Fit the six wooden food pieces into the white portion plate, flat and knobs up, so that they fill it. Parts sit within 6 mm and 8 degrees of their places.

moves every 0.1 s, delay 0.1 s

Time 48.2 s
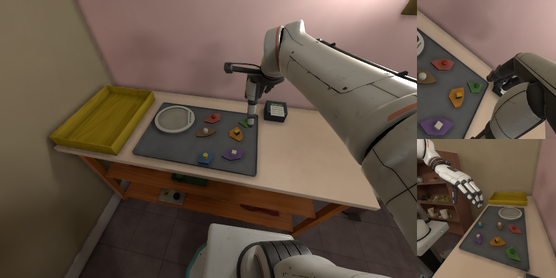C549 R536599375500600500513500599136t521485675i530648677m506649678r482650673l460647646e542532238

hold
B501505500
B502518500
R499500500 B503535500
B504545500
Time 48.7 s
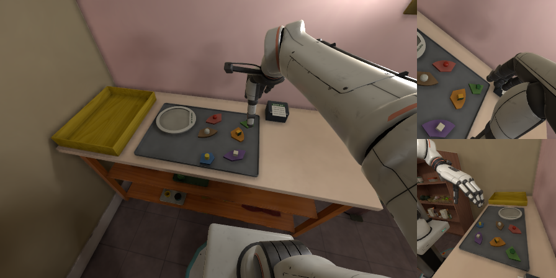C549 R536599375499600500513500599136t521485675i530648677m506649678r482650673l460647646e541532239

B505549500
B504542500
B503528500
hold
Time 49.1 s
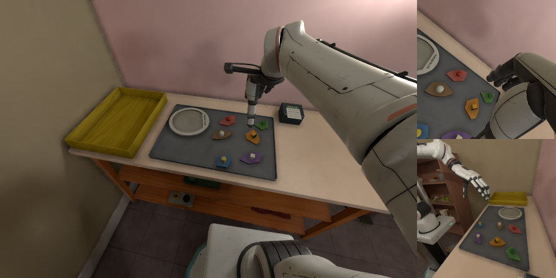C549 R537599375500600500513500599136t521484675i530648677m506649678r482650673l460647646e544532238

hold
R503499499
hold
hold
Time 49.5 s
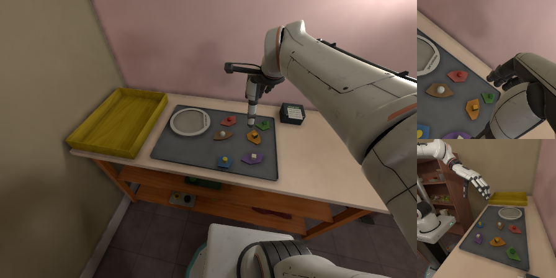C549 R536599375500600500513500599136t521484675i530648677m506649678r482650673l460647646e542532239

hold
hold
hold
R501502499
R501510499e500509500
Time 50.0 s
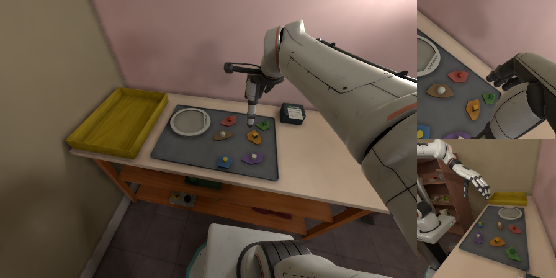C549 R536599375500600500513500599136t521484675i530648677m506649678r482650673l460647646e542532238

R500518500e500518500
R500522500e500522500
R501517500e500521500
R501512499e500516500
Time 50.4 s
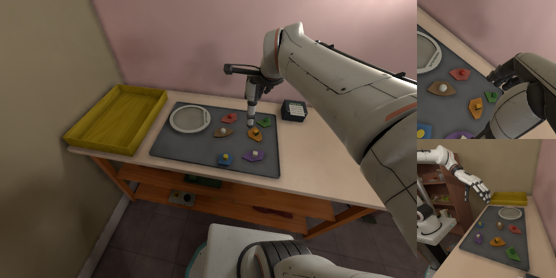C549 R536600375500600500513500599136t521484675i530648677m506649678r482650673l460647646e542532239

hold
hold
hold
hold
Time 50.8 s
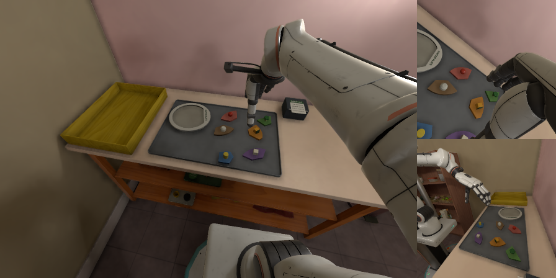C549 R536599375500600500513500599136t521484675i530648677m506649678r482650673l460647646e542532238

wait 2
Ri501500500r500493501l500499500
Ri502500500m501500500r500461498l502479508
Ri503500500m503500500r502417467l507436502
Rr503419431l510413468
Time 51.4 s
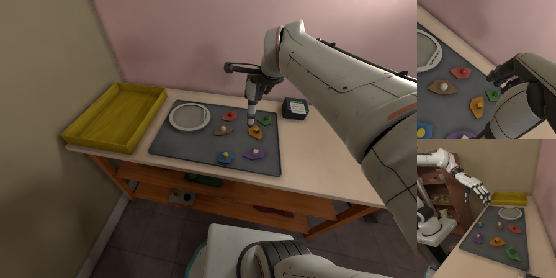C549 R536599375500600500513500599136t521485675i532648677m507649678r483603668l463620654e542532239

Rr502455430l507434435
Ri501500500l502475443
Rr501500486l500499469
Rr501498495l501500494
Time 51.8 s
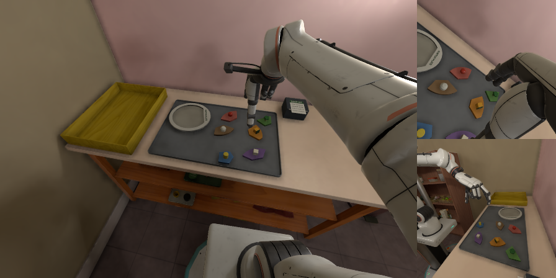C549 R536599375500600500513500599136t521484675i534648677m509649678r485558598l469555589e542532239

R501501500t500504501i500493501m500496500r501499496l501501495
R501505500t500510501i500487501m500490500l501501497
R501510501500501500500t500511501i500486500m500488500
R503516502500503500500t500512500i500489500m500488500
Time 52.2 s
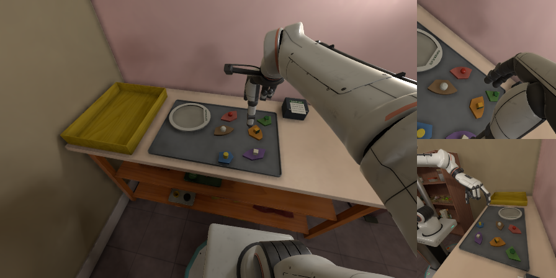C549 R537601376500600500514500599123t522494677i533635678m509640678r486557594l470555585e542532239

R506521506500505500500t500512500i500489500m500488500
R510525510500509500500t500513500i500487500m500488500
R513526514500512500500t500513500i500488500m500488500
R514525515501512500500t500512500i500488500m500488500
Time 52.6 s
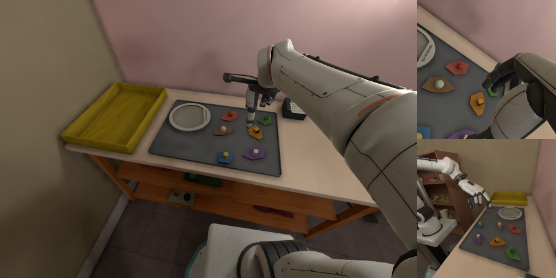C549 R540612380499600500526501597092t522509677i533620678m508625678r486557594l470555585e542531245

R514522516501513499500t500511500i500488500m501488500
R514520516501513499500t500510500i500488500m501488500
R514519516501513499500t500510500i500488500m500488500
R515518516500513499500t500510500i500488500m500488500
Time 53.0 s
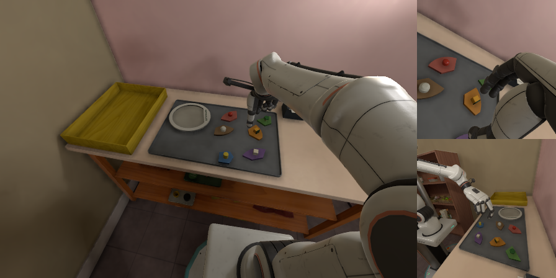C549 R546621387499600500544500590064t522522677i533605678m509609678r486557594l470555585e542531255

R515517516500513499500t500509500i500495500m500488500
R515517516501513499500t500509500i500495500m500494500
R515517516501513500500t500509500i500497500m500495500
R514517516501513500500t500503499i500496499m500497499
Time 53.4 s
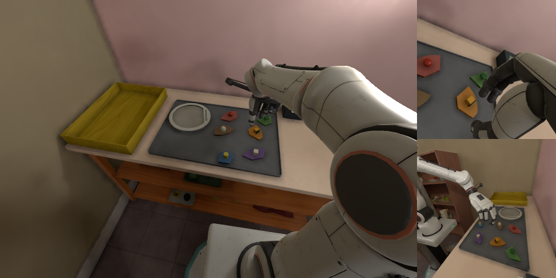C549 R552629394499600500561501580043t522533677i533597678m509599678r486557594l470555585e541531267

R514518516501514499500t500499500i500499500m500499500
R514519516500514499500t500499500m500499500
R515520516500513499500t501512498i500495499m500495499r499500498l500500498
R515523515501512499500t500501500i500499500m500499500r499500500l501500500
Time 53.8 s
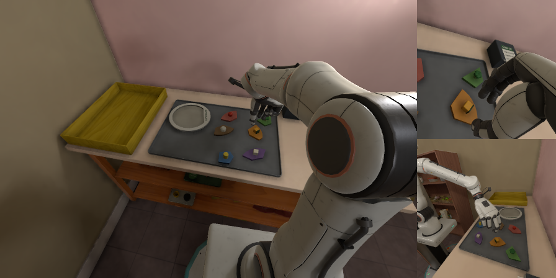C549 R558638402499600499576501565038t522536676i533595678m509596678r486557593l470556584e541534281

R513524513501511499500t500501500i500499500m500499500l500500501
R510522510501509499500t499497501i500503501m500502501r500500501l500500501
R506518506501506499500
R503513502
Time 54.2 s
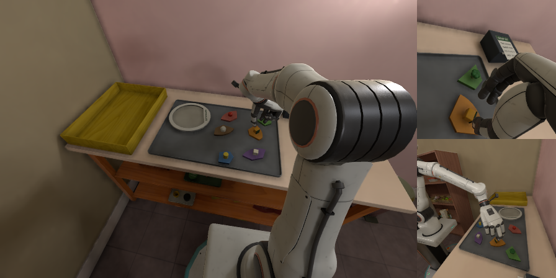C549 R563648407500600500584500554037t522537676i533595678m509596678r486557594l469555585e541538291

R501508500500501500500
hold
hold
hold
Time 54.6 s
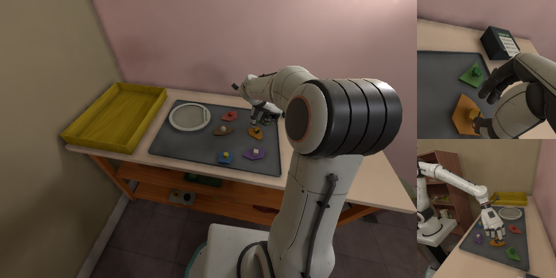C549 R563650407500600500584500554037t521537676i533595678m509596678r486557594l469556585e541539293

hold
hold
R501498498
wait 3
R500500499
R499502498
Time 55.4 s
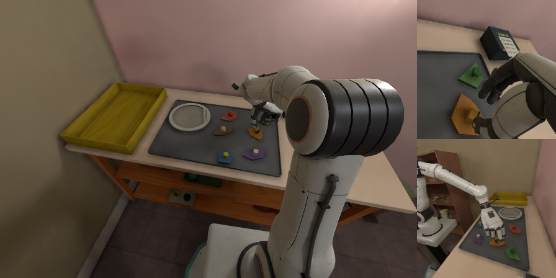C549 R563650407500600500584500554037t521537676i533595678m509596678r486557594l469556585e541539292

R499503497
R499504497
R500504498500499500500
R500505498
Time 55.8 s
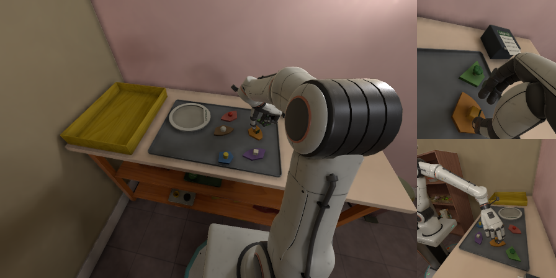C549 R562652406500600500584500554037t521537676i533595678m509596678r486557594l469556585e541539293

R500504498
R500504499
R500504499
R501505499
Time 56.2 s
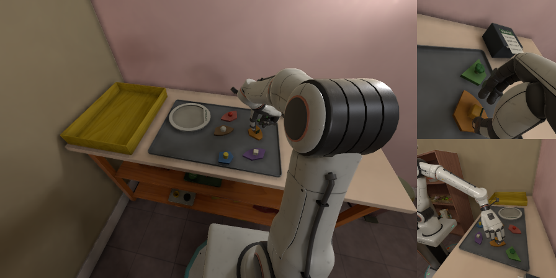C549 R562654406500600500584500555037t521537676i533595678m509596678r486557594l469556585e541539293

R501505499
R500504499
R500504499
R500504499
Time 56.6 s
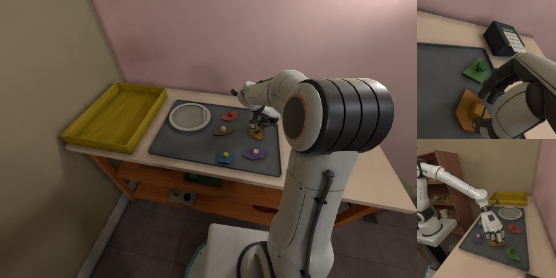C549 R562657406500600500584500554037t521537676i533595678m509596678r486557594l469556585e541540295

R501505499
R500504499
R500504498t500504500i500495500m500495500
R500504498t500510500i500489500m500490500
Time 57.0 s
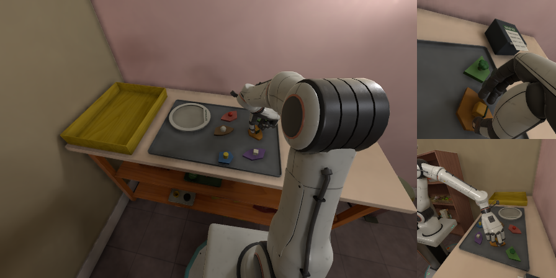C549 R562659406500600500584500554035t521538676i533595678m509595678r486557594l469556585e541540296

R501504499t500502500i500498500m500499500
R501502499t500506499i500497499m500498499r500501497l501500498
Rt501508498i499497498m500497498r500500496l501501496
Rr500500496
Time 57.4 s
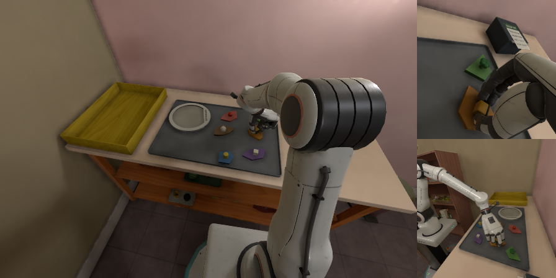C549 R562660406500600500584500554022t522545676i533589678m509590677r486557591l470556583e541541296

Rr500500496l501501496
Rr500500496l501501496
Rt500506499r500501496
R500497499r500501496l500501497
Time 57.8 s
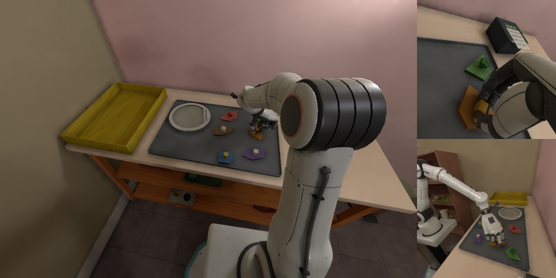C549 R562660406500600500584500554021t522546676i533588677m509589677r486557586l470557578e541541296

R499491500r500501496l500501497
R494485502501498500500
R487481506500495500500r500501496l500501497
R477479512500492500500
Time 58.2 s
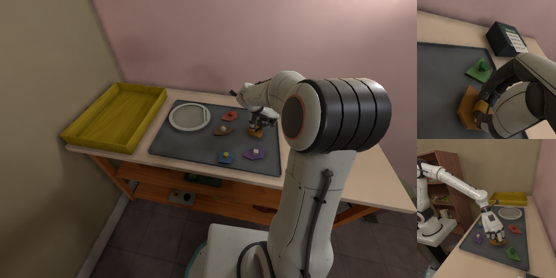C549 R560655407500600500582500557021t521546676i533588677m509589677r486558582l469558575e540540294

R465479519500488500500
R457482523500485500500r499502499l500501499
R454487525500483500500
R455491525500483501500
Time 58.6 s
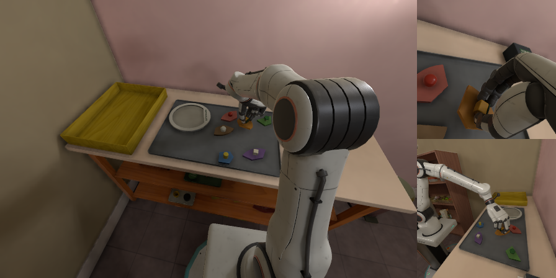C549 R542648417501600500568500573021t521546676i533588677m509589677r486560580l469560573e536541296

R453493525501483501500
R453494525501483501500
R453496525501483501500
R454498525501483501500
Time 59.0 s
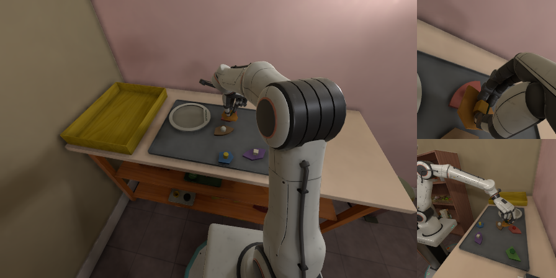C549 R521646428501600499547500588021t521546676i533588677m509589677r486560580l469560573e531545302

R454500525501484501500
R454500526501484501500
R455502525501483501500
R455503525501483502500
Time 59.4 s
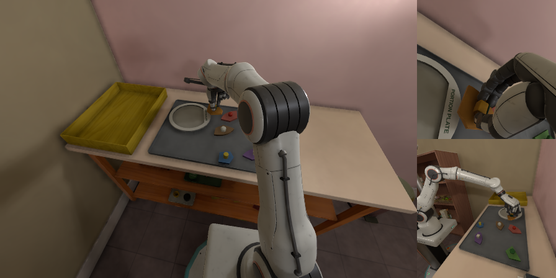C549 R501646439502600499524500597021t521546676i533588677m509589677r486560580l469560573e526552311

R453505526501483502500
R457507524501485501500
R463508520501487501500
R474508514501490502500
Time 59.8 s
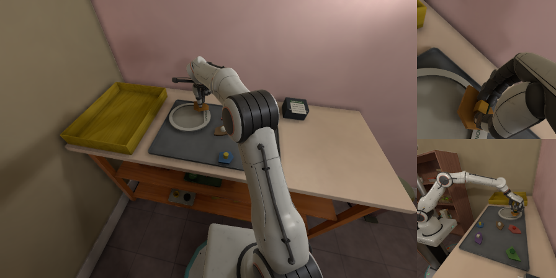C549 R482649449502600499501501600021t521546676i533588677m509589677r486560580l469560573e520564321

R485508509501494502500
R493507505501497502500
hold
R501500499501500501500
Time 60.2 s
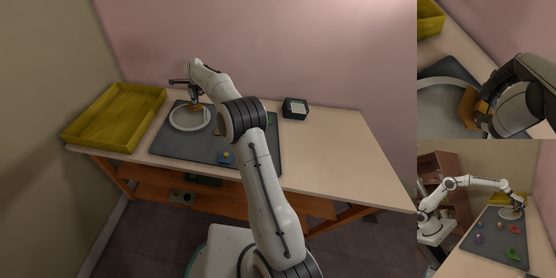C549 R477653452501600499495501600021t521546676i533588677m509589677r486560580l469560573e518569324

hold
hold
hold
hold
R500500497
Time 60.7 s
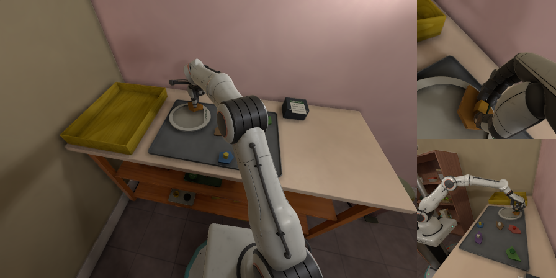C549 R477653452500600500495500600021t521546676i533588677m509589677r486560580l469560573e518568324

R500501496
R500502497
R501504499
R501505499
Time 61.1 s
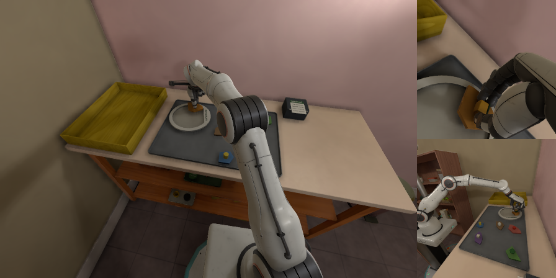C549 R477654452500600500495500600021t521546676i533588677m509589677r486560580l469560573e518568323

R501504499
R501503499
R501503499
R502502500
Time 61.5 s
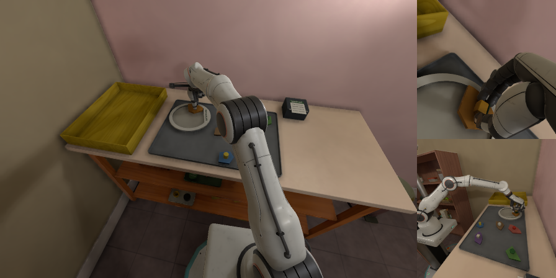C549 R477656452500600500495500600021t521546676i533588677m509589677r486560580l469560573e518569324

R502501500t500507498i500497500r500501499
R502500500
R502499500
hold
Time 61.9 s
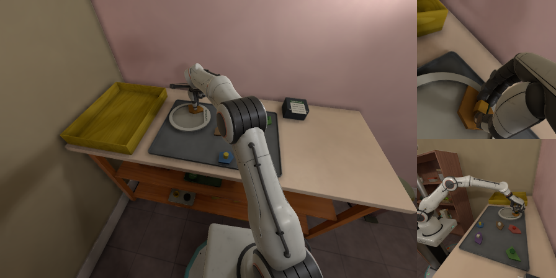C549 R478657452500600500495500600021t521546676i533588678m509589677r486561579l469560572e518569324

hold
R501499499
R501499499500500499500
hold
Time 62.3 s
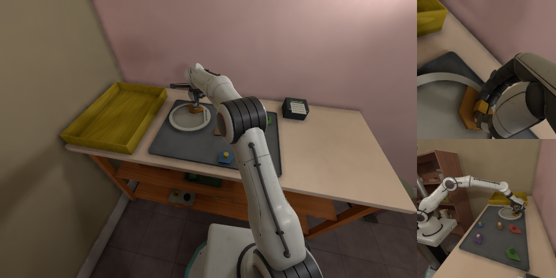C549 R478657452501600500495500600021t521546676i533588678m509589677r486561579l469560572e518569324

hold
R501499499500501500500
R502499499500502500500t500505498m499497499
Rt500502500i500499500m500499500
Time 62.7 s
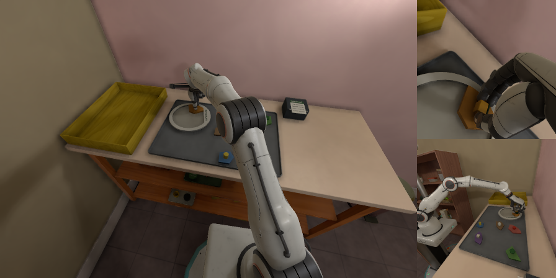C549 R478657452501600499497501600021t521546676i533588678m509589677r486561579l469560572e518569324

R501497499t500499500i500501500m500501500
Rt500499500i500502500m500502500
R501496499t500498500i500503500m500502500
R501492499t500498500i500503500m500503500
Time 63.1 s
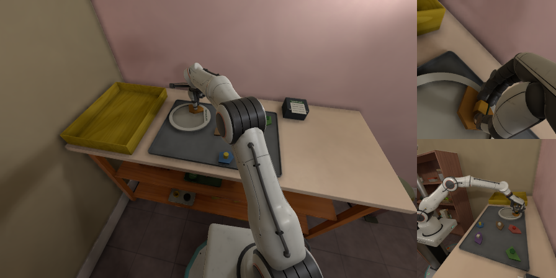C549 R478657452501600499497501600025t521544676i534590678m509591677r486561579l469560572e518569324

R502486499t500495500i500506500m500505500r500499502l500499502
R506478498500501501500t500495500m500504500l500500504
R513472496t500495500i500503500r500497509l500498505
R526469492500502500500r500498506l502497508
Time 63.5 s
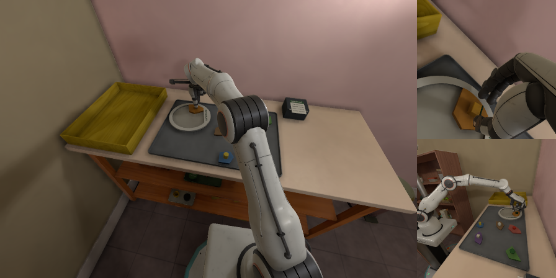C549 R481648452500600500498500600035t521539676i534596678m509595678r486559583l468559576e520566322

R538473488500504500500l502496505
R546484486500505500500r500500503l501499503
R550495486500504500500l500500503
R550504486499504500500r500500503
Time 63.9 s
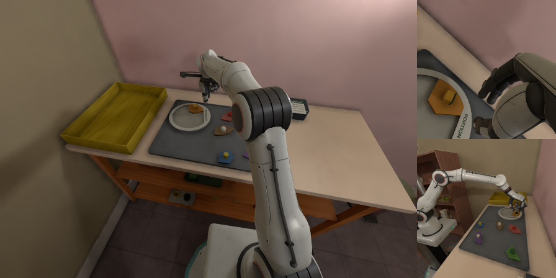C549 R499641447500600501504499600037t521538676i534596678m509596678r486558589l469556582e528555315

R550508486499505500500r500500503
R549512486500505500500r500500503l501499501
R547515486500504500500r500500503l501499501
R539515488500503500500
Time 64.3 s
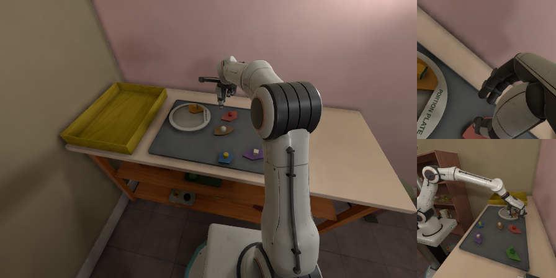C549 R520647442499600500510500599037t521538676i534596678m509596678r486558593l470555584e535550310

R531515491500503500500
R520512494
R511510496499501499500
R504504498
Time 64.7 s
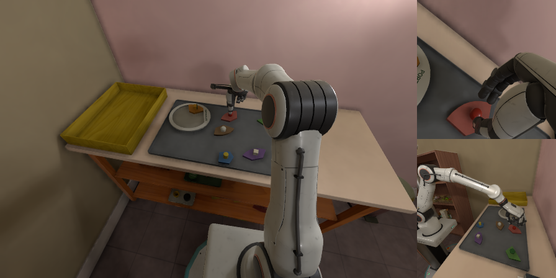C549 R529653439499600500513500599037t521538676i534596678m509596678r486558593l470555585e538550310

R502501498
hold
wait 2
R500501499
R500503499
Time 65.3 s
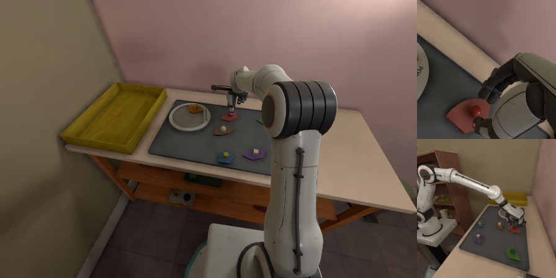C549 R530653439500600500513500599037t521538676i534596678m509596678r486558593l470555585e538550310

R501505499
R501505499
R501505499
R500504499
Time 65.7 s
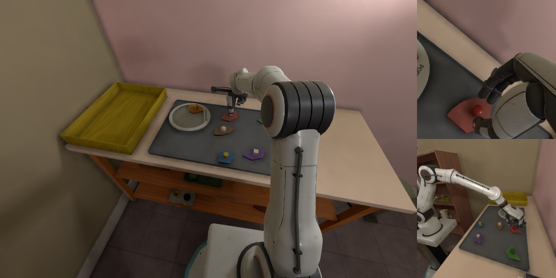C549 R530656439500600500513500599037t521538676i534596678m509596678r486558593l470555585e538550311

R500504499
R501504499
R501505499
R501505499t500501500i500497500m500498500
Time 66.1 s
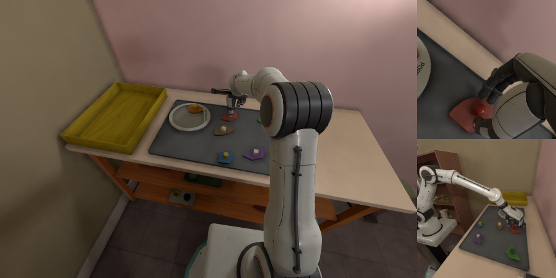C549 R530658439500600500513500599037t521538676i534596678m509596678r486558593l470555585e538551312

R500505499t500507500i500491500m500492500
R500504499t500510500i500488500m500489500
Rt500510501i500494500m500490501
Rt500502500i500495499m500495500
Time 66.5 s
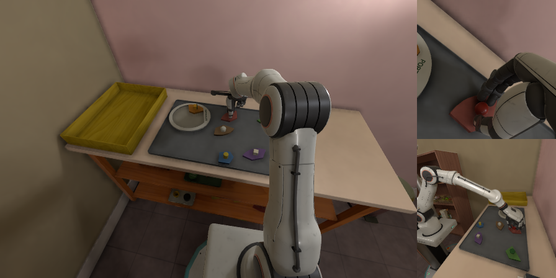C549 R530660439500600500513500599020t521545676i534586678m509587678r486558593l470555585e538552312

R501499499i500498499m500500499
Rt501503498i499496499m500499498r500500498l500501498
Rt501505498r500500496l501500496
Rt501506499m500498500r500500496l501501496
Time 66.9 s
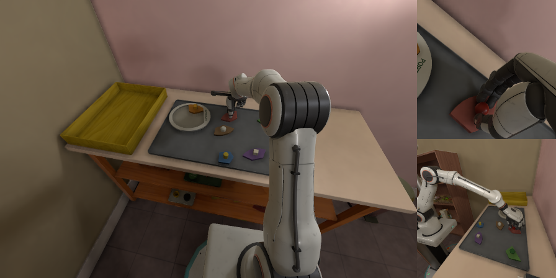C549 R530660439500600500513500599018t521545676i534584678m509585677r486558592l470556584e538552312

R500498499t501505499r500500496l501501496
R500493499r500500496l501501496
R498488499m500498499r500501496l500501497
R491481500i500496499r500501496l500501497
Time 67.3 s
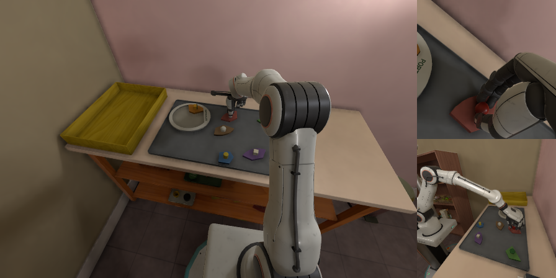C549 R530659439500600500513500599018t521546676i533585678m509585678r486557587l470557578e538551311

R482477501500498500500
R470475503500496500500t500505499r499501497l500501497
R461477504500496500500r499501497
R454480504500495500500t501507498i499496499m500497499l500501498
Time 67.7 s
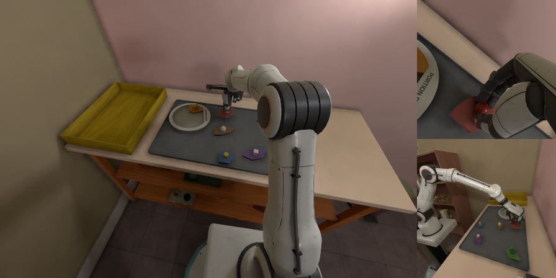C549 R520650440500600500510500600018t521545676i534584678m509585678r486559583l470558575e534550310

R454484504500495500500r500502498l500501498
R454488504500494501500t501508498i499495499r500502498
R453491504500494501500m499496499
R452493504500495501500
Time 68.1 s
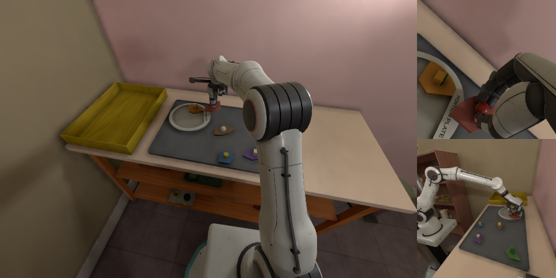C549 R499644442500600500502500600017t521546676i534584678m509585678r486561580l469559573e527553312

R452495505500495500500
R451498505501494501500
R451501505501494501500
R452506504501494501500
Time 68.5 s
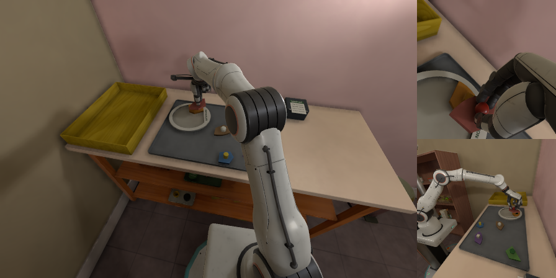C549 R477643444500600500493500600017t521546676i534584678m508584678r486561580l469559573e519560317

R456510504500495501500
R465515503500496501500
R475518502501497501500
R487516501
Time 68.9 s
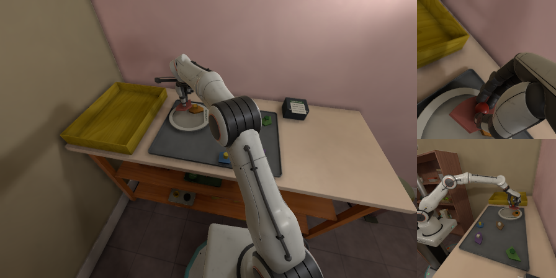C549 R460648446500600499487501599017t521546676i534584678m508584678r486561580l469559573e512569322

R495511500
R500505499
hold
hold
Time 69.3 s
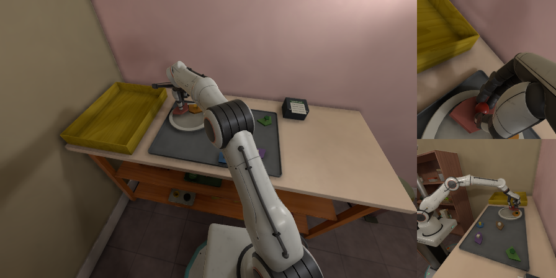C549 R457653446500600500486500599017t521546676i534584678m508584678r486561580l469559573e511570322

hold
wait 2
R502498499
hold
hold
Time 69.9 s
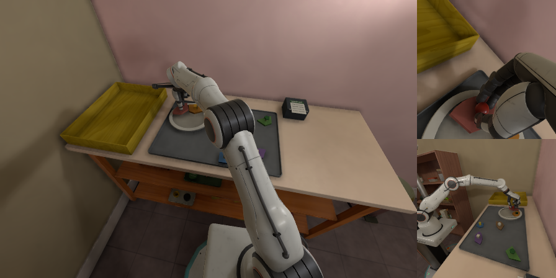C549 R457653447499600500486500599017t521546676i534584678m508584678r486561580l469559573e511570322

R501499499
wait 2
R500500498500499500500
R500501498
R500503498
R501504499
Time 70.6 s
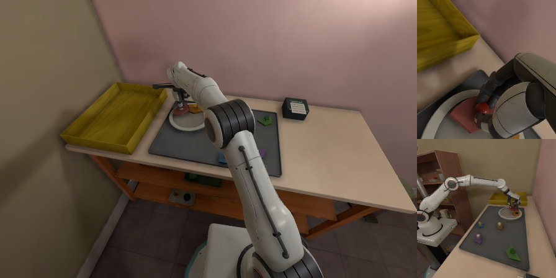C549 R457654446500600500485500599017t521546676i534584678m508584678r486561580l469559573e511570322

R501504499
R501503499
R501503499
R501503500500502501500
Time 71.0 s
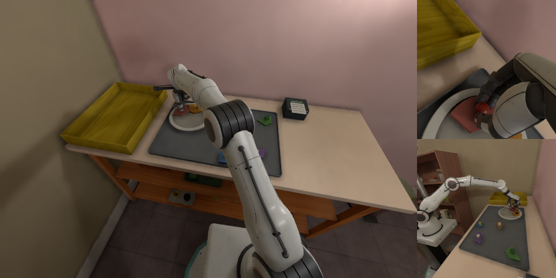C549 R457656446500600500485500599017t521546676i534584678m508584678r486561580l469559573e511571323

R501502502501504501500
R501500502501504500500
R501500502500504500500
R501500501500503500500
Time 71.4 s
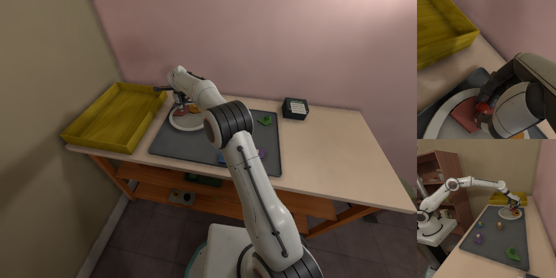C549 R457657448499600500490500600017t521546676i534584678m508584678r486561580l469559573e510572323

R501500500500502500500
hold
hold
R502499500
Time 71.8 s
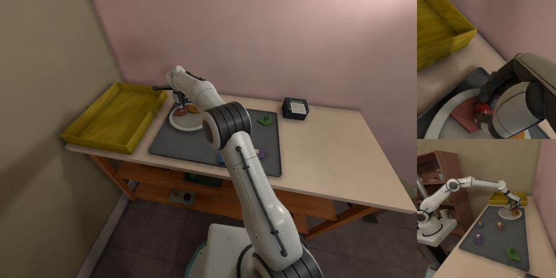C549 R457657448499600500493500600017t521545676i534583678m508583678r486561580l469559573e510573324

R502499500500501500500t500506498i499497499m500499499
R501498500t500502500i500499500m500499500
R501497500t500499500i500501500m500501500
R501497499t500499500i500502500m500502500
R501496499t500501500i500500499m500501500
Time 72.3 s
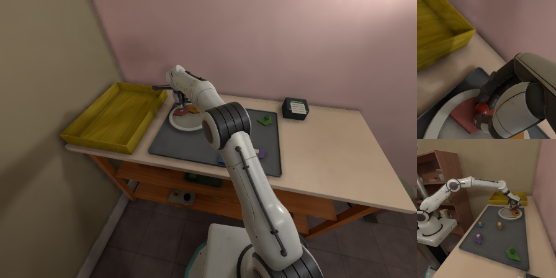C549 R457657448499600500494500600020t521543677i534585678m508584678r486561580l469559573e510573324

R501491499t500501500i500501500
R502485498t500497500i500504500m500503500
R507477498t500490499i500512500m500511500r500498505l500500503
R513471497500499500500t500490500i500513500m500513500l501497507
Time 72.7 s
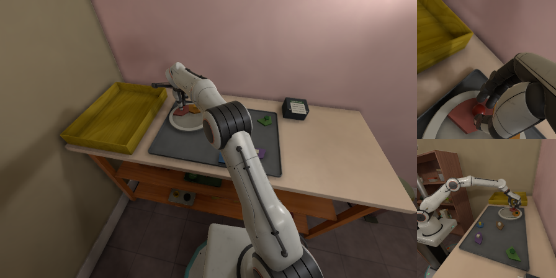C549 R458652448499600500494500600027t521540676i534589678m508588678r486560581l469559573e511571323

R525467495500497500500t500494500i500509500l500498505
R536468493500494500500r500498508l501498507
R547472492500493500500l501499506
R551480490499493500500r500499506l501498504
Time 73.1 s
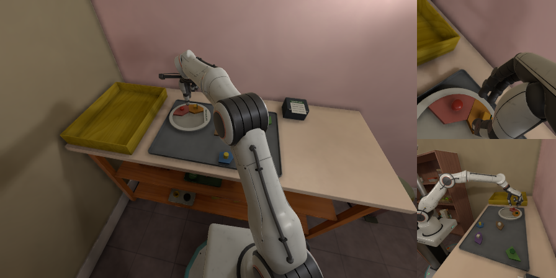C549 R473639446499600501486499599042t521534676i534598678m508598678r486557590l469556582e519560317

R553488490499493500500r500500503l500500502
R553492490499492500500l500500501
R554496490499492500500
R555498490500493500500
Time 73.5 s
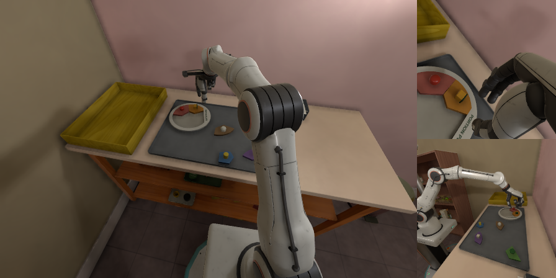C549 R495635442499600500475499597043t521534676i534598678m508598678r486557593l469556584e531552312

R554501490500493500500
R554502491499492500500
R555504491499492500500
R553505490499493500500
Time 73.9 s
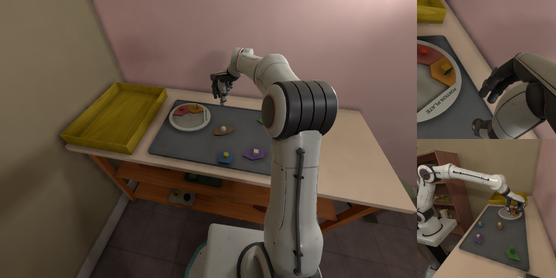C549 R518636439499600501464499593043t521534676i534598678m508598678r486557593l469556584e540549309

R554507489499493500500
R554507490500492500500
R554509491500492499500
R552510491499493499500
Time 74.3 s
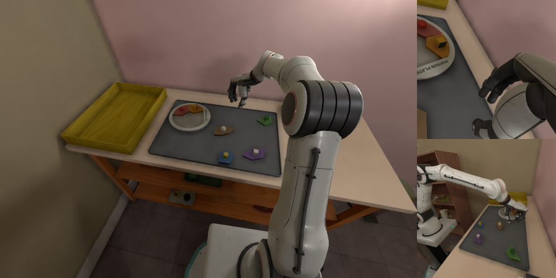C549 R541640435499600501453499588043t521534676i534598678m508598678r486557593l469556584e549549309

R552511490499493500500
R552512490499492500500
R552512491500492500500
R549514491500493500500
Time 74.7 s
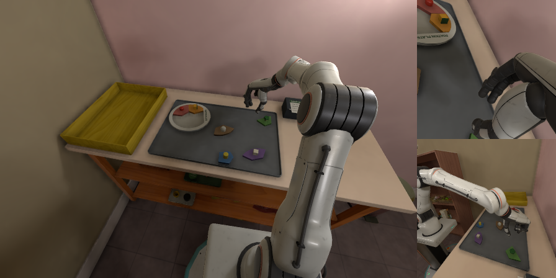C549 R564645432499600501443499582043t521534676i534598678m508598678r486557593l469556584e559553312

R542513492499495499500
R534512494499496499500
R522510496500497500500
R514508496500498500500
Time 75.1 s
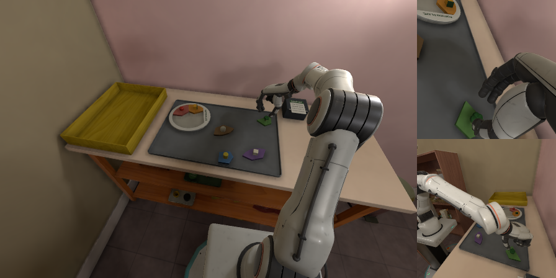C549 R579651430499600500438499578043t521534676i534598678m508598678r486557593l469556584e566559314

R505503498
hold
hold
hold
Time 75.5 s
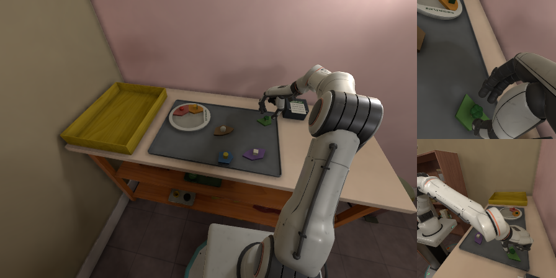C549 R580652429500600500437500578043t521534676i534598678m508598678r486557593l469556584e567559315

hold
R500499499
hold
R499499499
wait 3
R500500499
R500502499
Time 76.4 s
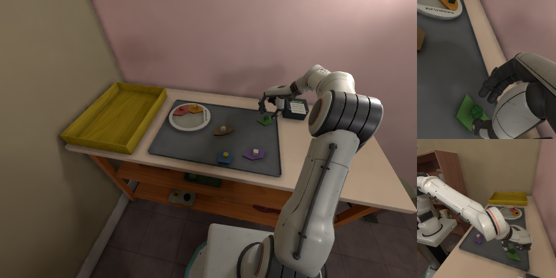C549 R580652429500600500437500578043t521534676i534598678m508598678r486557593l469556584e567559315

R500504499
R500504500
R500504500
R500503499
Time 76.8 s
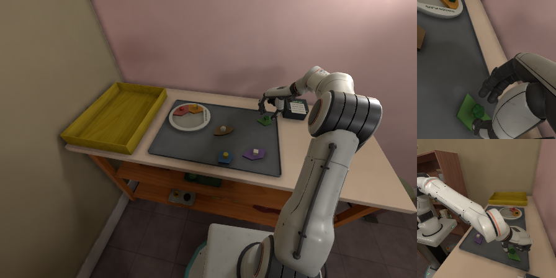C549 R580654430500600500437500578043t521534676i534598678m508598678r486557593l469556584e567560316

R500504498
R500504499
R500504499
R499504499
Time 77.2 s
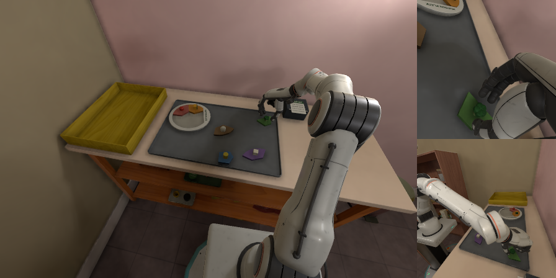C549 R580656429500600500437500578043t521534676i534598678m508598678r486557593l469556584e568560316

R499504499t501505500i500494500m501495500
R500504499t501511500i500489500m501489500
R500503499t500511500i500488500m500488500
Rt500510500i500494500m500495500
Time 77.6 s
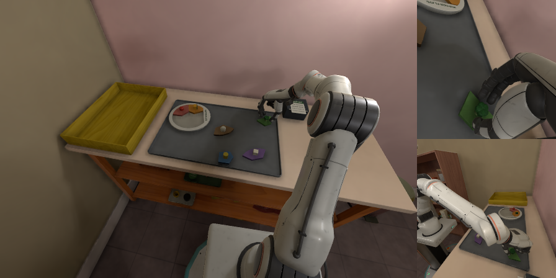C549 R580658429500600500437500578028t522541676i534590678m509591678r486557593l469556584e568561316

Rt500499500i500499500
Rt500503499i499498499m500499499r500500499l501500499
Rt501506497i499496498m500496498r500500496l501501496
Rt501508497
Rt501509498i499495499m500495499r500500496l501501496
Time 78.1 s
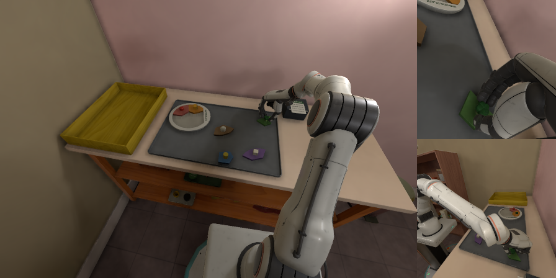C549 R580658429500600500437500578024t521543676i534588678m509588678r486557591l470556582e568561316

R500496499r500500496l501501497
R499491499r500500496l501501497
R494484500500503500500r500501496l500501497
R487478500500507500500r500501496l500500497
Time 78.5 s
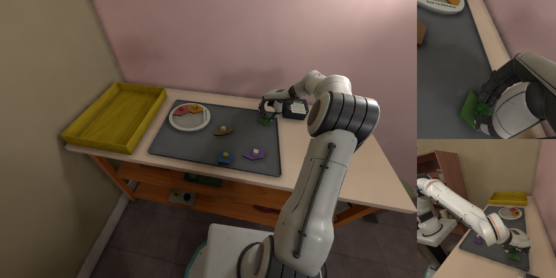C549 R580656429500600500438500578023t521543676i533587678m509588678r486557586l470557578e567559315

R479477500500511500500r500501496l500501497
R472479501500515500500
R467483502500518499500r499501497l500501497
R466487501500519499500
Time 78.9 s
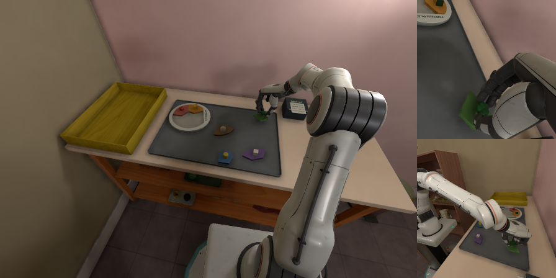C549 R570648430499600500454500589023t521543676i533587678m509588678r486558582l470559574e558551309

R467490501501518499500
R467492501501518500500r500502499
R468494501500517500500
R469495501500517499500
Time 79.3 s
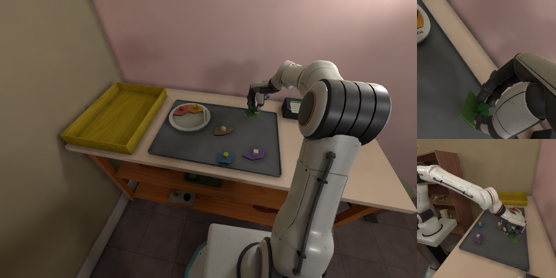C549 R556644431499600500480500598023t521543676i533587678m509588678r486559580l469559572e550545303

R469495501500517499500
R470496501500516500500
R471497501500516500500
R470498501500517499500
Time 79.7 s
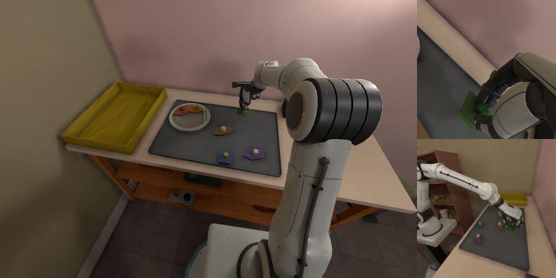C549 R543643432499600500505500600023t521543676i533587678m509588678r486560580l469559572e543543301

R469498501500517499500
R468499502500518500500
R468499502500519500500
R468500501500518499500
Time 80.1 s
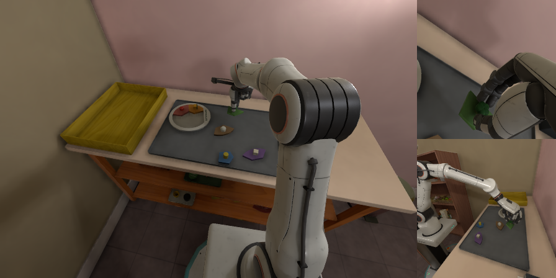C549 R529643432499600500531501595023t521543676i533587678m509588678r486560580l469559572e535545303

R468501501500518499500
R467501501500519500500
R467502501500519500500
R468503501500518500500
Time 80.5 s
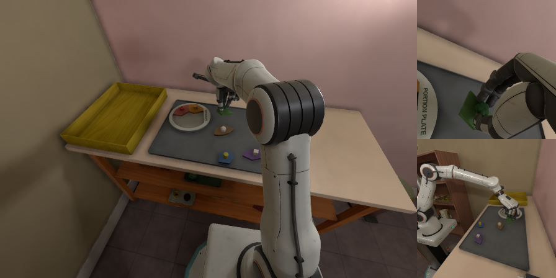C549 R515643433499600500556500583023t521543676i533587678m509588678r486560580l469559572e526550308

R467504501499518500500
R467504501499519500500
R467505502499519500500
R468506502500518500500
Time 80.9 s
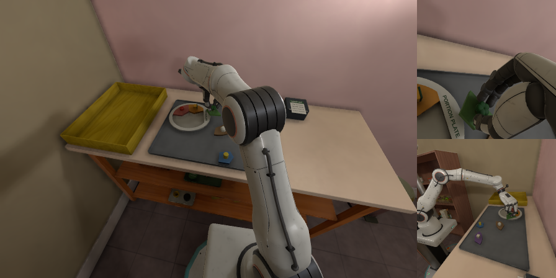C549 R500645434499600500577500563023t521543676i533587678m509588678r486560580l469559572e516561316

R469507501500517500500
R472508500499515500500
R478508500499512500500
R486508499499509500500
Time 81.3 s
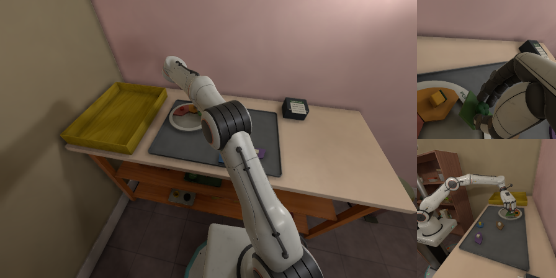C549 R487648435500600500590500543023t521543676i533587678m509588678r486560580l469559572e506577325

R492508499499505501500
R496506499500502501500
hold
hold
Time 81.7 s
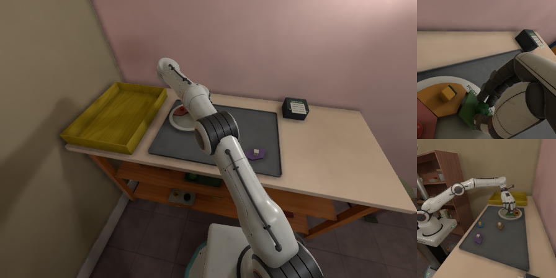C549 R484651435500600500593500536023t521543676i533587678m509588678r486560580l469559572e504583327

hold
Ri500496499m499495498r499501499
hold
hold
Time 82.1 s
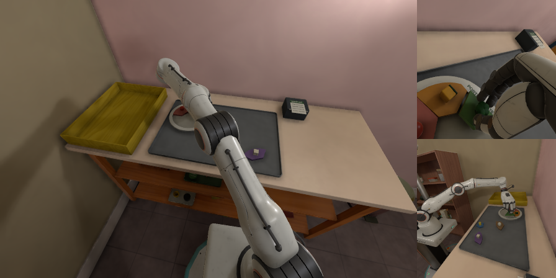C549 R484651435500600500593500536023t522543676i534587678m509588678r486560579l469559572e504583327

hold
R501498499
R502498499
hold
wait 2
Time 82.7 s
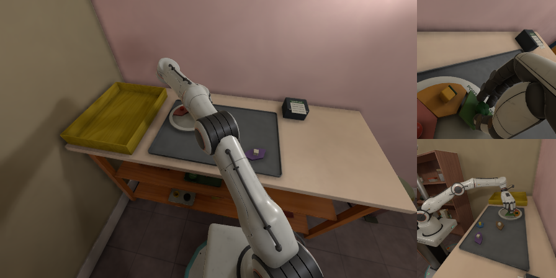C549 R484651435500600500593500536023t522543676i534587678m509588678r485560579l469559572e504583327

hold
R500499498500500499500
R500501498
R500503499
R502504499
R501504499
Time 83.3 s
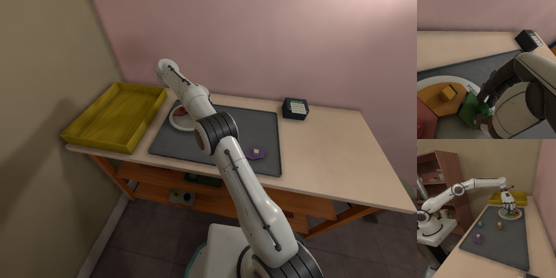C549 R484652435500600500593500536023t522543676i534587678m509588678r485560579l469559572e504584327

R501504499
R501504499
R502503499
R502502499
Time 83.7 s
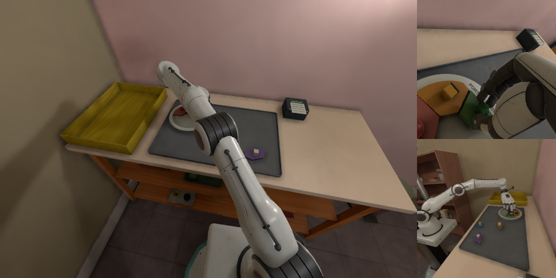C549 R484654435501600500593500536023t522543676i534587678m509588678r485560579l469559572e504584327

R502501500
R502500500
R502499500
R502499499
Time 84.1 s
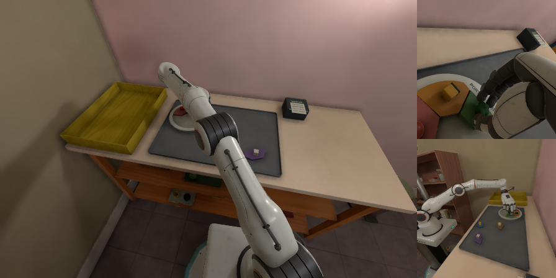C549 R485655435501600500593500536023t522543676i534587678m509588678r485560579l469559572e504584327

hold
hold
R501499499
R502499499500501500500t500506499i499497499m500496498
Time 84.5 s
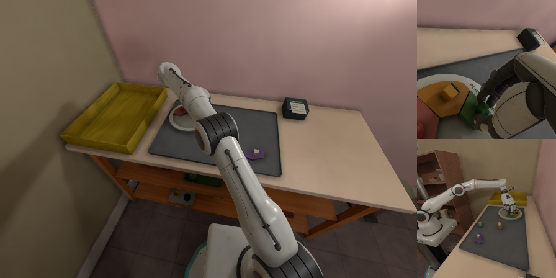C549 R485655435500600500593500536023t521543676i534587678m509588678r485560579l469559572e504584327

Rt500502500i500499500m500499500
R501498499t500499500i500501500m500501500
R501497499i500502500m500502500
R501496499t500501500i500499500m500499500
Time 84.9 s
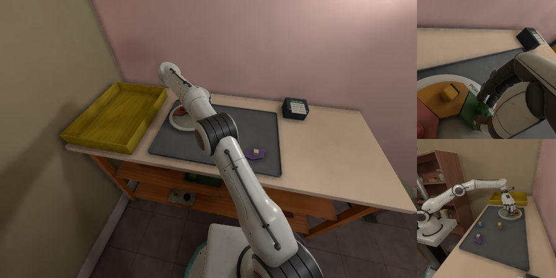C549 R485655436500600500593500535026t521541677i534588678m509589678r485560579l469559572e504585328

R502492498t500501500i500501500m500501500
R502487497t500497500i500503500m500503500
R505478495500501500500t500494500i500507500m500508500r500500504l500500503
R509473491500502500500t500495500m500506500r500498505l500498504
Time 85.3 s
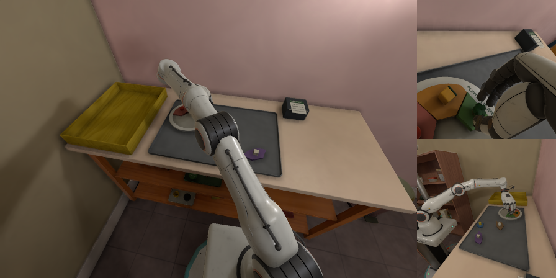C549 R486650435501600500594500535032t521539677i534592678m509592678r485560580l469559573e505583327

R519470482500505500500t500499500m500503500r500497510l501497509
R528472473500507500500
R534478468500508500500r500500505l501500504
R537485465500509500500r500500503l501500502
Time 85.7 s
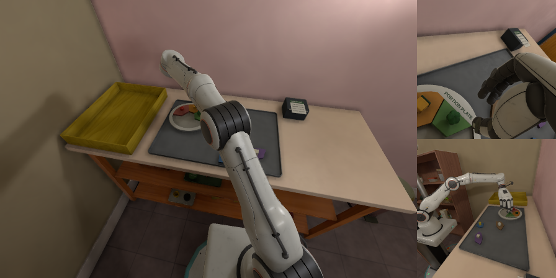C549 R496639425500600501596500526036t521537677i534595679m509595678r486558590l469556581e511566319

R538493464499510500500r500500503l501500502
R538498463499510500500
R538501463499510499500r500500502l500500502
R538503463499510499500
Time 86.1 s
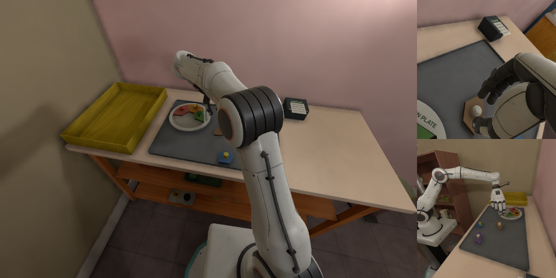C549 R512638410499600501599500512036t521538677i534595679m509595678r486558593l470556584e520551307

R538506464499510499500
R537507465498509500500
R538509464498510500500
R537510464499510499500
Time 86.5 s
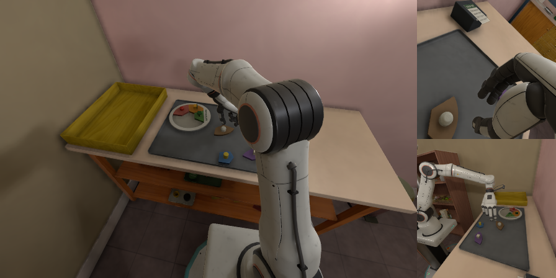C549 R528641396499600501600501498036t521538677i534595679m509595678r486558593l469556584e527543298

R537512464499510499500
R537512464499510499500
R537514465499509500500
R535515467499509500500
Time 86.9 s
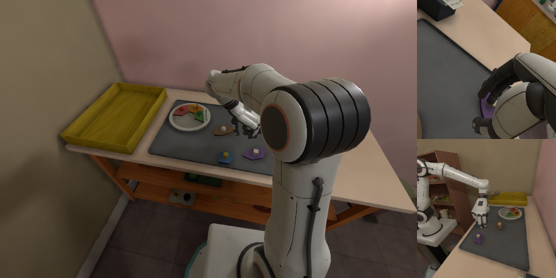C549 R543647381499600501599501484036t521538677i534595679m509595678r486558593l469556584e533538290

R530515471499508499500
R522512478499506499500
R516511485499504499500
R510508490499503499500
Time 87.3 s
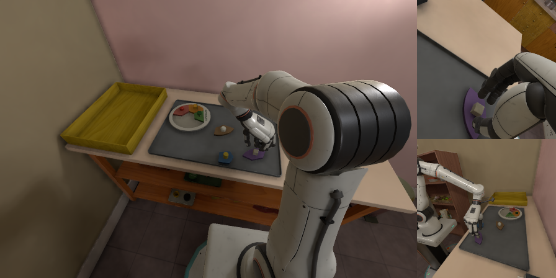C549 R553653371499600500597501475036t521538677i534595679m509595678r486558593l469556584e536536286

R504504495
hold
R501499500500500500500
hold
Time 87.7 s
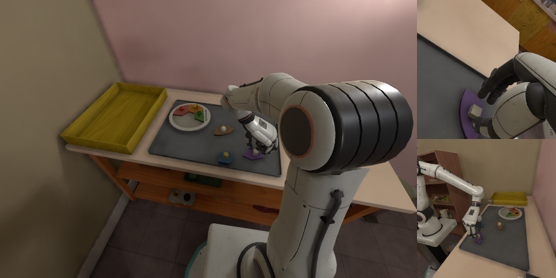C549 R555654370500600500597500474036t521538677i534595679m509595678r486558593l469556584e536536286

R500500499
R500502499
R501504500
R501504500
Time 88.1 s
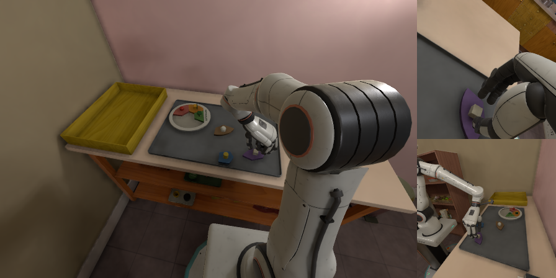C549 R555655370500600500597500474036t521538677i534595679m509595678r486558593l469556584e536537287

R501504499
R501504499
R501505499
R500504499
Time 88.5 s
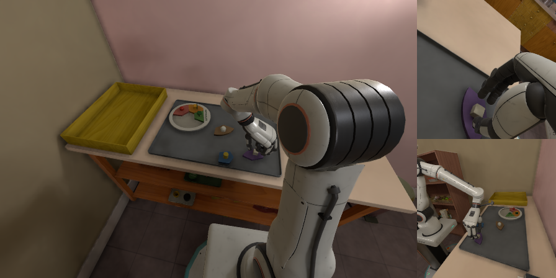C549 R555657370500600500597500474036t521538677i534595679m509595678r486558593l469556584e536537288

R500504499
R500504499
R501504499t500504500i500495500m500496500
R501504500t500509500i500493500m500491500
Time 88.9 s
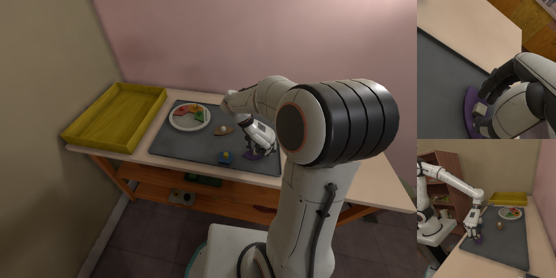C549 R555659370500600500597500474035t521538677i534594679m509595678r486558593l469556584e536538289

R500504500t500511500i500493500m500489500
R500502499t500505500i499493500m500494500
Rt500500499i499497499m500499499
Rt500503498i499497498m500498498l501500499
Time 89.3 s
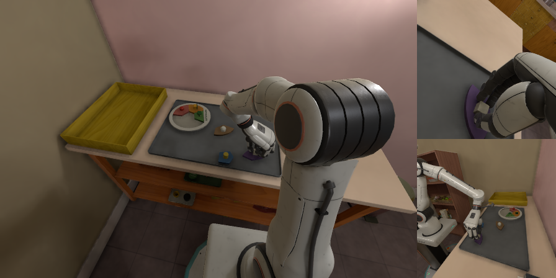C549 R555660370500600500597500474020t521545677i534586679m509587679r486558593l469556584e536538290

Rt501509497i500497498m500496498r500500496l501500496
Rt501510498i500497499l501501496
Rr500500496l501501496
Rr500500496l501501497
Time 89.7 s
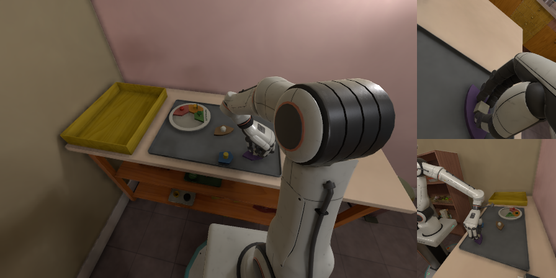C549 R555660370500600500597500474019t522547676i534587678m509587678r486558589l470557580e536538290

R500494500500499500500i499496499r500501496l501501497
R498488501500498500500t500507498m500495498r500501496l500501497
R491481504501495500500r500501496l500501497
R484477508501491500500
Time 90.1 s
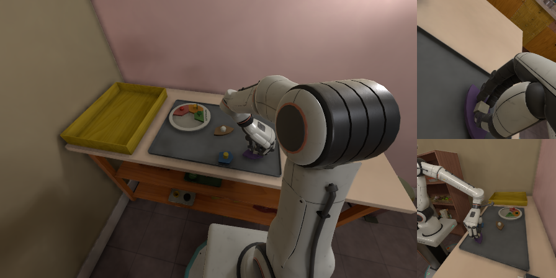C549 R553656371499600500598501478019t521547676i534587678m509586678r486558585l470558576e536537287

R476478513500486500500r500501496l500501497
R470482517500483500500
R467486519500482500500
R467489519500481500500r499502498l500500498
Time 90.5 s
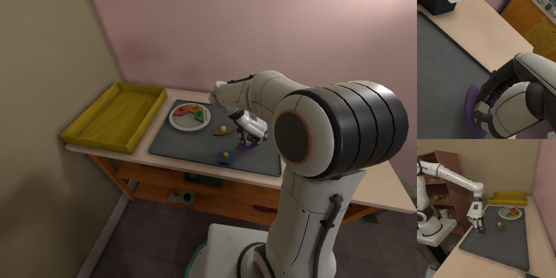C549 R540648379500600500600500502019t521546676i534586678m509586678r486559581l469559573e533536285

R468492518500481501500
R467493518501481501500
R467494519501481501500
R467495519501481501500
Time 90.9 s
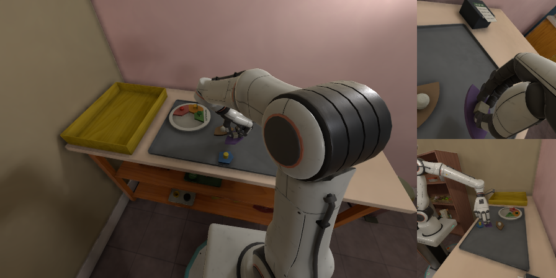C549 R526645387500600500596500530019t521546676i534586678m509586678r485561580l469559572e530537285

R468497518501480501500
R468497518501480501500
R468498518500481501500
R467498518501481501500
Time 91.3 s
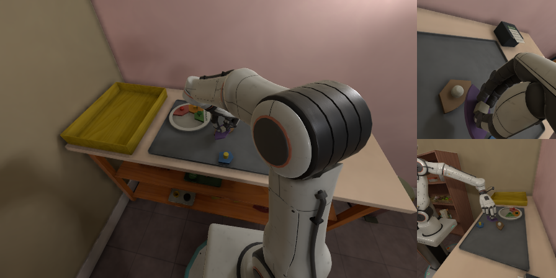C549 R511644395501600499583500556019t521546676i534586678m509586678r485561580l469559572e527538287

R467500519501481501500
R468500518501481501500
R468500519501481501500
R468500518501481502500
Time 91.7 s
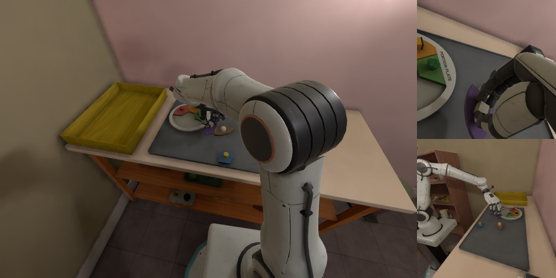C549 R497644403501600500563500577019t521546676i534586678m509586678r485561580l469559572e524540290

R468501518501481502500
R467502519501481501500
R467502519501481501500
R467503519500481502500
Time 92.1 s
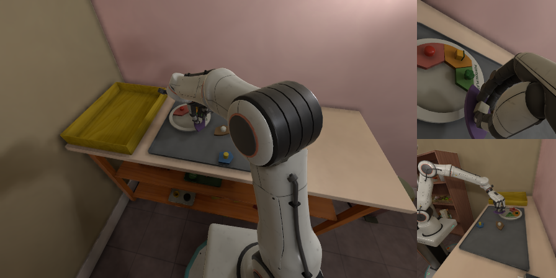C549 R482645412501600499539500592019t521546676i534586678m509586678r485561580l469559572e520543295

R469503518501481502500
R469504518501481501500
R468505518501481501500
R468507519501482502500
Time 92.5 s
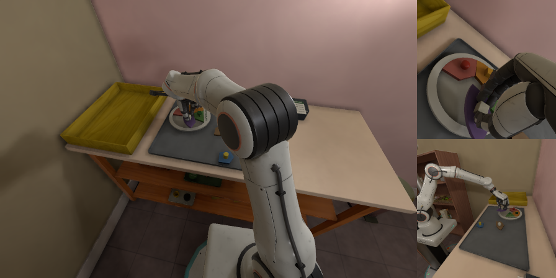C549 R467647420502600499511501599019t521546676i534586678m509586678r485561580l469559572e516548302

R473508517501484502500
R480507513501487502500
R487507508501492502500
R493506504501495502500
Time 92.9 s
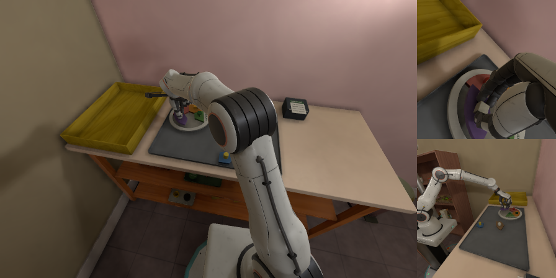C549 R457651425501600500491500600019t521546676i534586678m509586678r485561580l469559572e513554307

R497504502
hold
hold
hold
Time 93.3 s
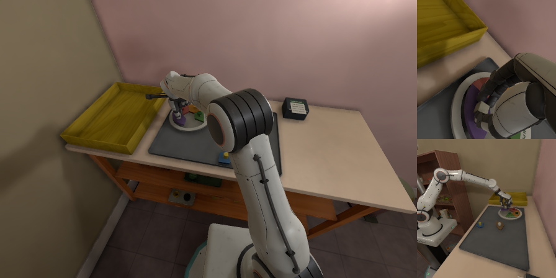C549 R456652426500600500489500599019t521546676i534586678m509586678r485561580l469559572e513554308

R502499499
R502500499
R502501499
R501503499t500508498i500497499
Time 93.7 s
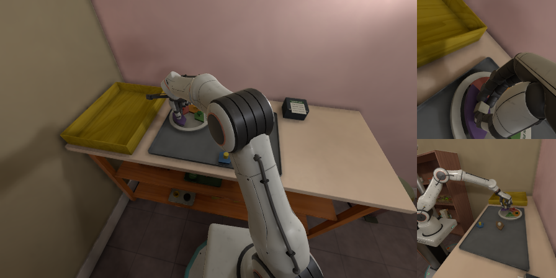C549 R457653426500600500489500599019t521546676i534586678m509586678r485561580l469559572e513554308

R501504499
R501504499
R501504499
R500504499500501500500
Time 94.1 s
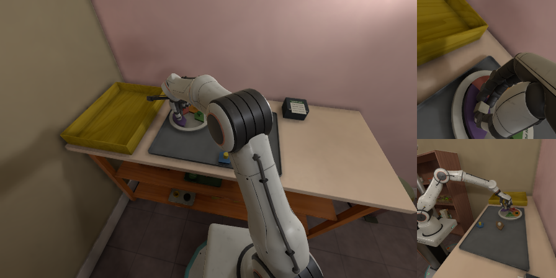C549 R457655426500600500489500599019t521546676i534586678m509586678r485561580l469559572e513555309

R499503499500502500500
R498502499500503500500
R499501500500503500500
R499499500500503500500
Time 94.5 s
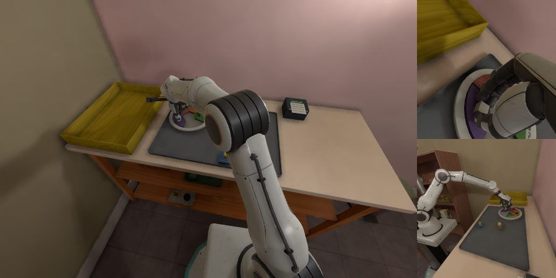C549 R456657427500600500493500600019t521546676i534586678m509586678r485561580l469559572e512556310

R499499500
R499499499500501500500
hold
hold
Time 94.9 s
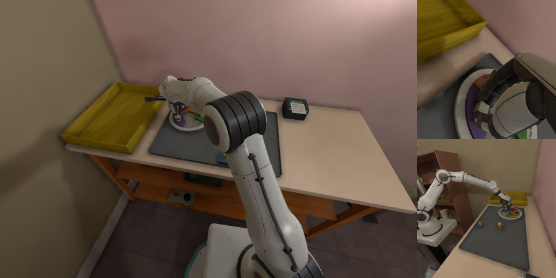C549 R455657427500600500495500600019t521546676i534586678m509586678r485561580l469559572e511557310

hold
R500499499500501500500
R500499499500502500500t500506499i500498500m499497499
R500498499t500502500i500499500m500499500
Rt500499500i500501500m500501500
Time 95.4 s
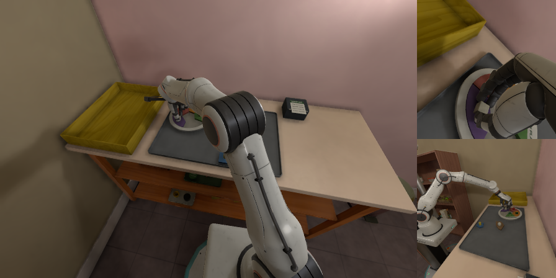C549 R455657427500600499497501600019t521546677i534587678m509587678r485561580l469559572e511557310

R501497499t500499500
R501495499t500501500i500499500m500499500
R501491499t500501500i500500499m500499500
R502486499t500497500i500503500m500503500
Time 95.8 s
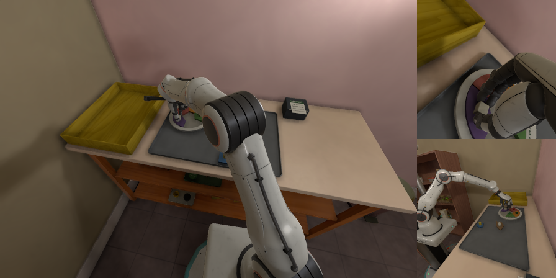C549 R455655427500600500497500600021t521545677i534587678m509587678r485561580l469559572e511556309

R507479497500502500500t500490499i500510500m500511499r500499502l501498505
R514473495500505500500t500489499m500511499r500497509l500498504
R527472492500508500500t500494500m500507500r500499507l501498508
R539476488500512500500m500501500r500499504
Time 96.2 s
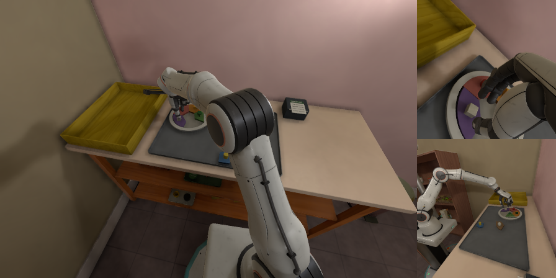C549 R461645425500600500504500600041t521535676i534597678m509598677r486558587l469557577e514552305

R547485486500515500500i499500500r500500503l501500503
R550492485500516500500m500499500r500500503l501500502
R551500485499516499500r500500503l500500502
R551504485499516499500r500500503l500500502
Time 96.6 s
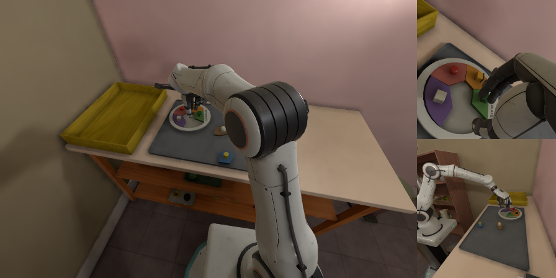C549 R482641420499600501526500596040t521535677i533597678m509597678r486559590l469556581e522544298

R550508485499515499500r500500503l500500502
R551510485499515499500r500499502l501500502
R550513485500516499500r500499502
R547515486500515499500l501499501
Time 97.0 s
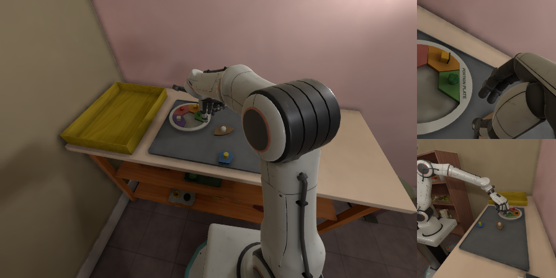C549 R503646414498600501548500588040t521535677i533597678m509597678r486558593l470556584e527541293

R541515488499513499500
R532514490499510499500
R522512493499507499500
R513509496500504499500
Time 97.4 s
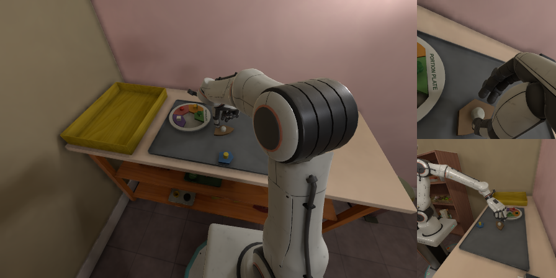C549 R516652410498600500561501580040t521535677i533597678m509597678r486557594l470555584e530540293

R506505497
hold
R500499499
hold
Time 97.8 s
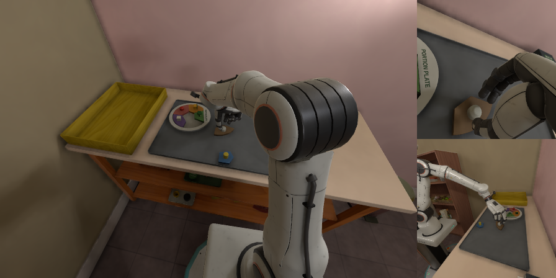C549 R518653410499600500562500579040t521535677i533597678m509597678r486557594l470555584e530540293

hold
hold
R501500499
R501502499
R501504499
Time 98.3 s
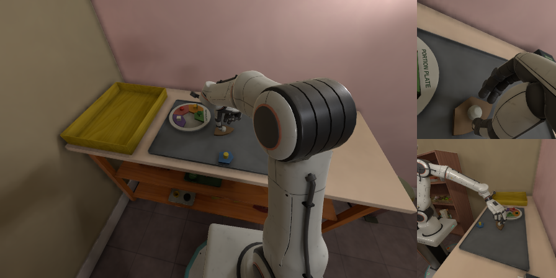C549 R518654410499600500562500579040t521535677i533597678m509597678r486557594l470555584e530540294

R500505499
R500505499
R501504499
R501504499500500500500
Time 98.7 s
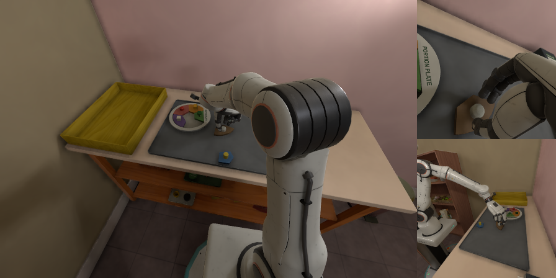C549 R518657410499600500562500579040t521535677i533597678m509597678r486557594l470555584e529541295

R501504499
R500504499
R501504499
R501505499t500506500i500495500m500495500
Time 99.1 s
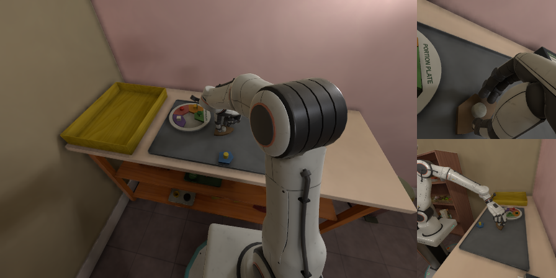C549 R518659410499600500562500579040t521535677i533597678m509597678r486557594l470555584e529542296

R501505498t500512500i500489500m500489500
R501503498t500512500i500489500m500489500
Rt500504499i500499499m500499499r500500499
Rt501506498i500498499m500499499r500500496l500501497
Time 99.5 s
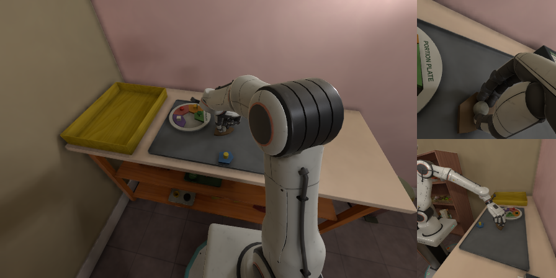C549 R518661410499600500562500579023t521544677i534588678m509588678r486557593l470555584e529542297

Rt501508497l501501496
R500499499t501506498i499496499m500497499r500500496
Rt500506499i499495499m500496499r500500496l501501496
Rr500500496
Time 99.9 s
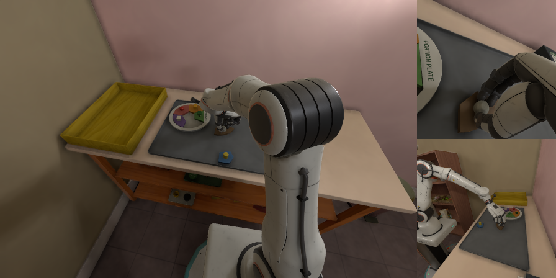C549 R518661410499600500562500579021t521546676i533589678m509588677r486557588l470557580e529542297

R501496499r500501496l500501497
R500492499t501504499i500497499m500499499r500501496l500501497
R495486501r500501496l500501497
R487481502r500501497l500501497
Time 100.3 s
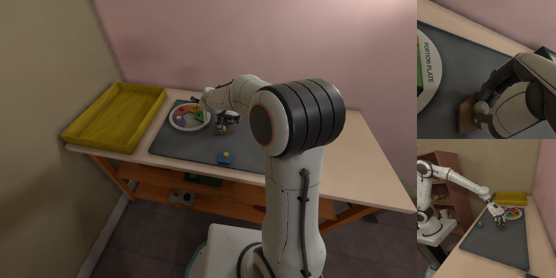C549 R517658410499600500562500579022t521545676i534588678m509588677r486558583l470558576e529541296

R476480505500501500500t501505499m500498500r499502498
R466482507
R458487509500501500500t501506498i499496499m499497499r499502499
R455491510500501500500t501507498r500502498l500500499
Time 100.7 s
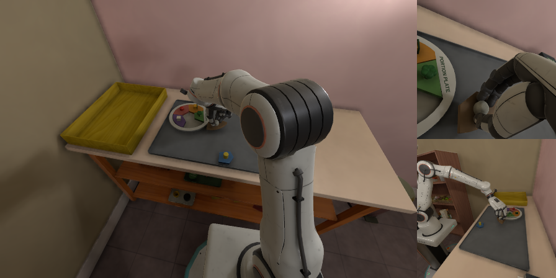C549 R503651413500600500563500578021t521545676i534588678m509588677r485560581l469559574e524544298

R454495510500501500500m500497499
R455499510500501500500
R460502509500501500500
R467504507l501501499
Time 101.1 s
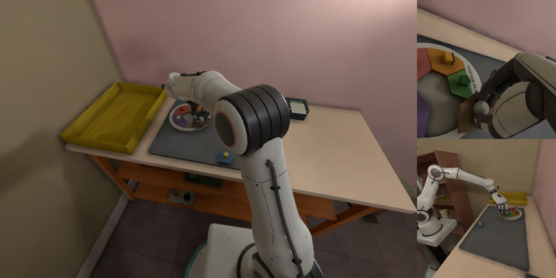C549 R483650418501600499564500577021t521546676i534588678m509588677r486561580l469559573e514551305

R477505504
R485506502500500501500
R494504501
R498502500t501506499
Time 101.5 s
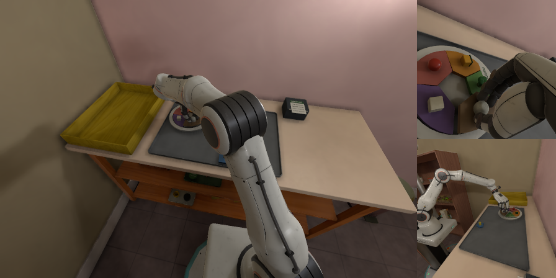C549 R476653419501600499565500576021t521546676i534588678m509588677r486561580l469560572e510555308

Rt500504499i499497499m500498499l500499501
R501498499r500500501
Rr500499501
Rt501505499l501500501
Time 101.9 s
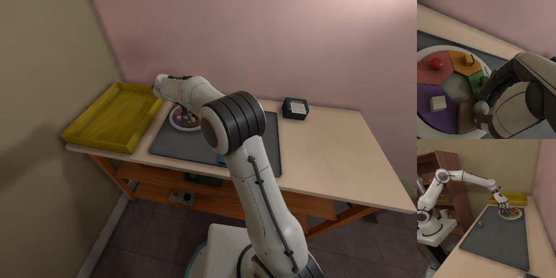C549 R476653419500600499565501576022t521545676i533588678m509587677r486561581l469559573e510555308

hold
R501500499499501500500
R503501499497501500500
R503503500496501499500
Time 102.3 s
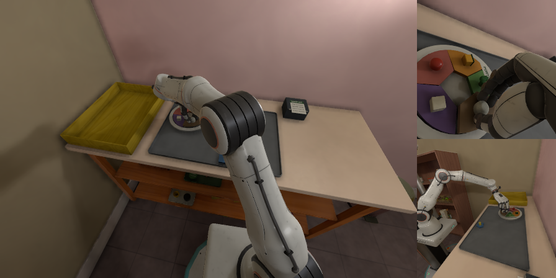C549 R476654419500600497565502576021t521545676i533588678m509587677r486560581l469559574e510556309

R502503500497501499500
R500503500
R500501499
R499500499
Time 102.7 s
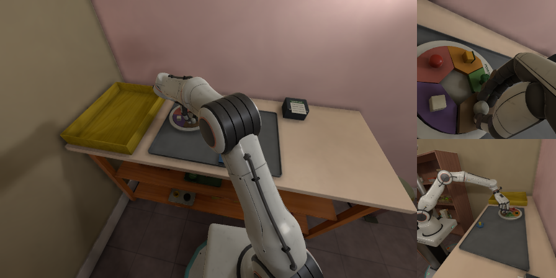C549 R476655419501600494566504575021t521545676i533588678m509587677r486560581l469559574e509558310

R498499500500501500500
R498499500501502500500
R498500500
R499501499502501501500
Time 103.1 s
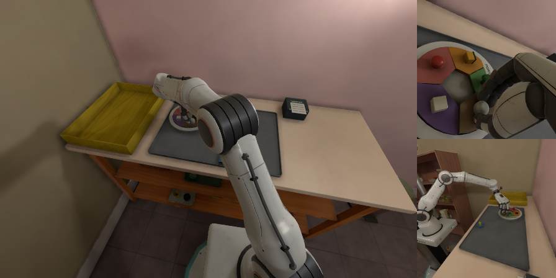C549 R475656420501600495567503574021t521545676i533588678m509587677r486560581l469559574e508559311

R501502498
R502502498502500501500
R502502499502499501500
R502502498501498501500
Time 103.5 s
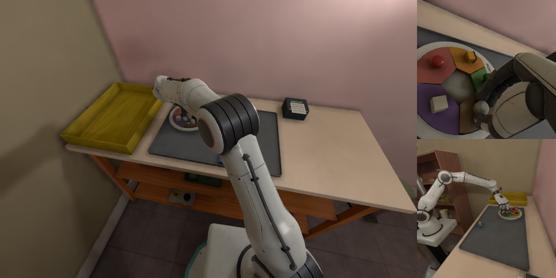C549 R475657420500600498567502574021t521545676i533588678m509588677r486560581l469559574e509558310

R503501498500497500500
R504499499500497500500
hold
hold
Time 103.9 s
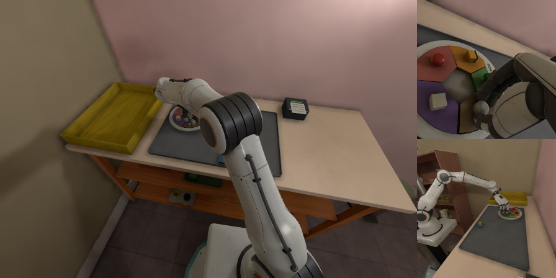C549 R476658420499600498564502576022t521545676i533588678m509588677r486560581l469559574e509557309

hold
R501499498
R501500498500499500500t500504499i500498499
R501499498t500501500i500499500m500499500
R501498499t500499500i500501500m500501500
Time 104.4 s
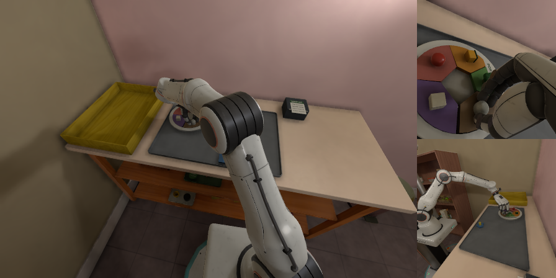C549 R476658420500600498564502577022t521545676i534589677m509588677r486560581l469559574e510557309

R501497499t500499500i500501500m500502500
R501496499i499500500m500500499
R501492499i500501500m500501500
R502487498t500497500i500504500m500503500
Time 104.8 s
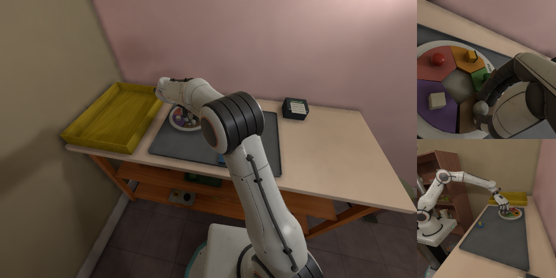C549 R476657419500600498564502577024t521544676i533590678m509589677r486560581l469559574e510556309

R504479495t500494500i500505500m500506501r500497504l501498503
R507473491501501500500i500504500r500496505l501497505
R513469483r500498509l501496505
R519470474500502500500l501499507
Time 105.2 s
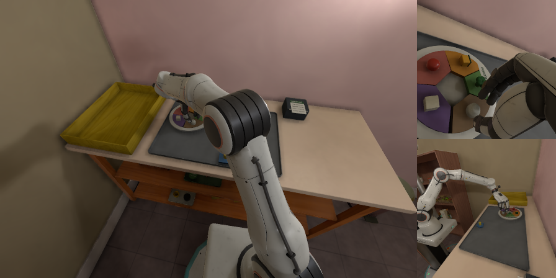C549 R478648417499600499564501576035t521538676i533594678m509594678r486557585l469556577e513550303

R526476467500503500500m500501500r500501505
R529485463500503500500r500500503l500501504
R531494461499503499500r500500503l500500502
R531499460499503499500
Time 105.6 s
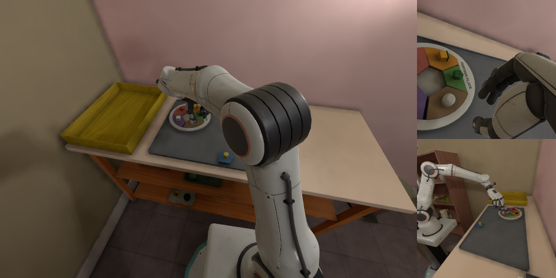C549 R489639403499600500567501574036t521538676i533595678m509595678r486557592l470556584e522540289

R531504460499503499500
R531507460500503500500
R531510460500503500500
R529512461499503499500
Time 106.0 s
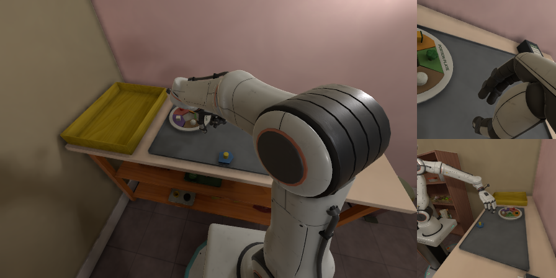C549 R502642386499600501570501571036t521538676i533595678m509595678r486557594l470555584e531534275

R528514463499503499500
R528516464499503499500
R525515469499503500500
R519514476
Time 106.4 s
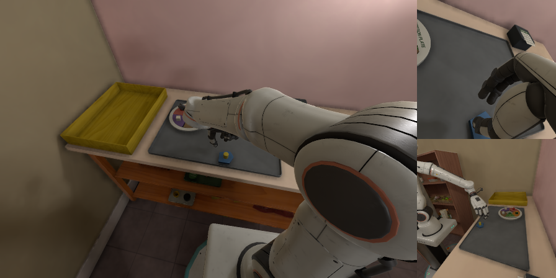C549 R514648371499600500573500568036t521538676i533595678m509595678r486557594l470555584e537531265

R512511485500501499500
R507509491
R503505496
hold
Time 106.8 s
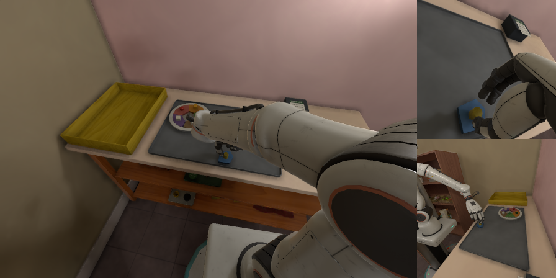C549 R518653365500600501574500567036t521538676i533595678m509595678r486557594l470555584e538531263

hold
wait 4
R501500500
hold
hold
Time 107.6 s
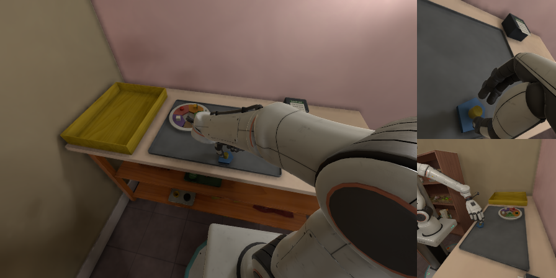C549 R518653365500600500574500567036t521538676i533595678m509595678r486557594l470555584e538531263

hold
R500500499
R500503499
R501505499
R501505500
R501505500
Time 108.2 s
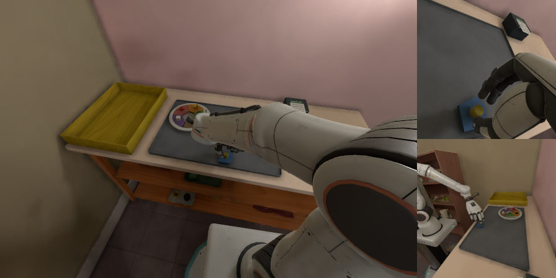C549 R518655365500600500574500567036t521538676i533595678m509595678r486557594l470555584e537531264

R501505499
R501505499
R500505500
R500505500
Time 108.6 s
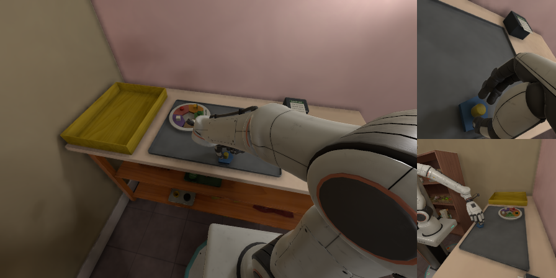C549 R518657365500600500574500567036t521538676i533595678m509595678r486557594l470555584e536532266

R501505499
R501505499t500505500i500496500m500495500
R501505499t500511500i500490500m500489500
R501504499t500511500i500489500m500488500
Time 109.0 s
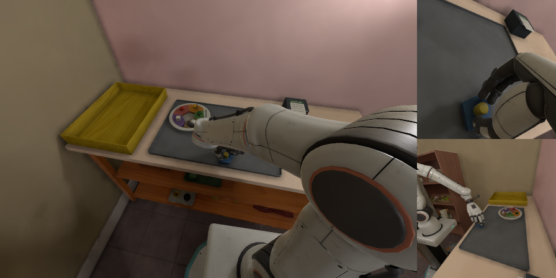C549 R518660365500600500574500567031t521540676i533593678m509593678r486557594l470555584e535532268

Rt500501500i500501500m499500500
Rt501504499i500500499m500499499r500500498l500500499
Rt501507497i499498499m500498498r500500496l501501496
Rt501508498i500495499m500495499r500500496
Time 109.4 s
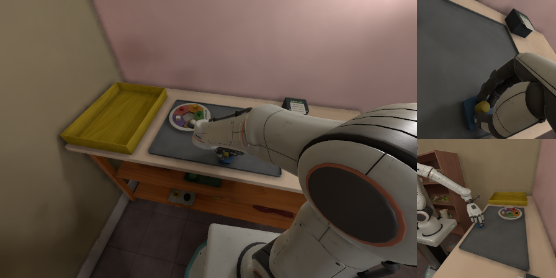C549 R518661365500600500574500567019t521547676i533588677m509587677r486557593l469555584e535532268

Rr500500496l501501496
Rr500500496l501501497
R500496500r500500496l501501497
R499491501r500501496l500501497
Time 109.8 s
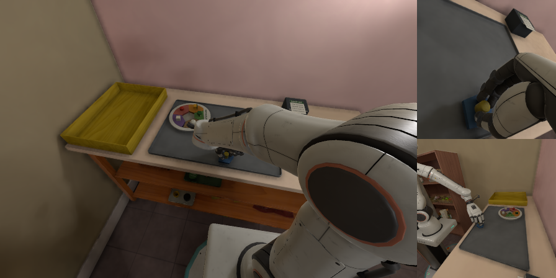C549 R518661365500600500574500567016t522548676i534586677m509585678r486557587l470557579e535532268

R497485505500499501500r500501496l500501497
R493480512500497501500
R486476521500494500500r499501496l500501497
R480476530500492500500
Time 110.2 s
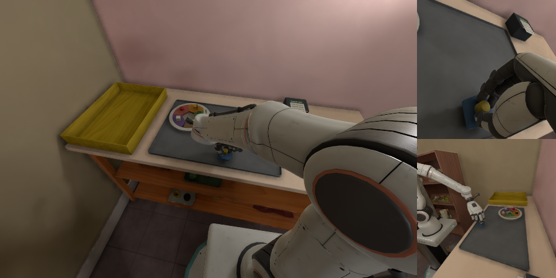C549 R516654369499600500572500569016t522549676i534586677m509585678r486558583l470558575e536532267

R475478537500490500500
R474482538500489500500r500502498l500501499
R472485540500489500500
R472487540501489500500
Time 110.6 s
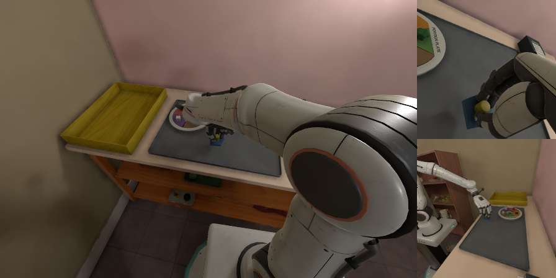C549 R504645385500600499561500580016t522549676i534586677m509585678r486560580l469560573e531534276

R472490540501489501500
R472492540501489501500
R472494541501489501500
R471496542502488501500
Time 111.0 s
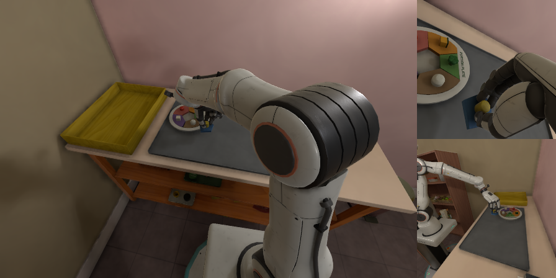C549 R492641403501600499547501588016t522549676i534586677m509585678r486560579l469560573e525539288

R472499541502488501500
R472501541502489501500
R473506541502489501500
R473511540501489502500
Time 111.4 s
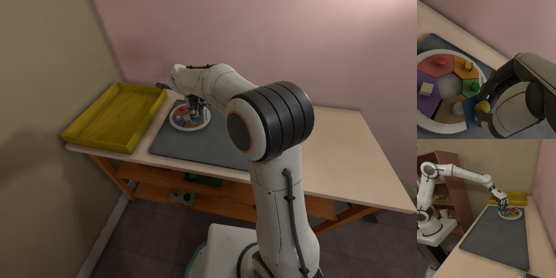C549 R479641420501600499531501595016t522549676i534586677m509585678r486560579l469560573e518548302

R477517534501491502500
R483521525502493501500
R490519514502496501500
R496515506502498501500
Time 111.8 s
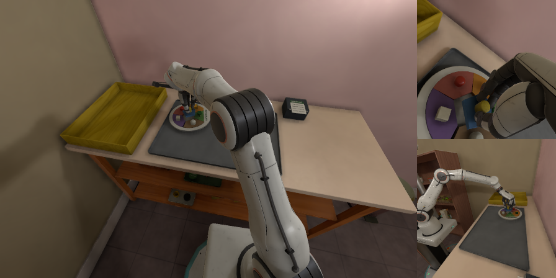C549 R469649434501600499518501598016t522549676i534586677m509585678r486560579l469560573e513558312

R500510502
hold
hold
hold
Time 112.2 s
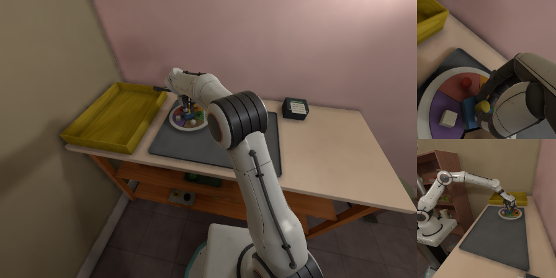C549 R469653435500600500517500599016t522549676i534586677m509585678r486560579l469560573e513559313

hold
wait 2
R501498498
hold
hold
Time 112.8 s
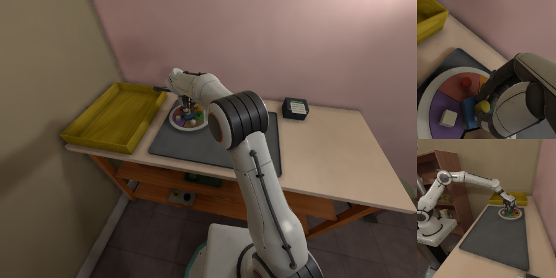C549 R469653435500600500517500599016t522549676i534586677m509585678r486560579l469560573e513558313

hold
R501499499
R501500499
R501501499
R501503499
R501504499
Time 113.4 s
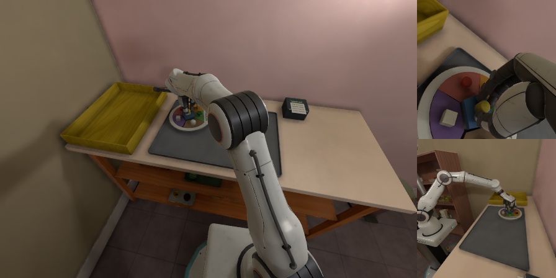C549 R469654435500600500517500599016t522549676i534586677m509585678r486560579l469560573e513559313

R501504499
R501504499
R501504499
R500503499
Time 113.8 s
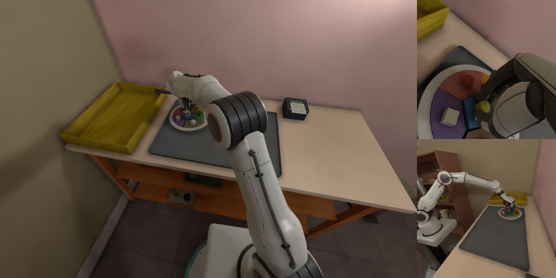C549 R469656435500600500517500599016t522549676i534586677m509585678r486560579l469560573e513559314

R500502499
hold
hold
R501499499
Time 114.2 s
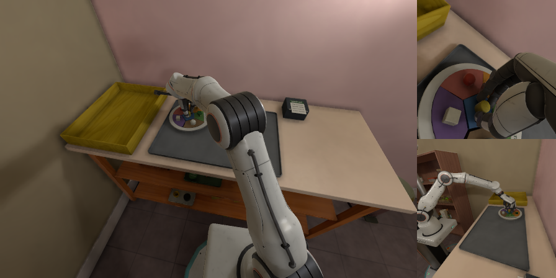C549 R469657435500600500517500599016t522549676i534586677m509585678r486560579l469560573e513560314

hold
R501499499500499500500t500506499i499496499m500496498r499501500
hold
hold
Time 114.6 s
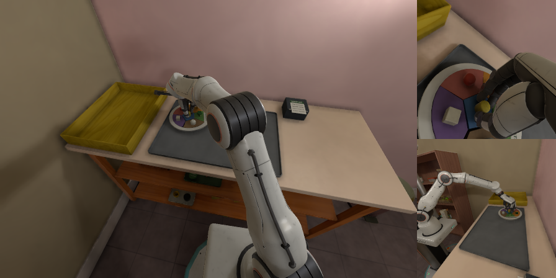C549 R469657435500600500516500599016t522548676i534586677m509585677r485561580l469560573e513560314

R501498499t500503499i500498500m500498500
R501497499t500500499i501500500m500500501r501500500
R501496499t500499500i500501500m500501500
R501496498t500499500i500502500m500502500
R501493498t500498500i500503500m500503499
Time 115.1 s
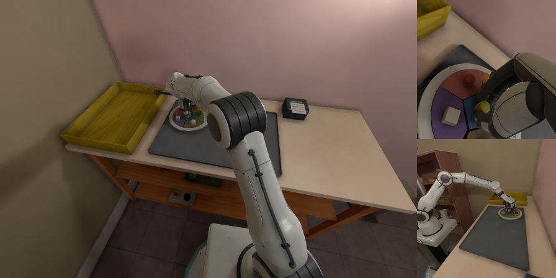C549 R469657435500600500516500599018t522547676i534587678m509586678r486561580l469560573e513559313

R501488499t500497500i500503500m500503500r499500500
R501479499t500493500i500507500m500507500r499499502l501497503
R502473498t500493500i500505500m500507500r500497509l500498504
R505463496m500505500r500499507l501497508
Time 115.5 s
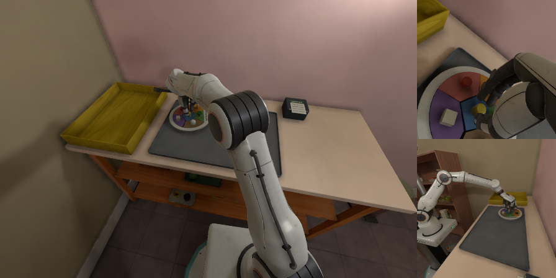C549 R469651435500600500516500599029t521542676i534592678m509592678r486560581l469558574e514557312

R510458494i500501500r500499504l500499505
R516457491r500500503
R520462488l500500502
R521469487r500500503l501500502
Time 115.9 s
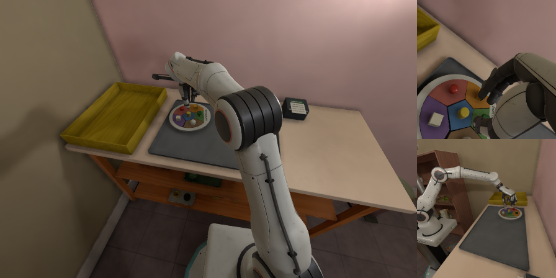C549 R474634432500600501516499599035t521538676i534594678m509595678r486558588l469556580e519550305

R519476488r500500503l501500502
R515485491r500500503l501500502
R510490494l500500502
R505496496r500499502l500499502
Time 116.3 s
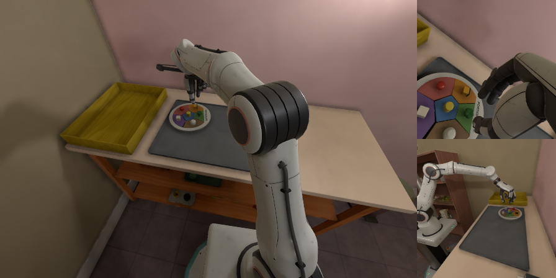C549 R481625428500600501516499599035t521538676i534594678m509595678r486558592l470556583e522545300

hold
hold
Rl501500500
hold
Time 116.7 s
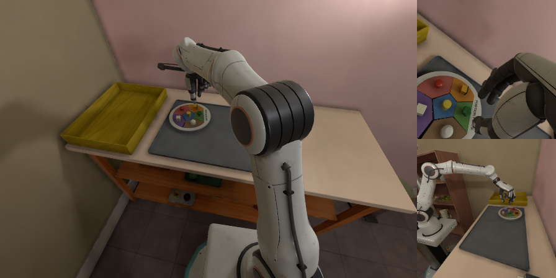C549 R481624428500600500516500599035t521538676i534594678m509595678r486557594l469555585e523545300

hold
hold
hold
hold
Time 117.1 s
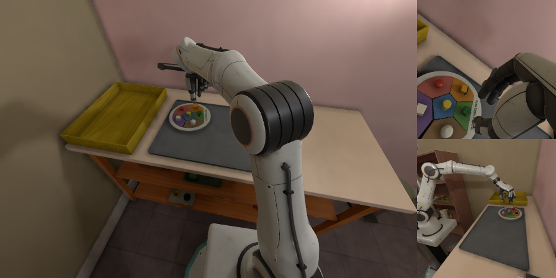C549 R481624428500600500516500599035t521538676i534594678m509595678r486557594l470556584e523545300

hold
hold
hold
hold
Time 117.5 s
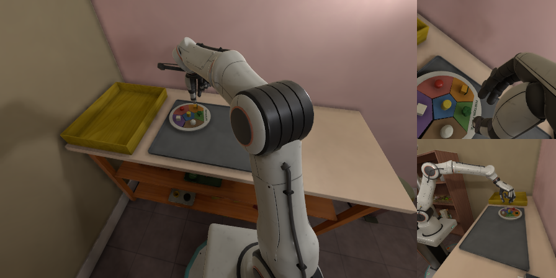C549 R481624428500600500516500599035t521538676i534594678m509595678r486557594l470556584e523545300

done
